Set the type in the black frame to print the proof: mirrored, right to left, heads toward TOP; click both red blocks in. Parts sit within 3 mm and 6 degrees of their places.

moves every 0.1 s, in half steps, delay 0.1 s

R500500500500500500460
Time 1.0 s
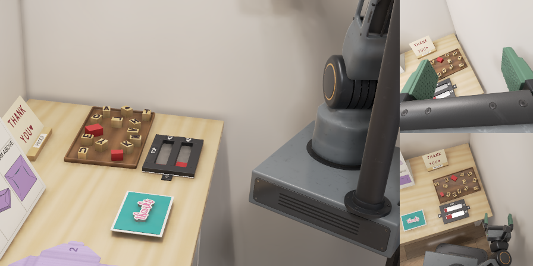C527 R537604646413528541542498591094e590559548

R496504500497500499460
R488512499495498498460
R473528499493496494500
R455546498490492487460
R432564495487488480460
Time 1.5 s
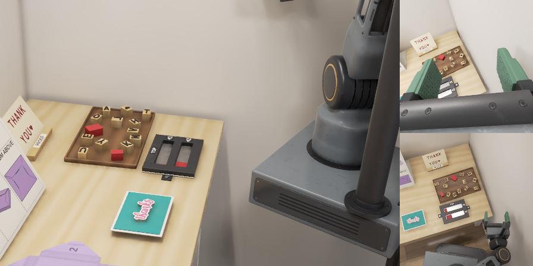C527 R533608646413532538541500591077e591558550

R417580495484486474464
R406596496484486470500
R403602497485486467500
R400604501487486466500
R399604505490486467500
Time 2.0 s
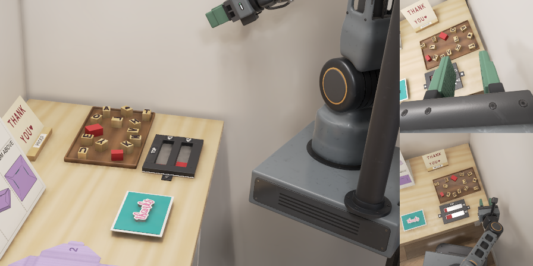C527 R510632645422558522529504596036e588555572

R399604510491488469500
R401604513494488472500
R407602517498490477500
R411598522500490480500
R422584521502492484500
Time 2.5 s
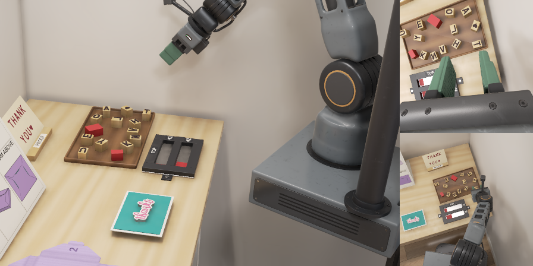C527 R483659648438578510519503598036e563564597

R436570519501494488500
R456548513502496495500
R472530510501496497500
R487514506
hold
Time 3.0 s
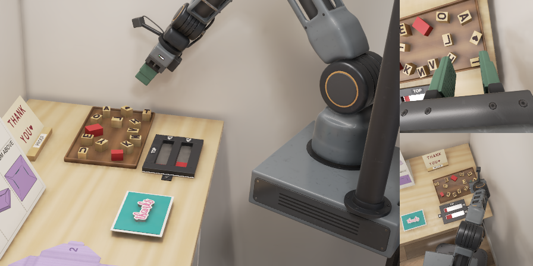C527 R470674651443582508514500599036e547576607

hold
hold
hold
R499510503
R500522504
R499540507
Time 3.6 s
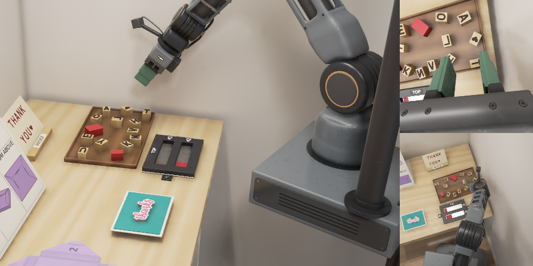C527 R470674652443582508514500599036e546577607

R500550509
R500556509500498500500
R500556509
R501544506
R501530506
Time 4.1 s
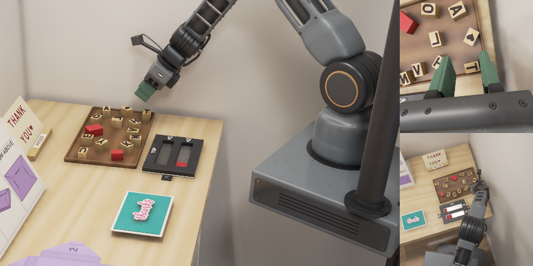C527 R470688654443582507513500599036e542585613

hold
R500504500
hold
hold
R500508500
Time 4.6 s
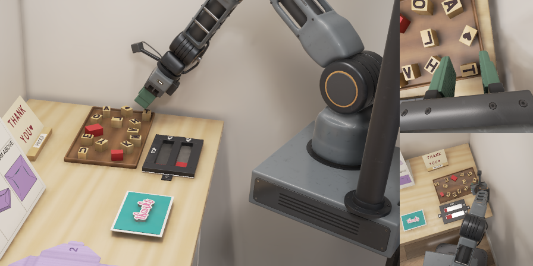C527 R470692655443582507513500599036e541588614

R501518497
R501524497502498499500
R500524500
R500520500500500500500
R500516500500500500484
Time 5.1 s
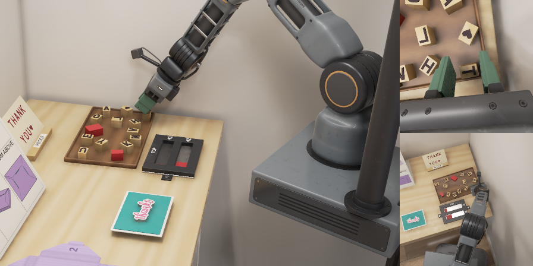C527 R470696654444582507512499599036e539590615

R500508500
R500504500
hold
hold
hold
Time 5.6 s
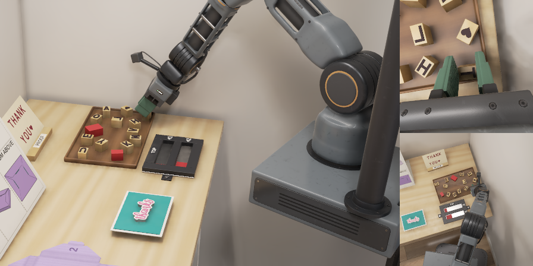C527 R470698654444582507512499599027e538592616

hold
R500496500498502501500
R500488500
R500476500501498502500
R501468493502494504500
R508464474502478504500
R515466456501458502500
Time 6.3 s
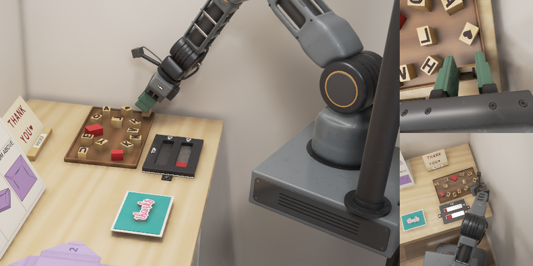C527 R470694654442581507511500599027e540589615

R522474436502436499500
R528484420502420499500
R534492413501410497500
R539502415499406498500
R541508420499404498500
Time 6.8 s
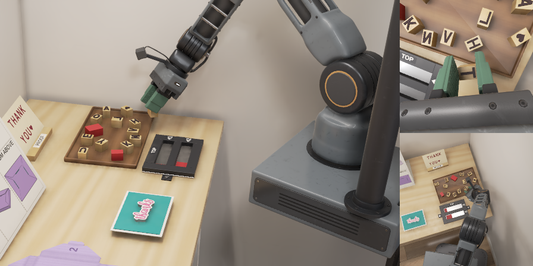C527 R476688636448582474453498588027e544583612

R543508424498406496500
R541508434498414496500
R536508447499424498500
R528508464499444498500
R516506477499468498500
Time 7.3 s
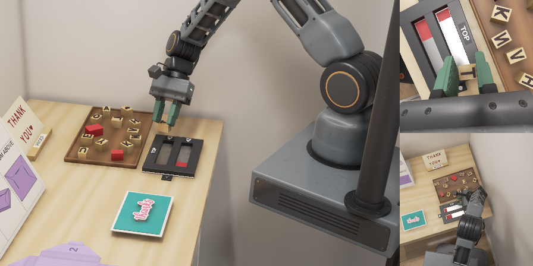C527 R487690618484582445404499526027e539586611

R507502490499484498500
R501500497
hold
hold
R502512499501500502500
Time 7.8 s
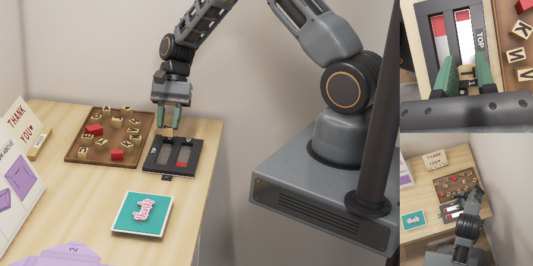C527 R489690615494582443401500511027e538587610

R502522499502500504500
R503526501
R501522502
R500520504
R500518504
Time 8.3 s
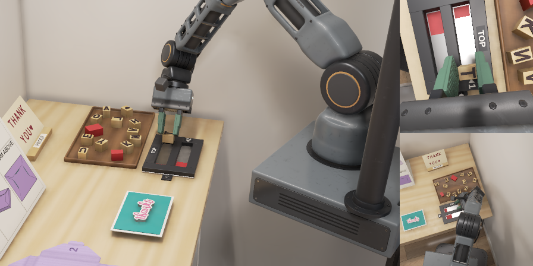C527 R490695615493582443401499511027e536589611

R501516502
R500510500
R500504500
hold
hold
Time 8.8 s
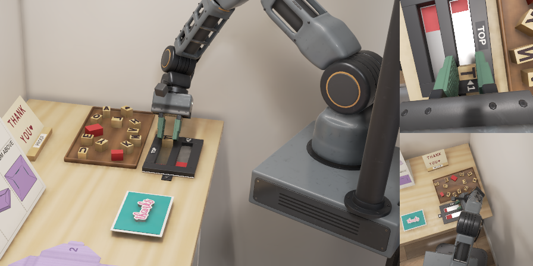C527 R490698615493582444401499511027e535591612

R501500502500500500510
R499500503500498500500
hold
hold
R500494500
R498486501500502500500
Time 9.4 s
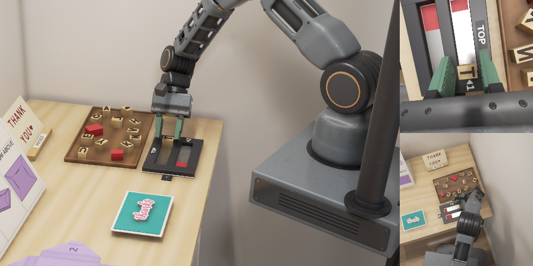C527 R489698616493582444401499510037e535592612

R492476506502510499500
R481470517504518498500
R462468532505534498500
R446472546507550497500
R440486553507558497500
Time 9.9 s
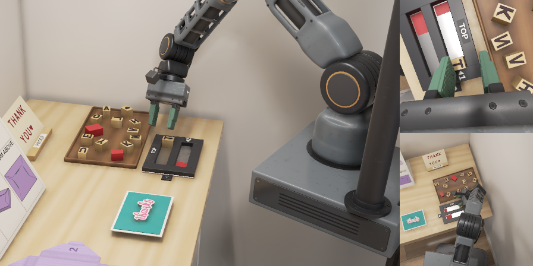C527 R483691621484584448404500529037e537588611

R436498557506560495500
R436506557505558496500
R442510552505554496500
R459510540504542498500
R472508526504526498500
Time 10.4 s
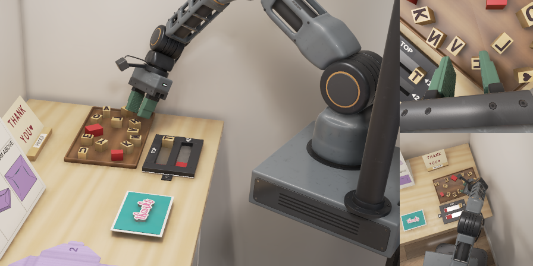C527 R467692635465587466431501573037e536592613

R486504513502514499500
hold
hold
R502508499
R501516497
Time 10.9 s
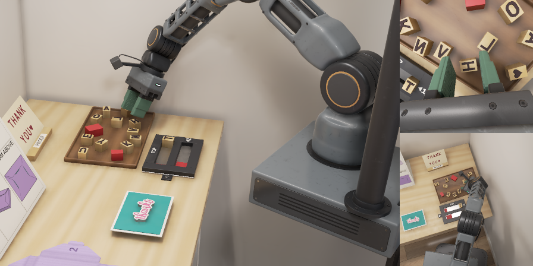C527 R465692637462588470438500579037e535594613

R499522498
R500522500
R500520500501498502500
R500514500501498502484
R500508500500500500500
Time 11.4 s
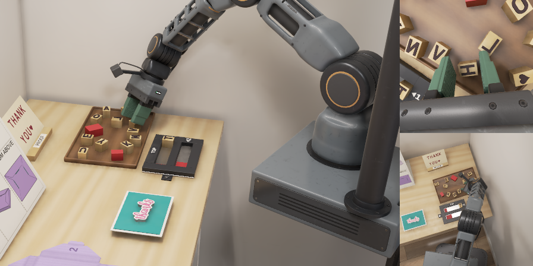C527 R465698637462588470438500578037e533596614

R500504500
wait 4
R500500500500500500493
R500500500500500500504
hold
hold
R500494500
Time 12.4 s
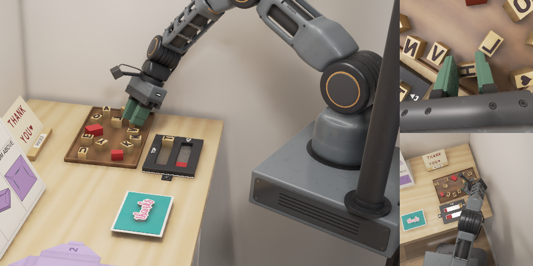C527 R465699637462588470438500578027e533597615

R500486500
R500476500502502499500
R502470499500506500500
R505464496499516503500
R508466492499528503500
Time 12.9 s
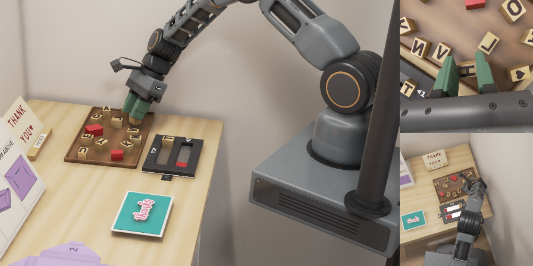C527 R465693637461588472441499580027e534594613

R511472484499546503500
R515480480499564503500
R521490478498578501500
R524496476497586499500
R528500474497590499500
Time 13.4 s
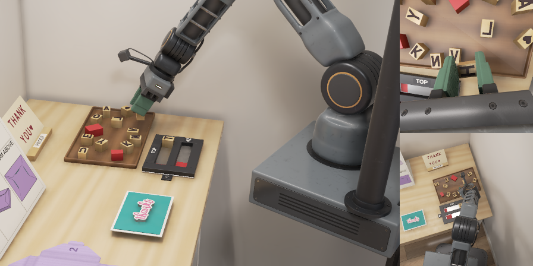C527 R469688632450587496492500600027e540581605

R532502475499592498500
R534504474498594496500
R535504471498594496500
R537506470499592498500
R539508470499592498500
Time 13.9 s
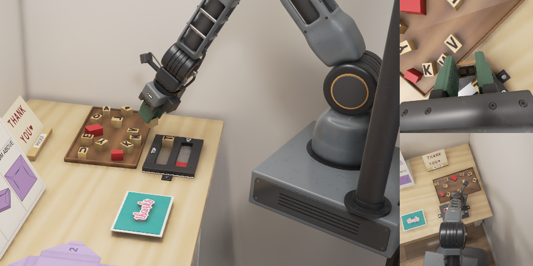C527 R478688625465588533570501571027e540575592

R538510468499590498500
R536510469499582498500
R532508473499570498500
R525508478499556498500
R515506485499538498500
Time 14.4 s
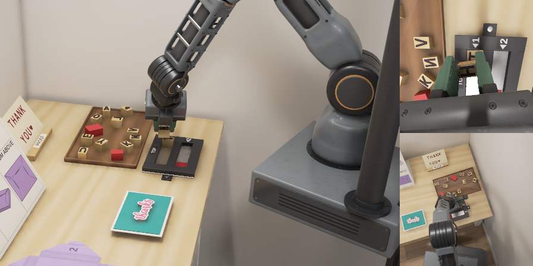C527 R488690617498588548600500504027e536576584

R509504491502522499500
hold
R500500500500502500500
hold
hold
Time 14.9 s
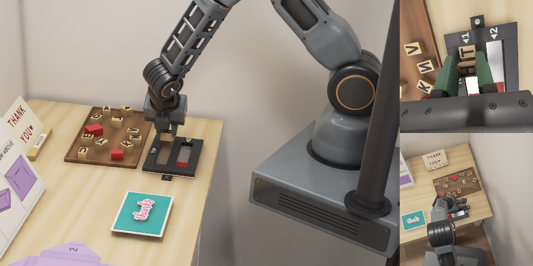C527 R490691615505588548599500489027e534578583

R501510502
R503520501
R503524501
R501522502
R500520504
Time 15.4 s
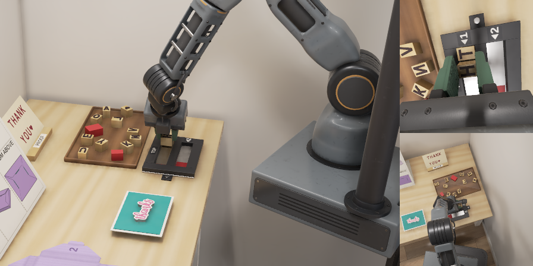C527 R490695616505588548599500489027e532579583

R502518504
R502516504
R501510502
hold
R500502500
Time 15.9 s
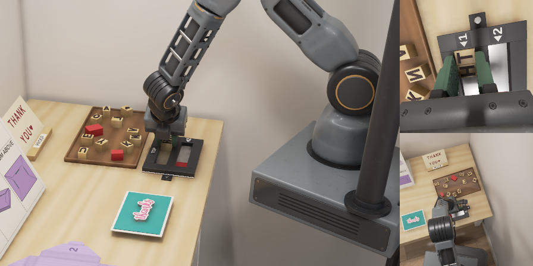C527 R490699616505588548599500489027e530582584

hold
hold
R501500502500500500510
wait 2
R500498500
R500494500
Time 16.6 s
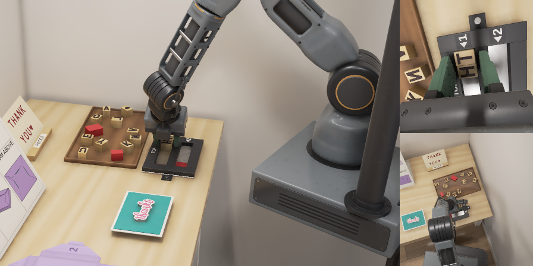C527 R490699616505588548599500489037e530582584

R498490501
R491480509501492502500
R479472518502478505500
R461468535504456509500
R439470551507436510500
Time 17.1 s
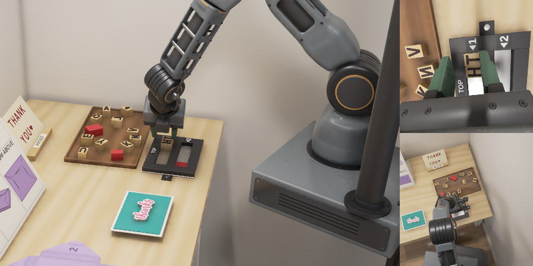C527 R487694619497587549600503501037e532580585

R422476565507420510500
R412482572507408510500
R409492576506402508500
R413500569506406504500
R429504558504422500500
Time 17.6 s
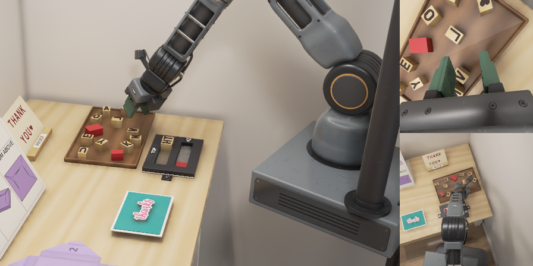C527 R465690637456583534569508572037e535581596

R447504543503440497500
R455502536501452493500
R453504536501452493500
R447506543503444492500
R446508546506440489500
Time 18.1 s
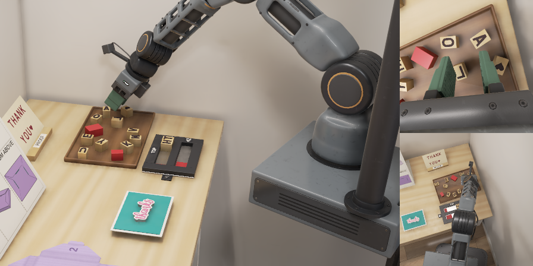C527 R451691648448585508522504597037e532592608

R459508536505454491500
R476504519502474495500
R489500509502488499500
hold
hold
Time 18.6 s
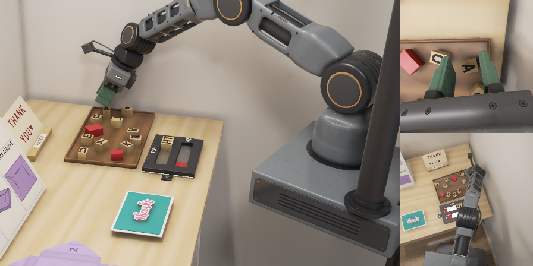C527 R443692654452588496493500600037e527607615

hold
R500508500
R498516501
R498522501
R499522498
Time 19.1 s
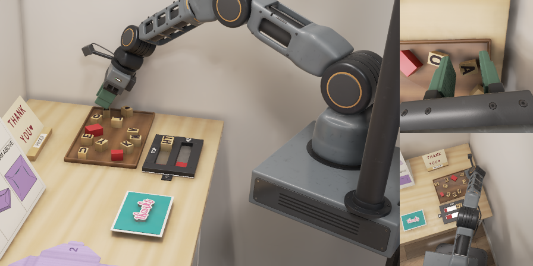C527 R443695655452588496493500600037e527609615

R499518498
R500514500502500499484
R501508502
R500504500500500500500
hold
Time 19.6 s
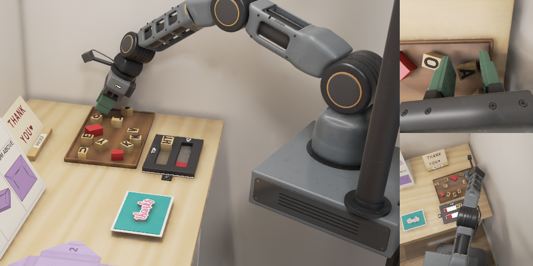C527 R443699654452588497493500600036e526611615

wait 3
R500500500500500500493
R500500500500500500504
hold
hold
R500492500
R500484500
R502474499501498502500
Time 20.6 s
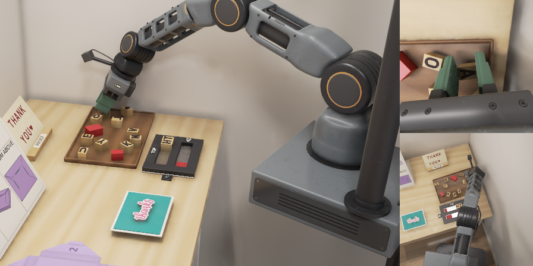C527 R442698654452588497493500600027e526611615

R506468493501494502500
R521466473501480497500
R540466452500464496500
R562474427499444494500
R578484409499430494500
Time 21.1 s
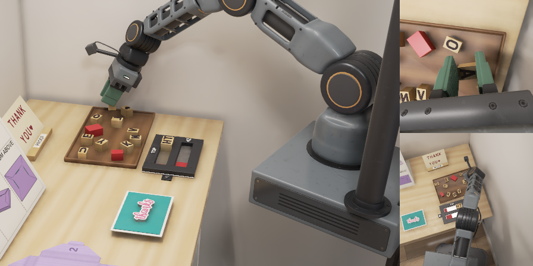C527 R449689647455588488474499596027e529601613

R586496398498422496500
R591504394497418497500
R593510395497416499500
R594512397496416502500
R589512406496422502500
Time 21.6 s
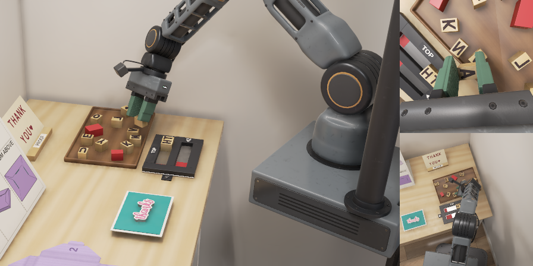C527 R473690620476589462416500554027e535587607

R579510421496432502500
R556508444496452502500
R533506466498472501500
R515504485499486498500
hold
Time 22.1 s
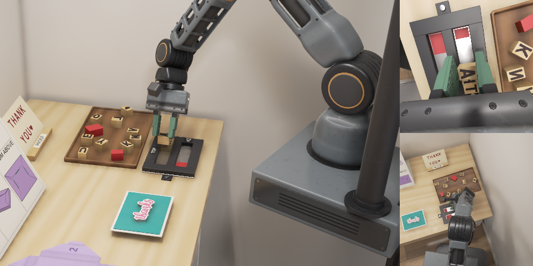C527 R488692605494588453401499512027e537582602

hold
R503510501498500501500
R503518501499498503500
R501522502
R501522502
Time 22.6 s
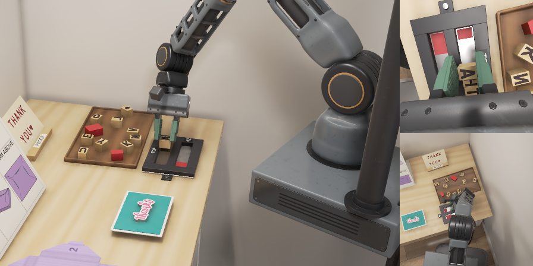C527 R488694605494588452401499510027e536583603

R501522502
R500518504
R500514504
R499510503
R500506500
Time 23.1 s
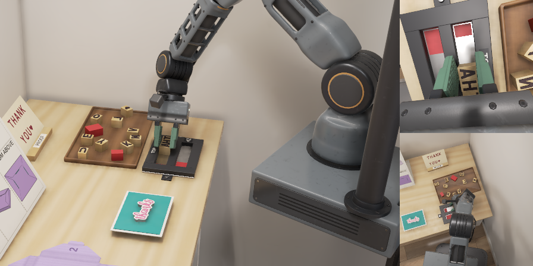C527 R489699605494588452401499510027e534587604

hold
hold
R500502500501500497510
hold
R500500500
hold
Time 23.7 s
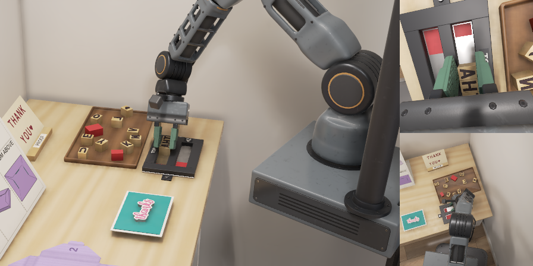C527 R488699605495588453401500510027e534587604

R500496500
R500488500500502500500
R498478501501506502500
R495472502501514502500
R490468502501528502500
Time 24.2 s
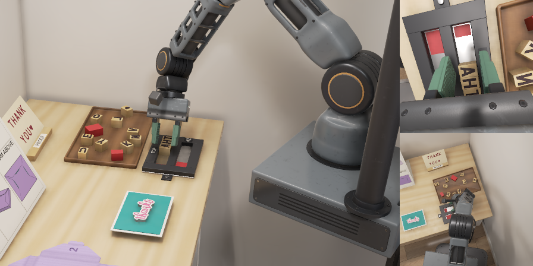C527 R488696606493588453401499513037e535585604

R485470505499544503500
R477474508499560503500
R474482511500574500500
R473492514500582500500
R472498515500584500500
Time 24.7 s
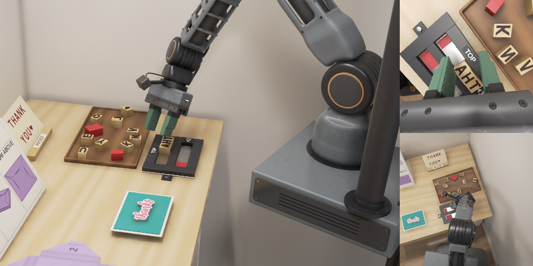C527 R483690607470588463421498561037e540578601

R472500517499586498500
R473500518499588498500
R476500519501588497500
R478500519501586497500
R479500518502586499500
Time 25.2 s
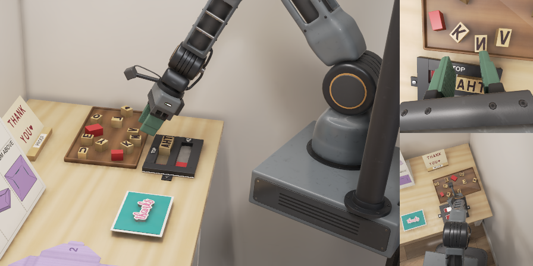C527 R476690612454589496490499599037e541575595

R482498519503588501500
R484500518503586501500
R486502517505586502500
R488502516506586504500
R489502514507584506500
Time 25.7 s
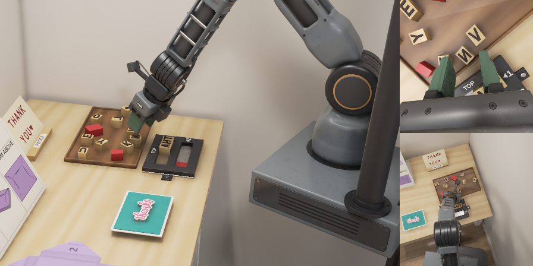C527 R472690617465588533566497575037e536577588

R490506513507582506500
R491508510507576506500
R494506507506564504500
R496504506503550503500
R497504503501534502500
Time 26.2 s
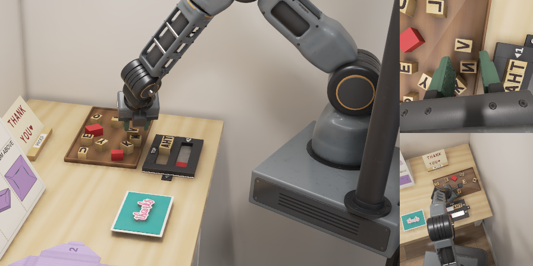C527 R469691620492584553599499516037e528584584

R499504503501520502500
hold
hold
hold
R500508500
R502516499
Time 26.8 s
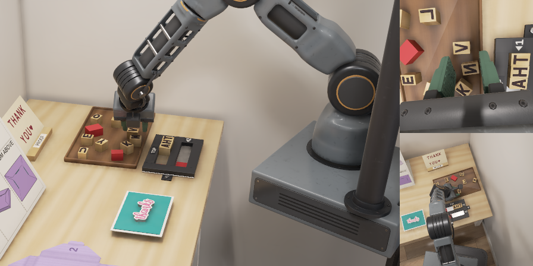C527 R469692620498584554600500504037e526587584

R503522501
R503522501
R502518499
R500514500500500500484
R500510500
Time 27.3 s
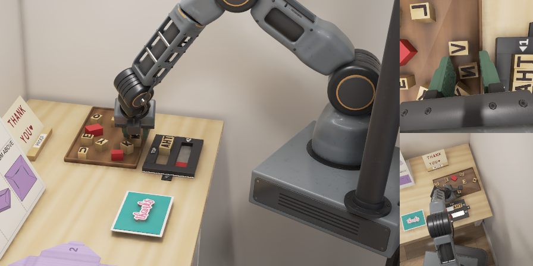C527 R470697620498584555600500504037e524590584

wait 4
R500500500500500500493
R500500500500500500504
hold
hold
R500492500
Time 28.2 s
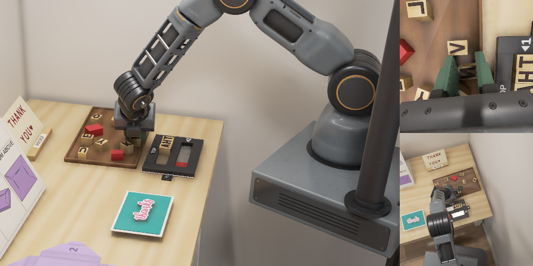C527 R470698620498584555600500504027e523591584

R502484499
R504472498501500502500
R506464495
R519462485503504501500
R536466473503508501500
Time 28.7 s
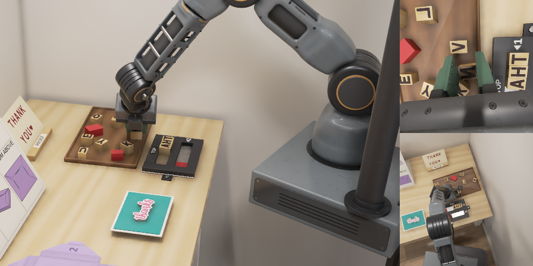C527 R471692619497584555600501504027e526587583

R547482464500510500500
R552498459497512499500
R555510460499514498500
R551514462499512498500
R539512470499510498500
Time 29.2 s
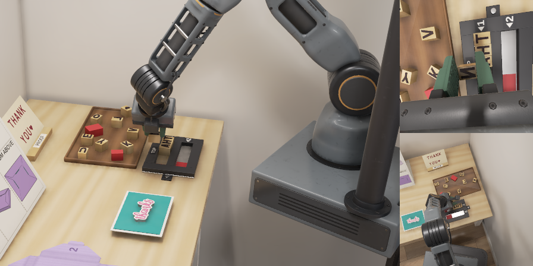C527 R484690609503583555600501493027e531580578

R526508480499506498500
R514504492
hold
hold
hold
R498508501
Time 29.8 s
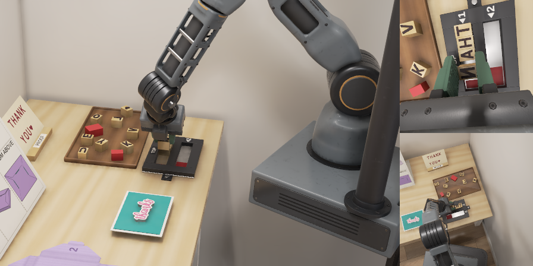C527 R489691606506583555599500490027e532579576

R499516503497502499500
R499522503
R501522502
R501520502
R500518504
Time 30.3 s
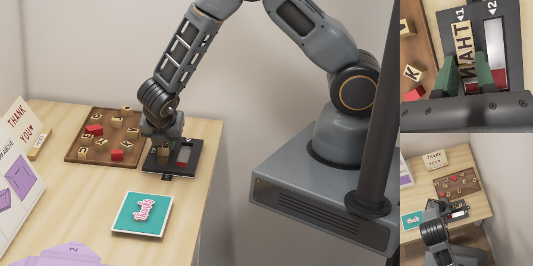C527 R489696606507584554599499489027e529581577

R500514504
R501510502
R500504500
hold
hold
R500500500500498500510
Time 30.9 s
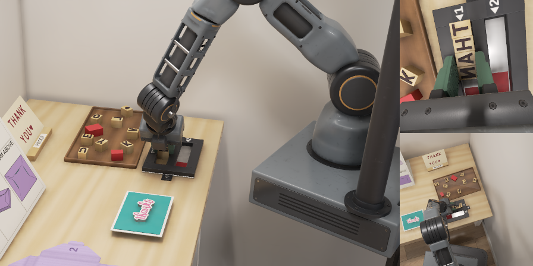C527 R489699607507584554599500489027e527583577

R501500502
R501498502
R501498502503500501500
R500494500
R500490500
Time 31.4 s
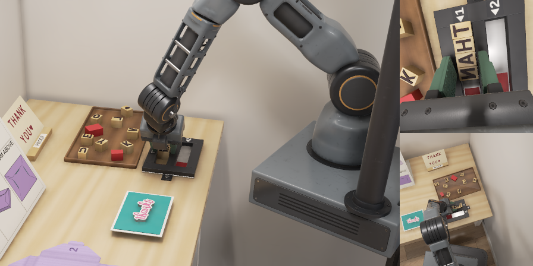C527 R489698607506583555599500490037e528583577

R498480501500494500500
R495474502498486501500
R487470501498470501500
R479470503498454501500
R471476504497438497500
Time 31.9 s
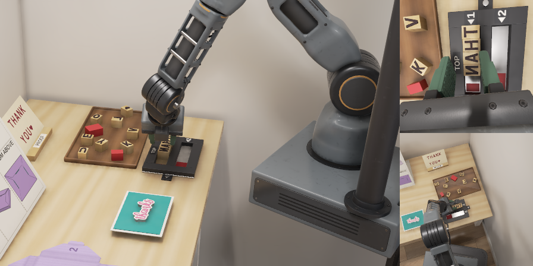C527 R487692607496584554600501506037e532579577

R467484504496424495500
R462494504493414494500
R462500499492410492500
R462500499492410492500
R464500498493410494500
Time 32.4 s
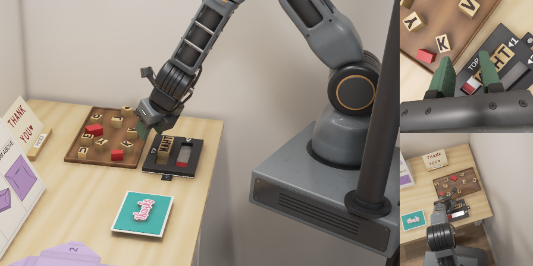C527 R477690608467588535569498572037e537574582

R463500497494406501500
R465500496493406503500
R470502496494406507500
R473504494498408510500
R476504495499412512500
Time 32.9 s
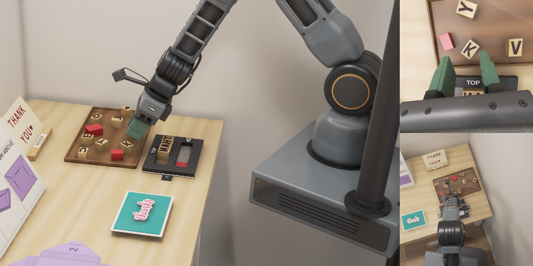C527 R469690607453588493489502599037e538577591

R479504496498420510500
R484506498497430508500
R488506499499444507500
R493504499500464504500
R495502498499480503500
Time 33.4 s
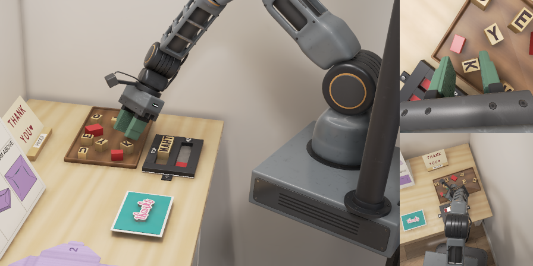C527 R464692606461584463432500573037e533585600

hold
R500502500
R500500500500500500500
hold
hold
R499508498
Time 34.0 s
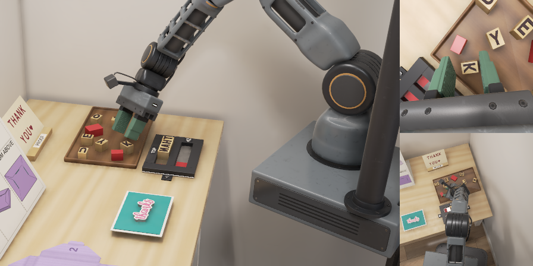C527 R464692606462584461427500569037e532586601

R497518499
R497524499
R498522501
R498518501
R498514501498500501484
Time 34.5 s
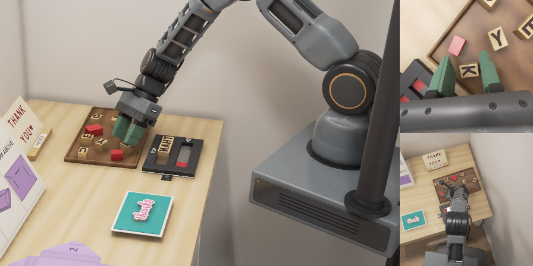C527 R463696605462584461427500569037e530589601

R500510500
hold
hold
hold
hold
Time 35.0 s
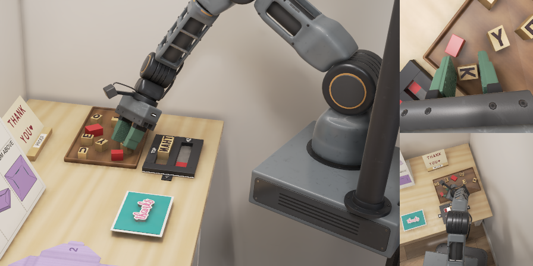C527 R463698606462583460427500569030e529591602

hold
hold
R500500500500500500493
R500500500500500500504
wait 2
R503494501502502499500
R503486501
R503476501501502502500
R502470499501504502500
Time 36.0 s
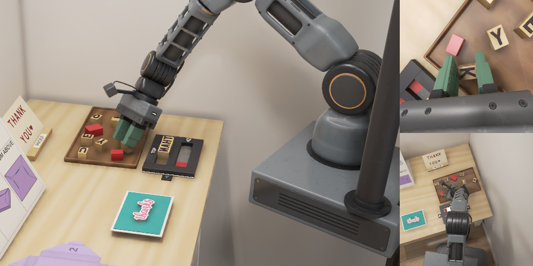C527 R463697606462584461428500570027e530590602

R502466499500516500500
R505466498499530498500
R510472498500550496500
R516482497501566493500
R521492497500582491500
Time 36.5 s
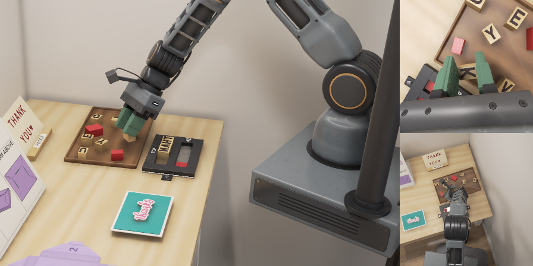C527 R465689605455584471446500584027e535581597

R523498497501590488500
R527502497501594488500
R530502498503596492500
R533502496504594494500
R533504496505592498500
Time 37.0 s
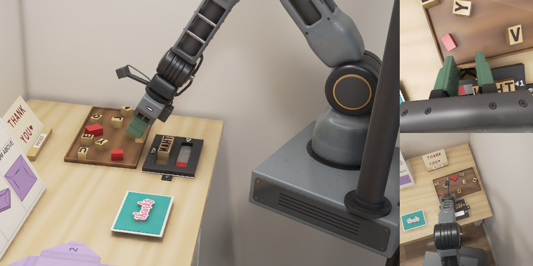C527 R471688605455588511525501597027e539574586

R537506495507594501500
R539508494509596505500
R541508493509596505500
R540510491509592505500
R535510489506578504500
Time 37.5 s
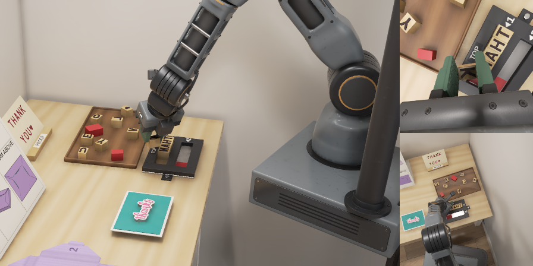C527 R481689603480586547591498542027e536575577

R528508490505564502500
R521506493503544501500
R511506495501526502500
R505502498500514500500
hold
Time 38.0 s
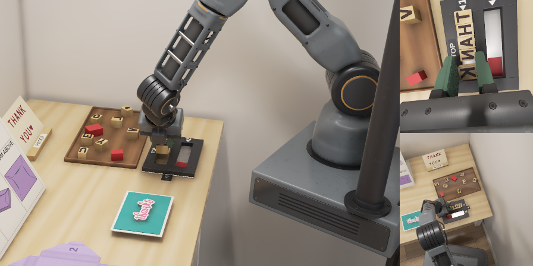C527 R488691601505584555600500491027e532579573

hold
R500508504500498500500
R498518505501496502500
R498522505
R499522503
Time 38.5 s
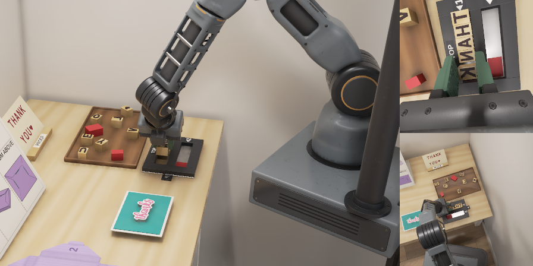C527 R488693601506583555599500490027e530580574

R502520504
R500518504
R501514502
R501510502
hold
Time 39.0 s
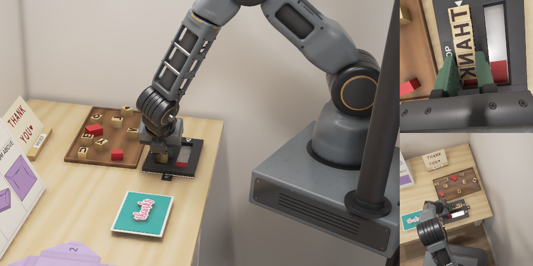C527 R488698602505583555599500490027e528583574

hold
R498502501500502500510
hold
hold
R501498502
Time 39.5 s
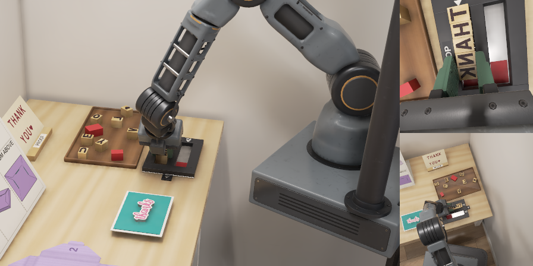C527 R488699602506583555599500489032e527584574

R500492500
R498486501500498500500
R484478503500488500500
R466470508501472502500
R435466516501446502500
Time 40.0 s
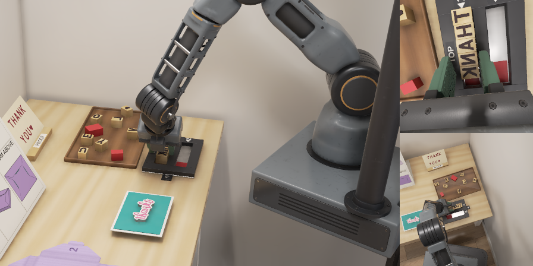C527 R487696603504583555600500493037e529582574

R409470523500426500500
R397484524502416499500
R392496522502410499500
R395504520503412501500
R405508518502418504500
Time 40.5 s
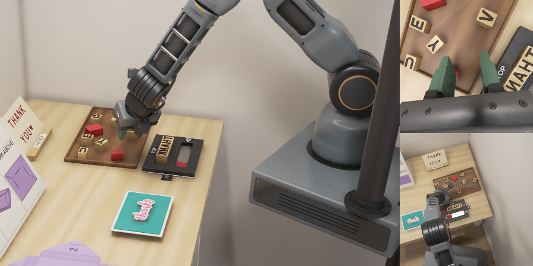C527 R464690608469583546583500556037e529582579

R427508513502436504500
R453506508501458502500
R477502503501478502500
R492500501
hold
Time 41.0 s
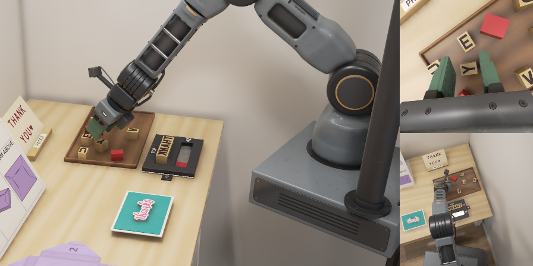C527 R447692610450582527546500589037e526587586

hold
R500508500
R500516500
R500522500
R500522500
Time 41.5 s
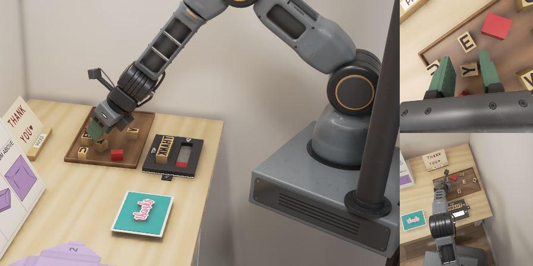C527 R447694610449582527546500589037e525588586

R500518500
R500514500
hold
hold
R500500500
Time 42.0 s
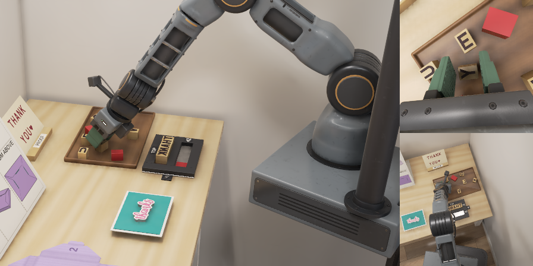C527 R447698610449582527546500589037e524591586

R500500500500500500484
R500502500
hold
hold
hold
hold
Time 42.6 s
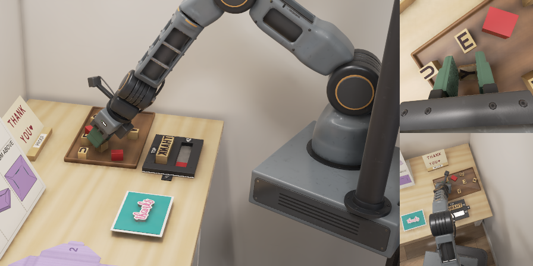C527 R447698610449582527546500589027e523591586

hold
R500500500500500500493
R500500500500500500504
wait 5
R502494499
R504484500
R506474499499502503500
R512468503500508504500
R539466509499524503500
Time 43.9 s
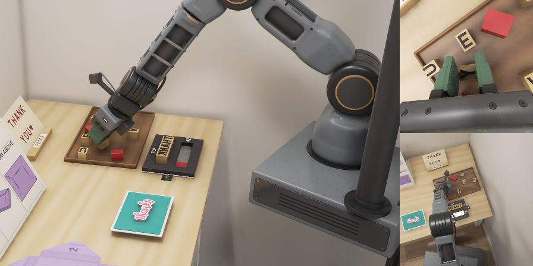C527 R448695610449582527547501588027e525589586

R569468513498544501500
R600476519500562500500
R622486523499576498500
R635500523498584496500
R634510521498584495500
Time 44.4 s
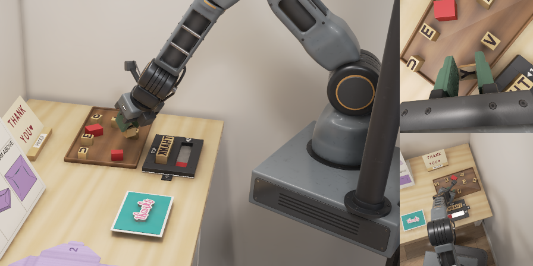C527 R468688614463581546580502560027e534578583

R632516520498582496500
R619514517500576496500
R590512510500556496500
R555508506501536497500
R526504504501518497500
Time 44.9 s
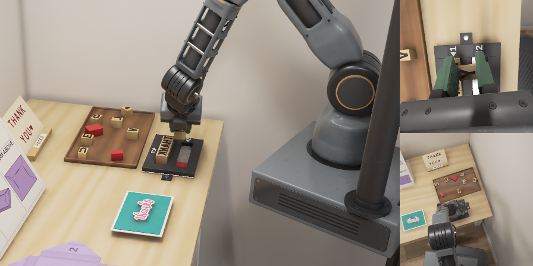C527 R499691619502582557600500497027e537575583

R510502502
hold
hold
R498510501
R497518503
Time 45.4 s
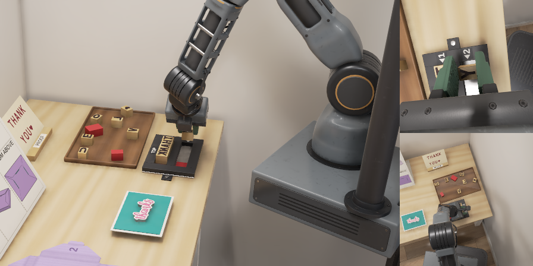C527 R503691620507582557599499489027e537575583

R499522503501500502500
R499520503
R501520502
R500518504
R502516504
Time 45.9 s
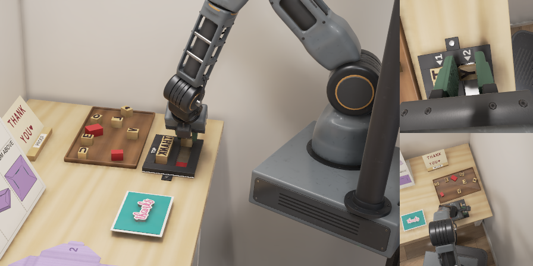C527 R502696620506582557599500489027e533579584

R501510502
R500504500
hold
hold
R500502500498500501510
R500500500
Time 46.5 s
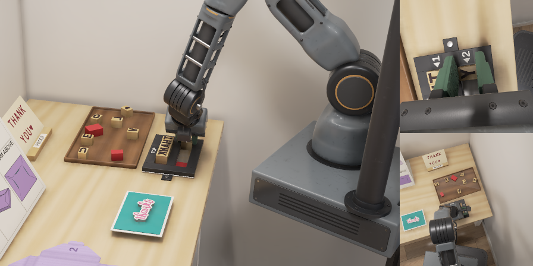C527 R502698621506582558599500489027e532580585

hold
hold
R500494500500498500500
R498488501
R489480505501492502500
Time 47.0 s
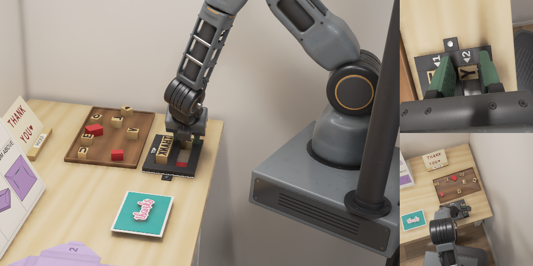C527 R502698621506582557599500490037e532580585

R474472511502484505500
R446468522503466507500
R420468531504450509500
R399476538504438509500
R383482543506430508500
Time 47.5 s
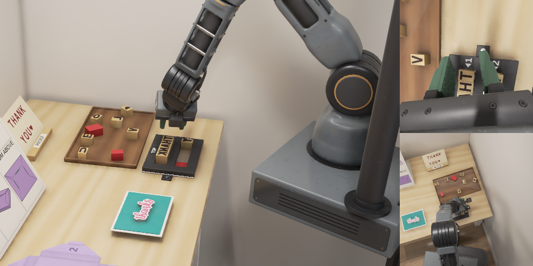C527 R489690626484580557598506519037e536576586

R377492544505426506500
R380502540502428505500
R392506537503434503500
R405506533502442499500
R411504531503448497500
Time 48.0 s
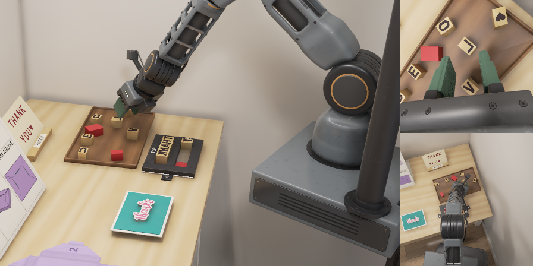C527 R458690636450577539568507573037e532584596

R408506530504450494500
R419506525506458493500
R440504518506470493500
R465502511505484496500
hold
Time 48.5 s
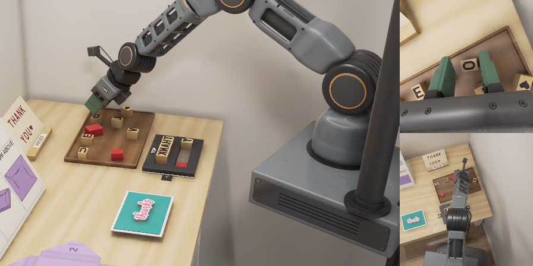C527 R439691643443580522537501593037e526597603

R496500500500498500500
hold
hold
R498508501
R499516503500502500500
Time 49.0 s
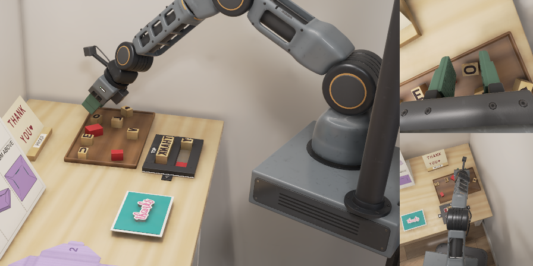C527 R438692643443580521535500594037e525598604

R499524503
R500522500
R500518500
R500514500
R500508500
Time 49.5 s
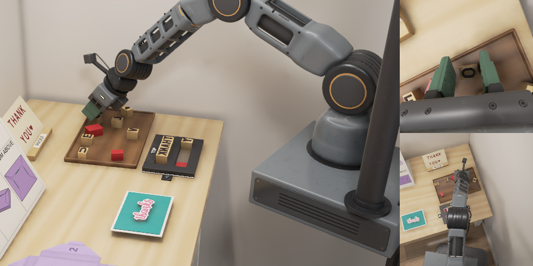C527 R438697643444580522536500593037e524602604

hold
hold
R500500500500500500484
R500502500
hold
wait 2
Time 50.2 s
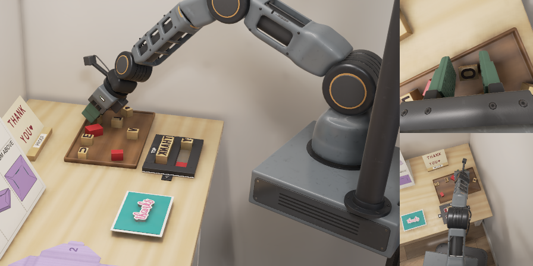C527 R438698643444580522536500593032e523603605

hold
hold
R500500500500500500493
R500500500500500500504
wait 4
R500494500501500502500
R502484499
R504474498
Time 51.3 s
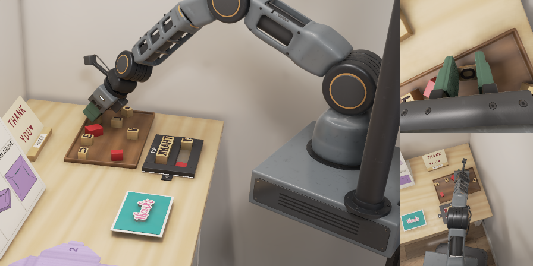C527 R438697643443579522536500593027e523602604

R509468496499504503500
R531466486496516506500
R558464474495532509500
R588472461497550508500
R612484452498564505500
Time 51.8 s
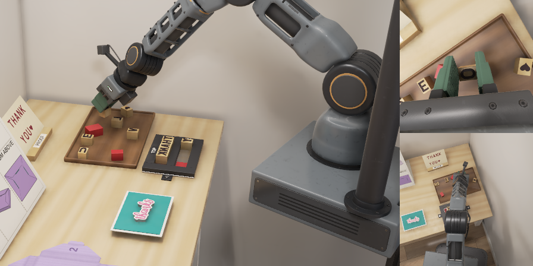C527 R447688639443577529551505586027e528592601

R630500447498574501500
R634508443497578497500
R634514443497580493500
R632516442498580490500
R623516443498576490500
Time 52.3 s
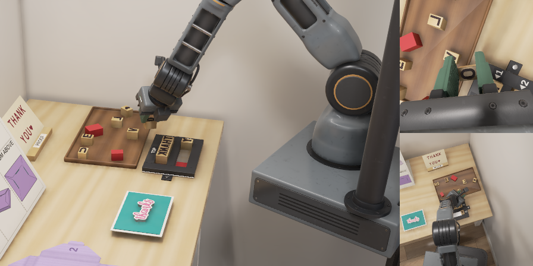C527 R481689625475578557594506534027e535578587

R605514451496566491500
R574510465497548493500
R545508478499528494500
R521506488501514497500
R507502497
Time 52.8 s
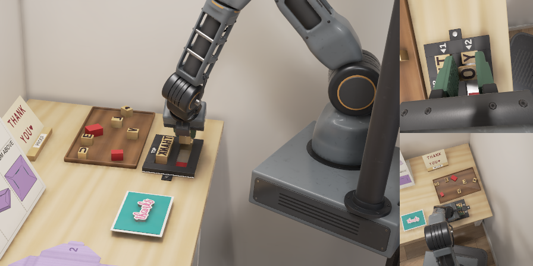C527 R502691615506579561600500490027e535576580

hold
hold
R498508501497500499500
R497516503
R497520503498500501500
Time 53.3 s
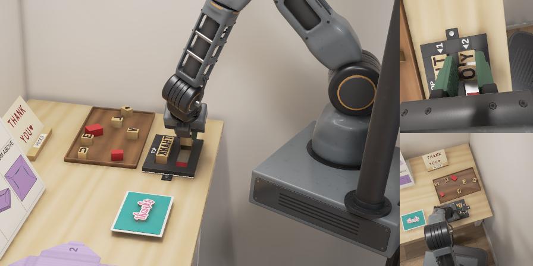C527 R502692615507580560599500489027e535576580

R499520503
R501520502
R500518504
R500514504
R501510502
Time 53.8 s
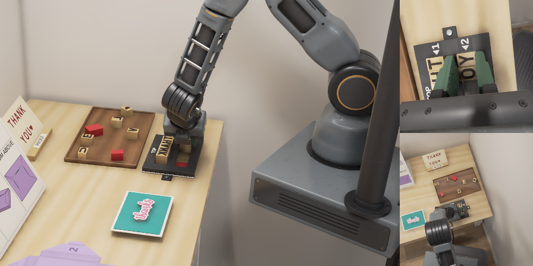C527 R502698616507580560599500489027e531580581

hold
hold
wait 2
R501502502502500499510
hold
R503500501
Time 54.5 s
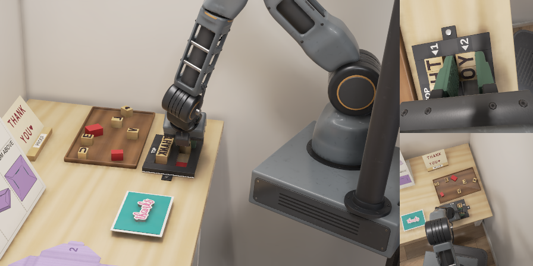C527 R502698616507580560599500489027e531581581

hold
R500494500
R497488499501498502500
R488480497501490502500
R473474494499480503500
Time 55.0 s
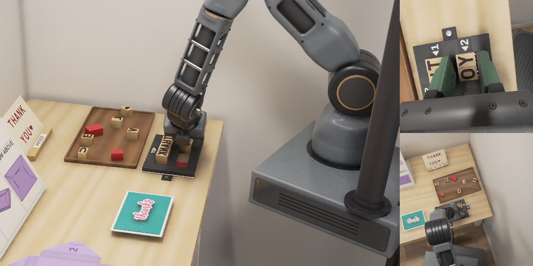C527 R502697616506579560599500490037e531580581

R444468488500460504500
R418470482498440505500
R395476475498424505500
R382484471498414505500
R378494467496410502500
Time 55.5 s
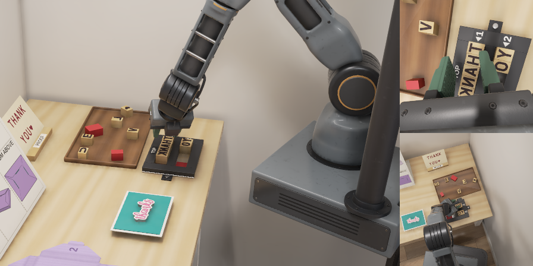C527 R485690612477580556595504532037e535576579

R379502464497410499500
R378508462498410496500
R381508463500412496500
R393508466501422493500
R411508472503436492500
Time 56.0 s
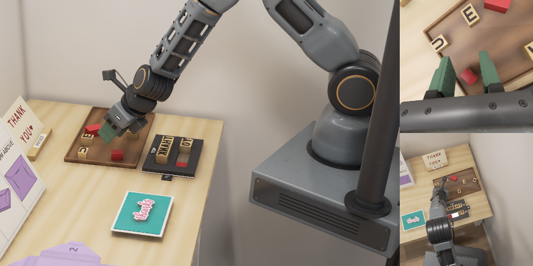C527 R452691602446581521540504591037e529582583

R436504478504454494500
R459502487502472495500
R480500494501488497500
hold
hold
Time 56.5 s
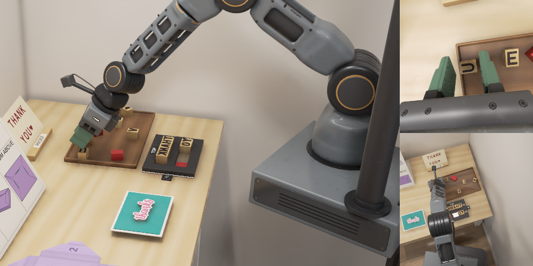C527 R438692597446584503505500600037e523590585

hold
R500508500
R500516500
R497522499
R497522499
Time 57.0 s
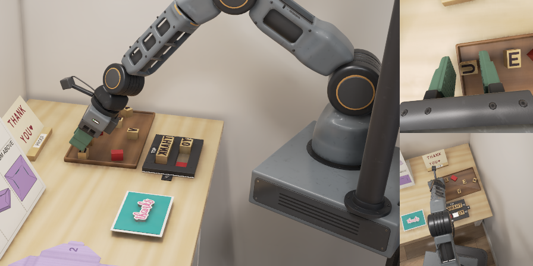C527 R438694597446584503505500600037e523592585

R500518500
R502512499
R500508500
R500504500
hold
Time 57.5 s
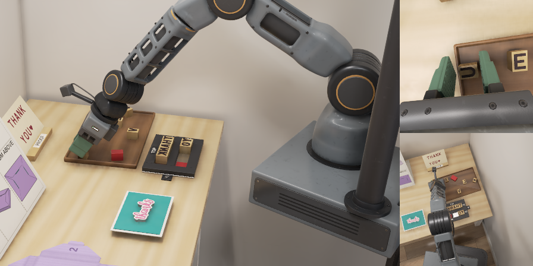C527 R437698597446584503505500600037e521594585

R502500499498500501484
hold
hold
hold
hold
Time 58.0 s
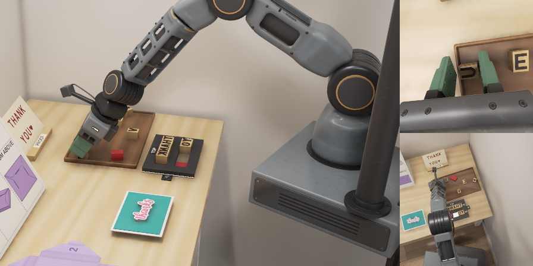C527 R438698597446584502505501600030e521594585

hold
hold
R500500500500500500493
R500500500500500500504
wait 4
R499494503
R501488502501498502500
R503476501501500502500
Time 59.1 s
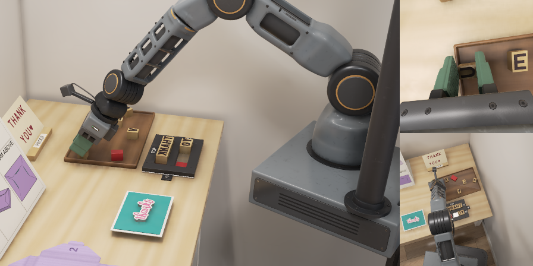C527 R437697597446584502505500600027e521594585

R510468502499506503500
R530464509498522505500
R557466514496542506500
R586474521496564506500
R612484525497582503500
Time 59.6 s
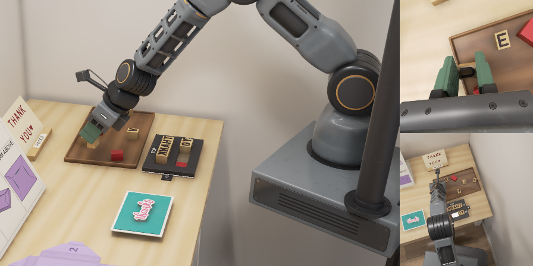C527 R446689599444582513526503597027e527585584

R627498529497592499500
R633508528498596495500
R635514528498598495500
R633514524499598492500
R623514520499592492500
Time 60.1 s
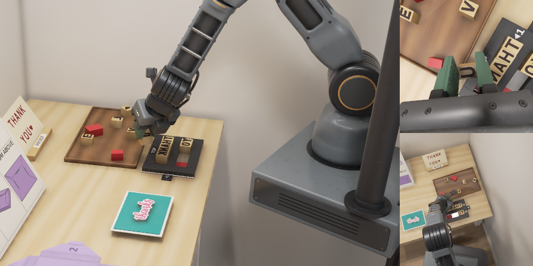C527 R480689607472583549590505544027e536575578

R608514516499582492500
R577510512499558494500
R547506508500536496500
R523504503499518498500
R507502501500506500500
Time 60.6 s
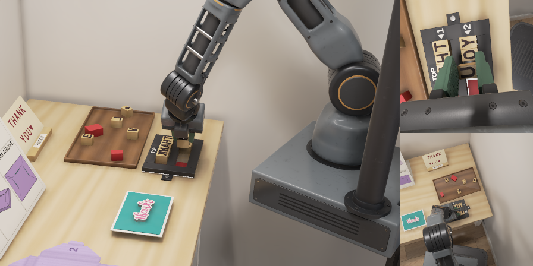C527 R501691610506584554600500490027e537575578

R500500500
hold
hold
R499506498
R499514498498498501500
R500520500
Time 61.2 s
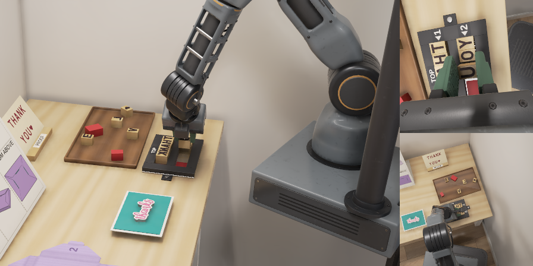C527 R501692610506584554599500489027e536575579

R501520502
R501520502
R500518504
R500514504
R501510502
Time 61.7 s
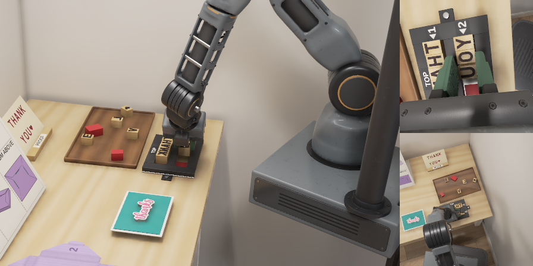C527 R501697610505584554600500490027e533578579

R500506500
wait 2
R500500500500500500510
hold
R500498500502502499500
hold
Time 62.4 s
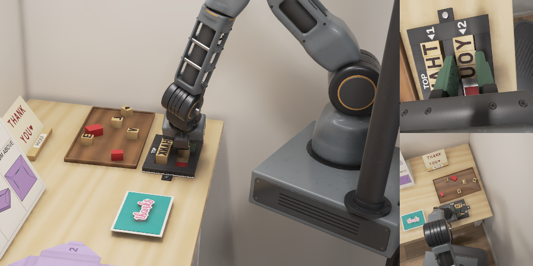C527 R501698610505584554599500490027e532579580

R500496500500500500500
R500490500
R497480503501500502500
R493472510503502503500
R487470519503506503500
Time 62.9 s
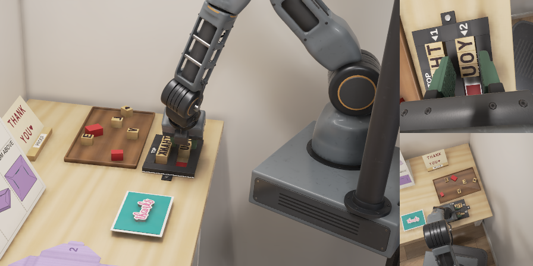C527 R501695611505584555599501489037e533578579

R478470529503510503500
R470476540504514500500
R462482548505516498500
R458492554505518498500
R457498556505520498500
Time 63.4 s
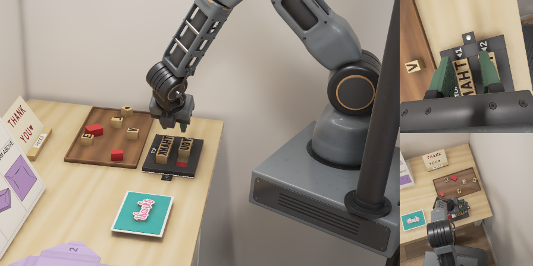C527 R493689620511581557598502478037e534577583

R457500556504520498500
R455498557503520497500
R455498557503520497500
R455500557503520497500
R455502557503520497500
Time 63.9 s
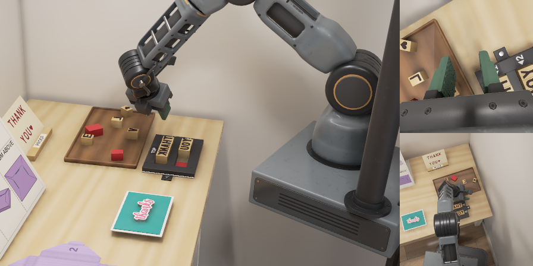C527 R481689636525579556592500460037e527588590

R455502557504520498500
R454504555502520499500
R455504557502520499500
R456506554502518499500
R459506551502516499500
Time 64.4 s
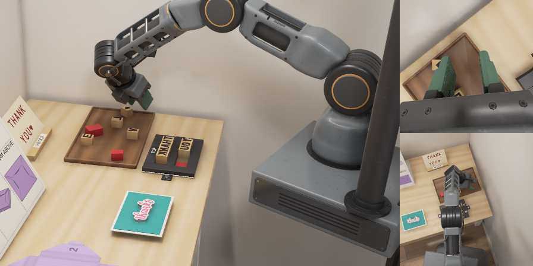C527 R469690651537578551582498443037e519606598

R464506542503512501500
R473506534503510503500
R482504523
R489502514501504502500
hold
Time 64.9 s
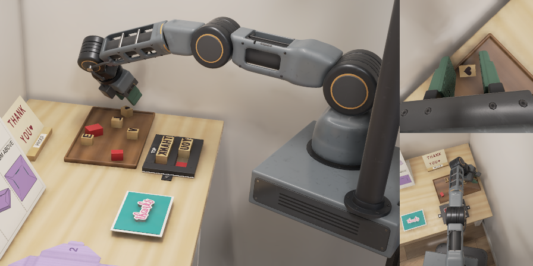C527 R462691660541577548576499435037e516628604

hold
hold
R501508502
R501518502502498499500
R501524502
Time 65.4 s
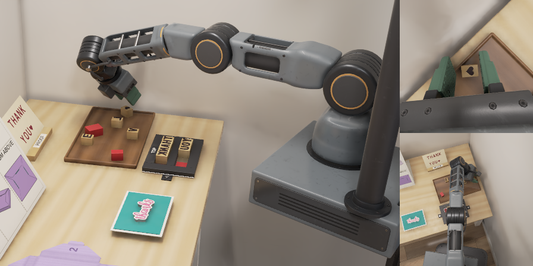C527 R461692660541577548576500435037e516632604

R500524500
R500518500
R500516500500500500484
R500508500
R500504500
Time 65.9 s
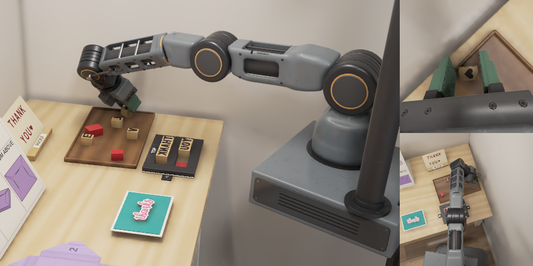C527 R461698660542577549576500435037e516637604

R500500500
hold
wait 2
R500502500500500500493
R500502500500500500504
hold
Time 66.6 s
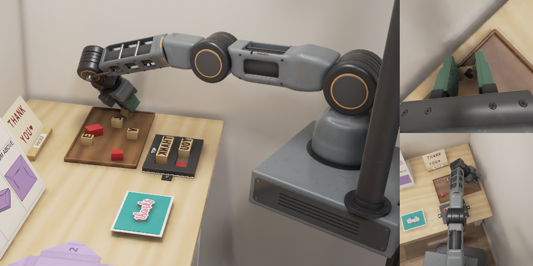C527 R461698660541577549576500435027e516637604

hold
R502496499499502503500
R501488497
R501476497
R501468497499496498500
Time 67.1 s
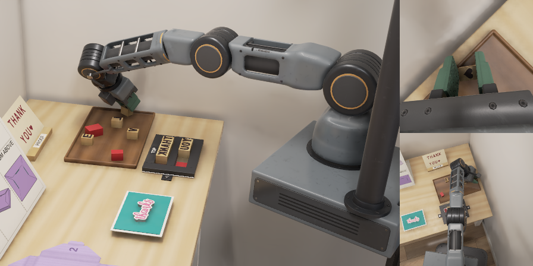C527 R462696660541577548576501435027e516634604

R502464495498486496500
R506464489498472496500
R511472480498456496500
R516480473497444497500
R520490465496430495500
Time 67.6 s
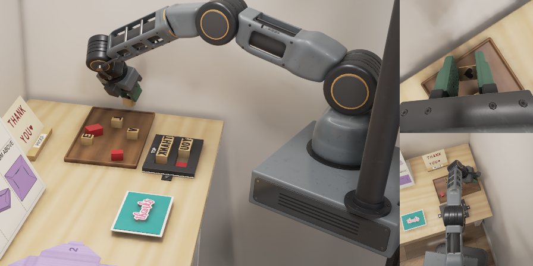C527 R463688657530577557590498456027e518614601

R522498460493418494500
R525502452490412493500
R526504449489408494500
R525504447486406493500
R526504445484406494500
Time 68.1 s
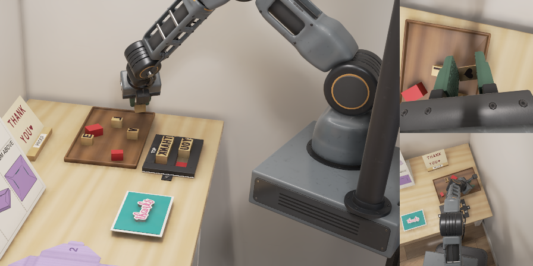C527 R469687645486581557594493533027e529587596

R526504445484406494500
R526504445485410496500
R528504444487410499500
R531502442488406503500
R535502441492404508500
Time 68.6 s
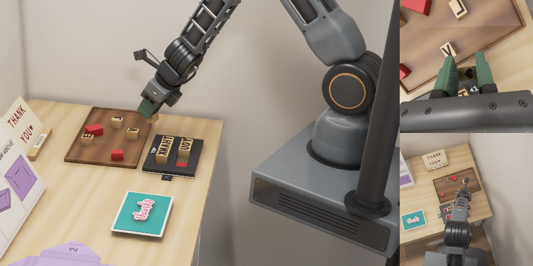C527 R476688630454587519535498594027e541576597

R535502441494406511500
R537502440495406513500
R539504441497408512500
R540506443496408511500
R541508445495406509500
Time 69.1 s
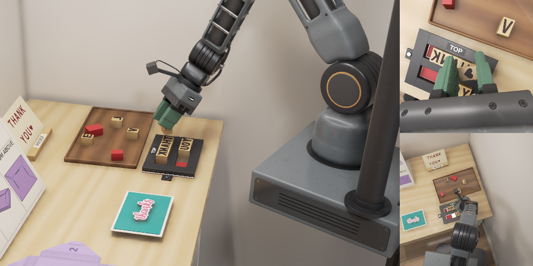C527 R487688613450582471451501587027e547574602

R541512449496410506500
R541514454496416506500
R535514460495426504500
R528512470496438502500
R521508478498456501500
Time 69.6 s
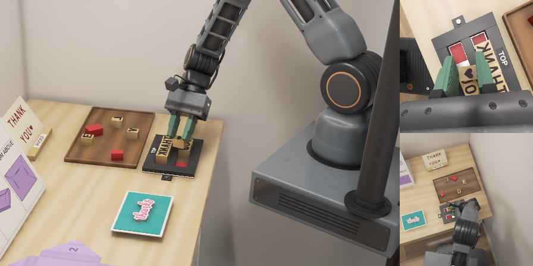C527 R497690601482578440404499528027e543579605

R511506486498474501500
R506504495500488500500
R502502499
R500498500500500500500
hold
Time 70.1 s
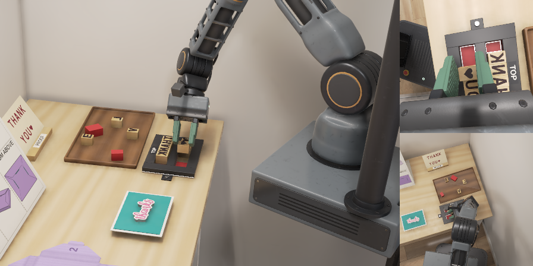C527 R500692598493578437401499511027e540581605

hold
R500504500
R498510501497502499500
R499516503
R500520504
R502522504
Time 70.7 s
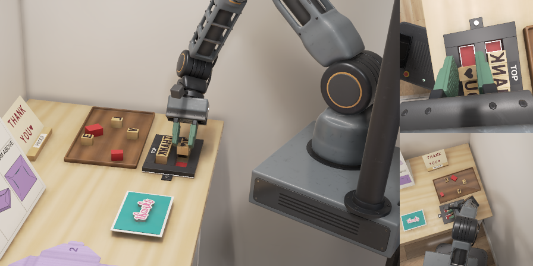C527 R500693598492577436401500511027e539582606

R500520504
R500516504
R501512502
hold
R500502500
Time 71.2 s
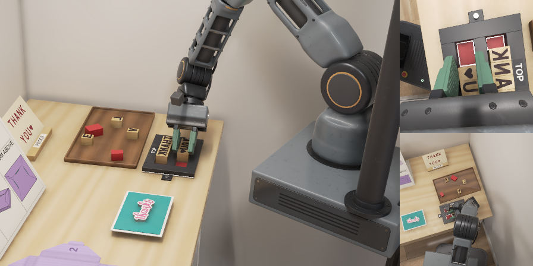C527 R500698599492577436401500512027e537586608

hold
hold
R500502500500498500510
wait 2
R500500500502500499500
R500496500
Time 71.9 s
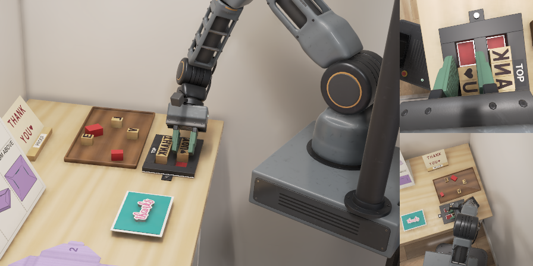C527 R500698599493577436401500511032e537586608

R500488500500502500500
R496480500500506500500
R491472500500514500500
R482470499502530499500
R471470500504546498500
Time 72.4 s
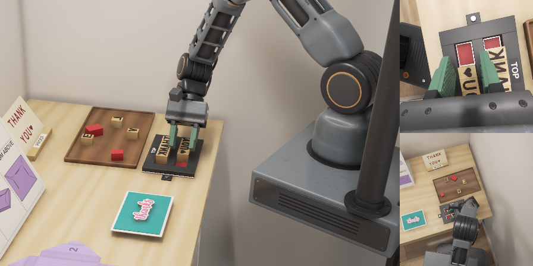C527 R499694599490577437401500516037e539583606

R462476497506562495500
R453484499507576490500
R450494500506584489500
R448500501507588486500
R447502504506590484500
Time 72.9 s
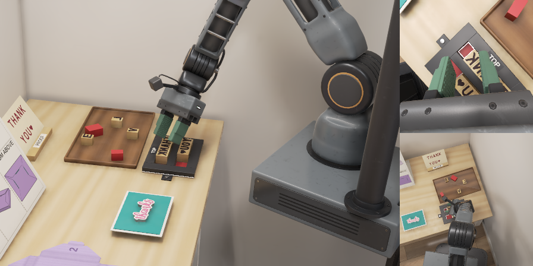C527 R488689599462582457428503569037e543575599

R450502505506590484500
R454502505507588486500
R457502506510584487500
R459502505510586493500
R457500506513590499500
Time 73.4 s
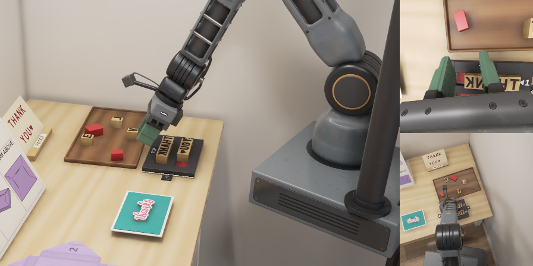C527 R476690600455589499502503600037e540573588

R460502504512594503500
R462502504511596506500
R465504505509590509500
R470506502509582509500
R474506501508572508500
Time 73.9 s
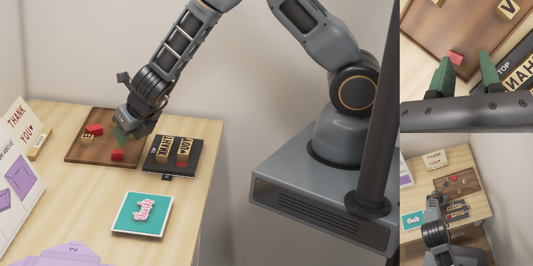C527 R465691601470586541577496564037e531580577

R479506498505560506500
R487504499502542505500
R491504500502524504500
R496502502501510502500
R498500501500504500500
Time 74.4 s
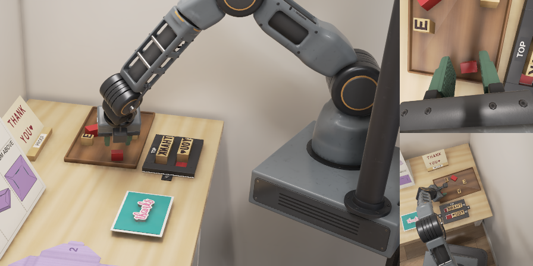C527 R460692601489583554598500520037e523589573

hold
R500500500
hold
R503506501
R503514503
R502520504
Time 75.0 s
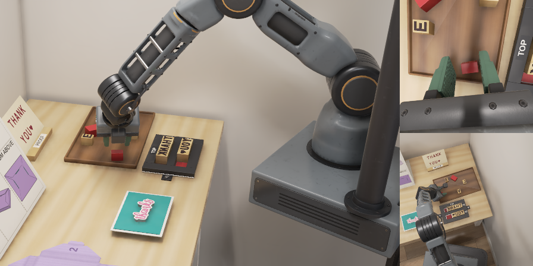C527 R460693601490583554598500518037e523589573

R501522502
R500522500
R500516500
R500510500
hold
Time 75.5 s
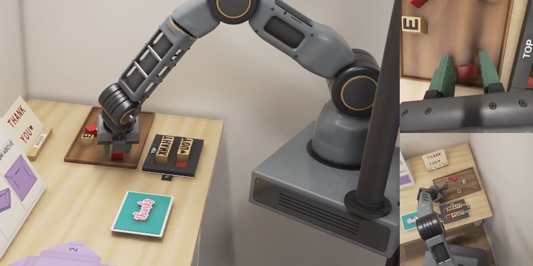C527 R461698601490583554598500518037e521593574

hold
R500500500498500501480
hold
hold
hold
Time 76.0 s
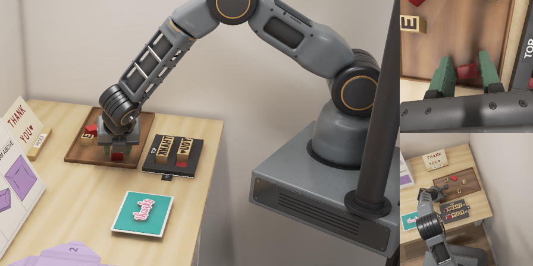C527 R461699601490584554598500518037e521593574

hold
hold
hold
hold
R499492498503498501500
R501484497
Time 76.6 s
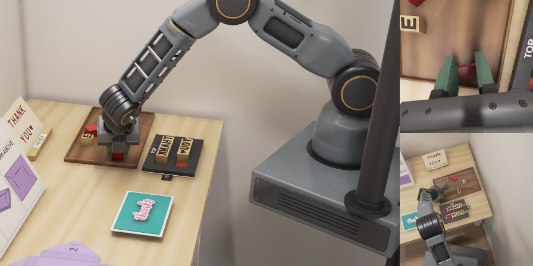C527 R461698601490584554598500518026e521593574

R504472498501500502500
R510466498501504502500
R528462494501510502500
R551468491500516500500
R567482488500520500500
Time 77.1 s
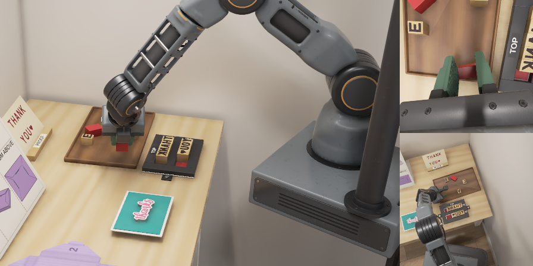C527 R465690600491583555599502514026e525587573

R575498486499524498500
R579508485499526498500
R575512486498524496500
R557512490498518496500
R536510493499512498500
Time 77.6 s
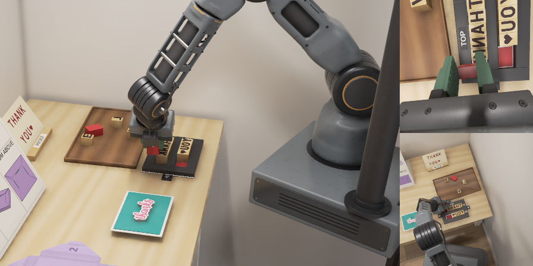C527 R485691597503583555600500493026e530580571

R518506496
hold
R500500500
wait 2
R499508503
R498514505499502498500
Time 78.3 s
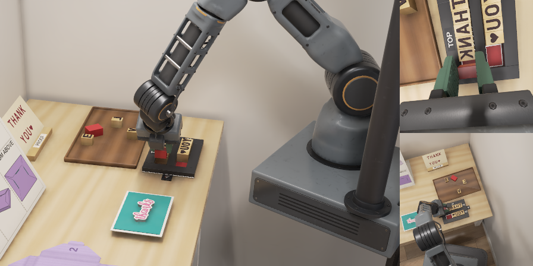C527 R488692596506583555599500490026e531579570

R499516507
R501512506
R502512504
R501514502
R500516500
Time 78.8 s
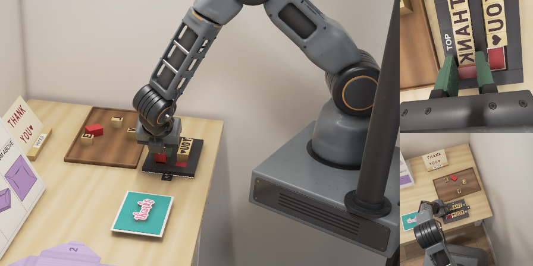C527 R488695597507583555599499489026e529582571

R499514498
R499508498
hold
hold
R503508501498498501500
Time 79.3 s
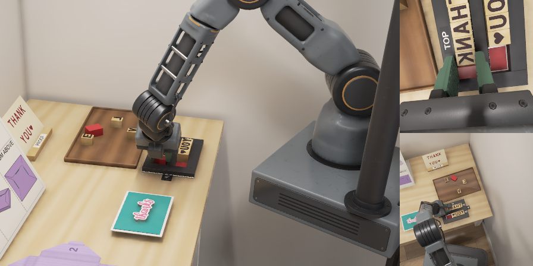C527 R488698597507583555599499489026e527584571

R503514501
R503518501
R503522501
R503526501
hold
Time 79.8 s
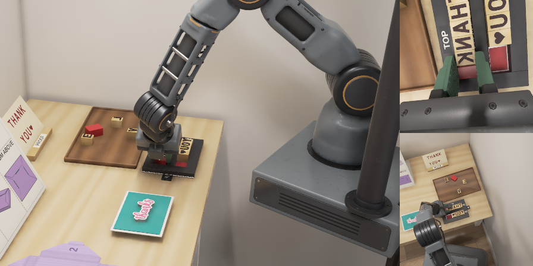C527 R488699597505584554599500490026e527584571

R503520503
R503514503
hold
hold
R503508501
R503502501499502498500
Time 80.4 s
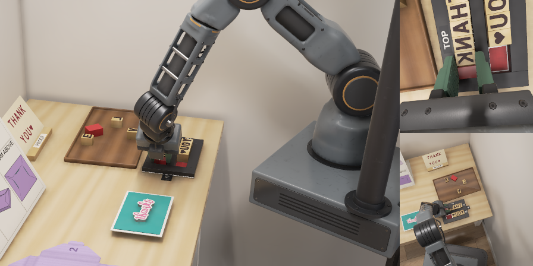C527 R488699597505584554599500490026e527584571

R503500501
R503498501
hold
hold
R501500502499502498510
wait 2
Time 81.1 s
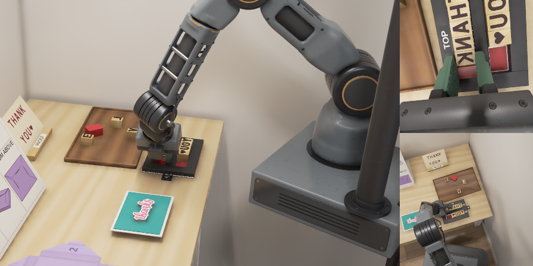C527 R488699597506584554599500489026e527584571

hold
R500500500
R499498498
R500494500
R500488500500498500500
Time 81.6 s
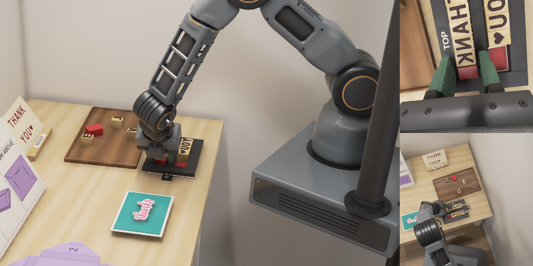C527 R488698597507584554599499489036e527584571

R495480504501492502500
R486474508501484502500
R473470518501468502500
R459470527500450500500
R446476535498430501500
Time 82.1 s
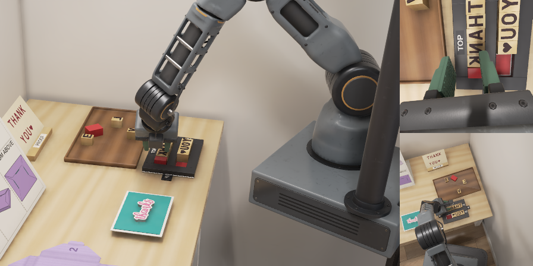C527 R484692600496584554600500507036e530580572

R433484541498418501500
R427494543497410499500
R425498544497406499500
R425502544498402501500
R426502541497402503500
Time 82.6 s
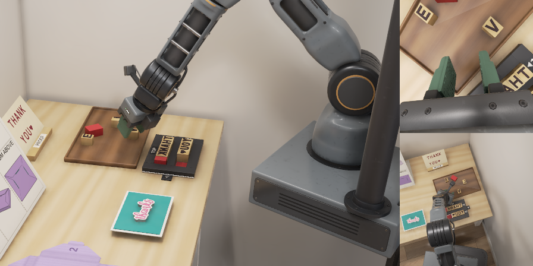C527 R465690610460585534565500576036e533578582

R430504540498402505500
R430504540499402507500
R434504538500406509500
R442506537500412509500
R453506532499424507500
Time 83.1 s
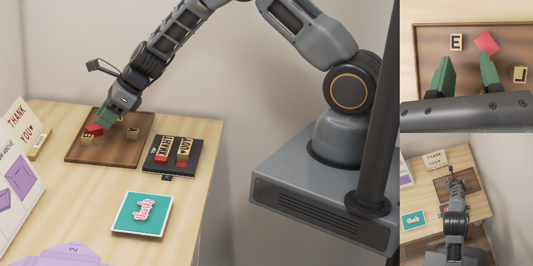C527 R447691620445583488482502598036e530589599

R466508526500440504500
R477506517500460504500
R487504510500478504500
R494500505501490502500
hold
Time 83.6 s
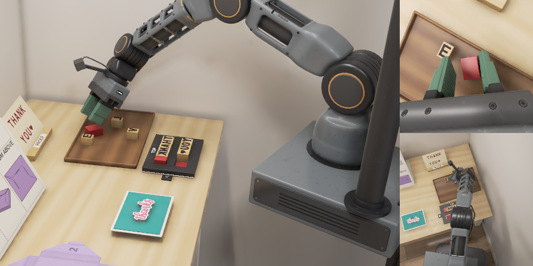C527 R440692626452581466443501582036e525604608

hold
hold
R497508499498500501500
R497516497499500503500
R497522497
R499522498
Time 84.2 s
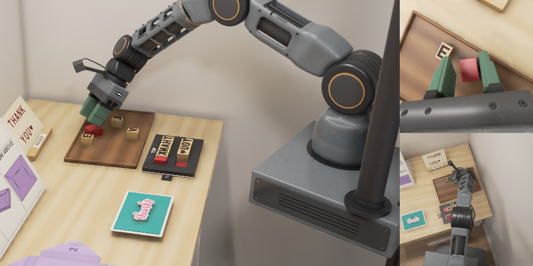C527 R439694625451580466443500582036e524606609

R500518500
R500514500500500500480
R500508500
R498504501
hold
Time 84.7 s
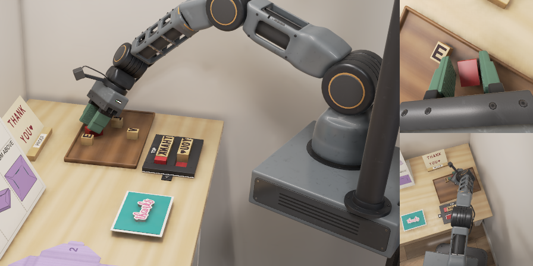C527 R439698625451580466443500582034e523609609

hold
hold
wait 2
R502494499
R502486499501502502500
R502474499
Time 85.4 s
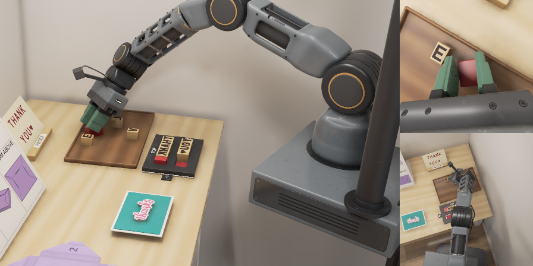C527 R439698625451580466443500582026e523608609

R504468498501504502500
R511466495500514500500
R523466488498528496500
R538474481498546495500
R549482476499562492500
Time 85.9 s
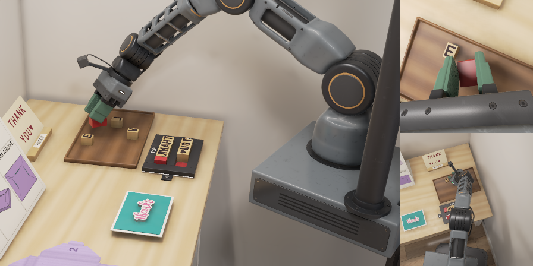C527 R443689623447580474457500590026e527598606

R561492471500576489500
R570498467501584487500
R577502466500586489500
R577504466500586491500
R579506467504586494500
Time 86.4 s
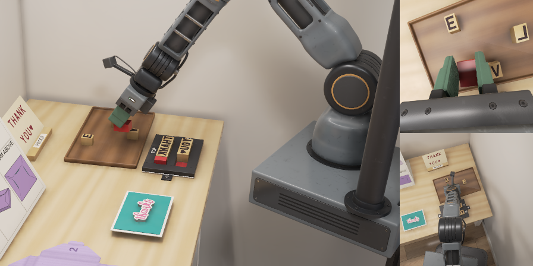C527 R461688616449585513528502596026e535580593

R579506465505584498500
R580506462507586501500
R587508459507590501500
R585510460508586503500
R581512460506582504500
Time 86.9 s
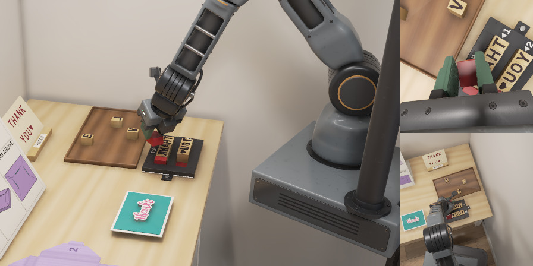C527 R483689606476583550589498546026e537574579

R571512462505574502500
R560510467505562502500
R540508478503544501500
R522506486502526499500
R509504491500512500500
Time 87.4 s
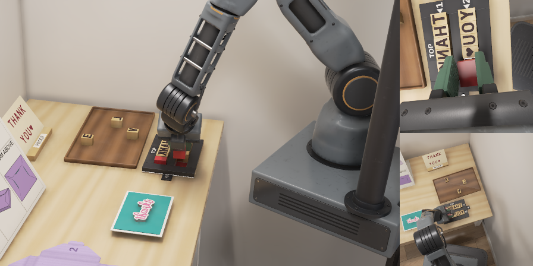C527 R499691598505580559600500492026e535575571

R503502497
hold
R498500501500500500500
hold
R498506501
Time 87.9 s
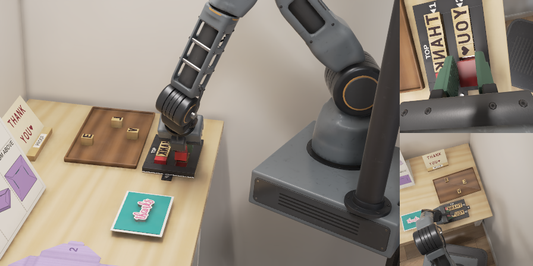C527 R500691597507580559599500489026e535576570

R498514505
R499518507500498500500
R499516507
R500512504
R501512502
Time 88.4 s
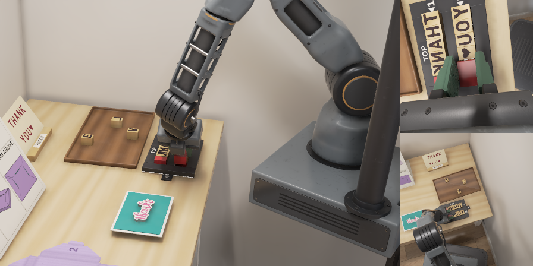C527 R500695599506580559599500490026e532578571

R500514500
R499516498
R499512498
hold
hold
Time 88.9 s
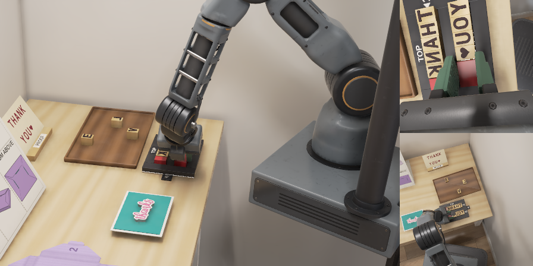C527 R500698598507580559599500490026e530580570

R500508500
R500514500
R500518500
R501524502500500500500
R501526502
R501526502
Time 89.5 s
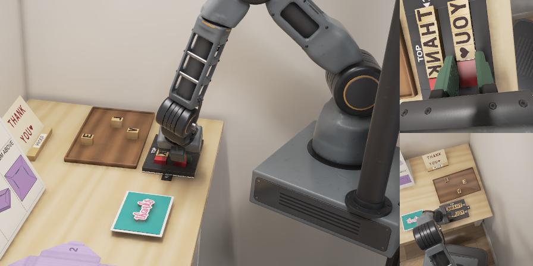C527 R500698598506580560599500489026e529581570

R499520503
R499516503
R499514503
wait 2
R499508503497500499500
R499504503496500500500
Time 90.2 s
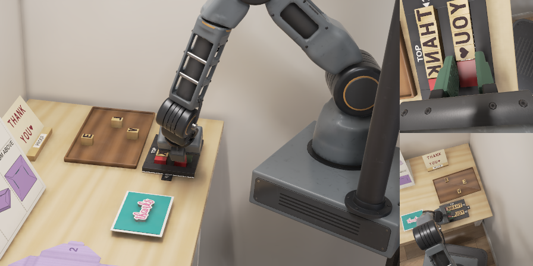C527 R500699598506580560599500489026e529581570

R499502503
R498500501
hold
hold
R498500501497500499511
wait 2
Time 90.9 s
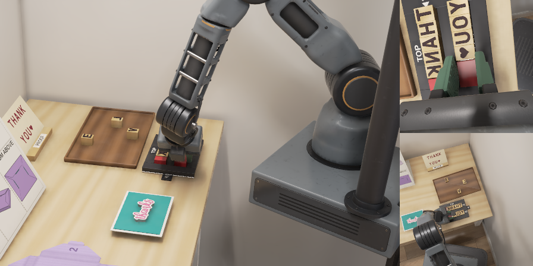C527 R500699598506581559599500490026e530581571

hold
hold
R500496500500500500500
R500474500501500502500
R501446502502498504540
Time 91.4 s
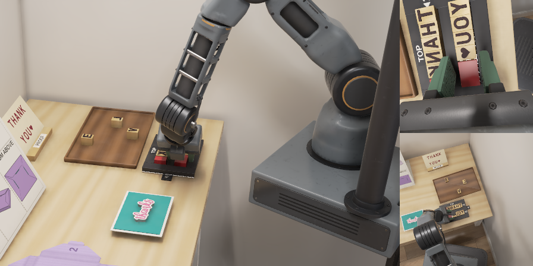C527 R500698599506581559599500490037e530580571

R501414502503498507540
R499396503503498507540
R498406510502500504535
R497428517
R495462522500502496500
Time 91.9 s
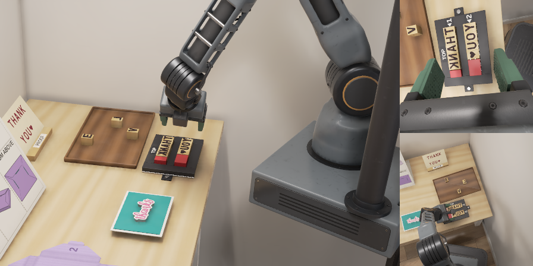C527 R499675600502580560599505491078e546567571

R493488523497502493500
R493500518497502493500
R495500513
R498500505499500498500
hold
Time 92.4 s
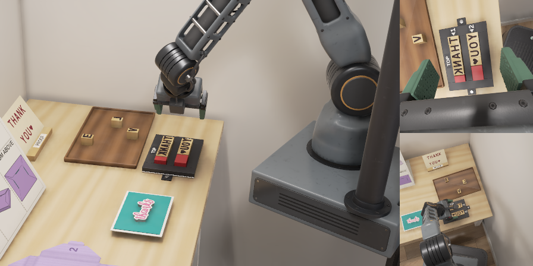C527 R498672604506581559599500489090e548566573

hold
hold
hold
hold
hold
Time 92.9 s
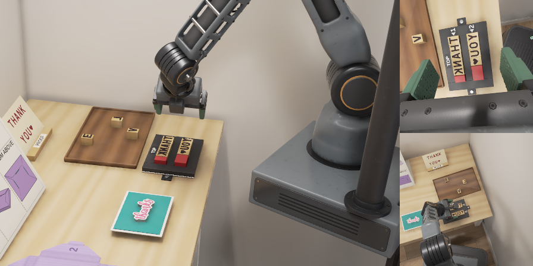C527 R498672604506581558599500490090e548566574

hold
hold
hold
hold
hold
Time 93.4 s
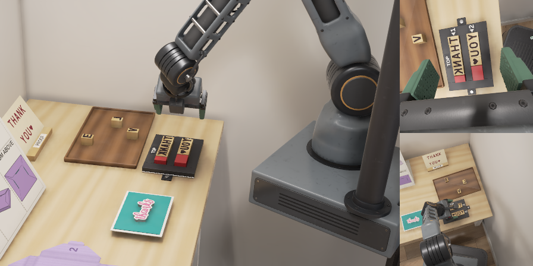C527 R498672604506581558599500490090e548566574

done
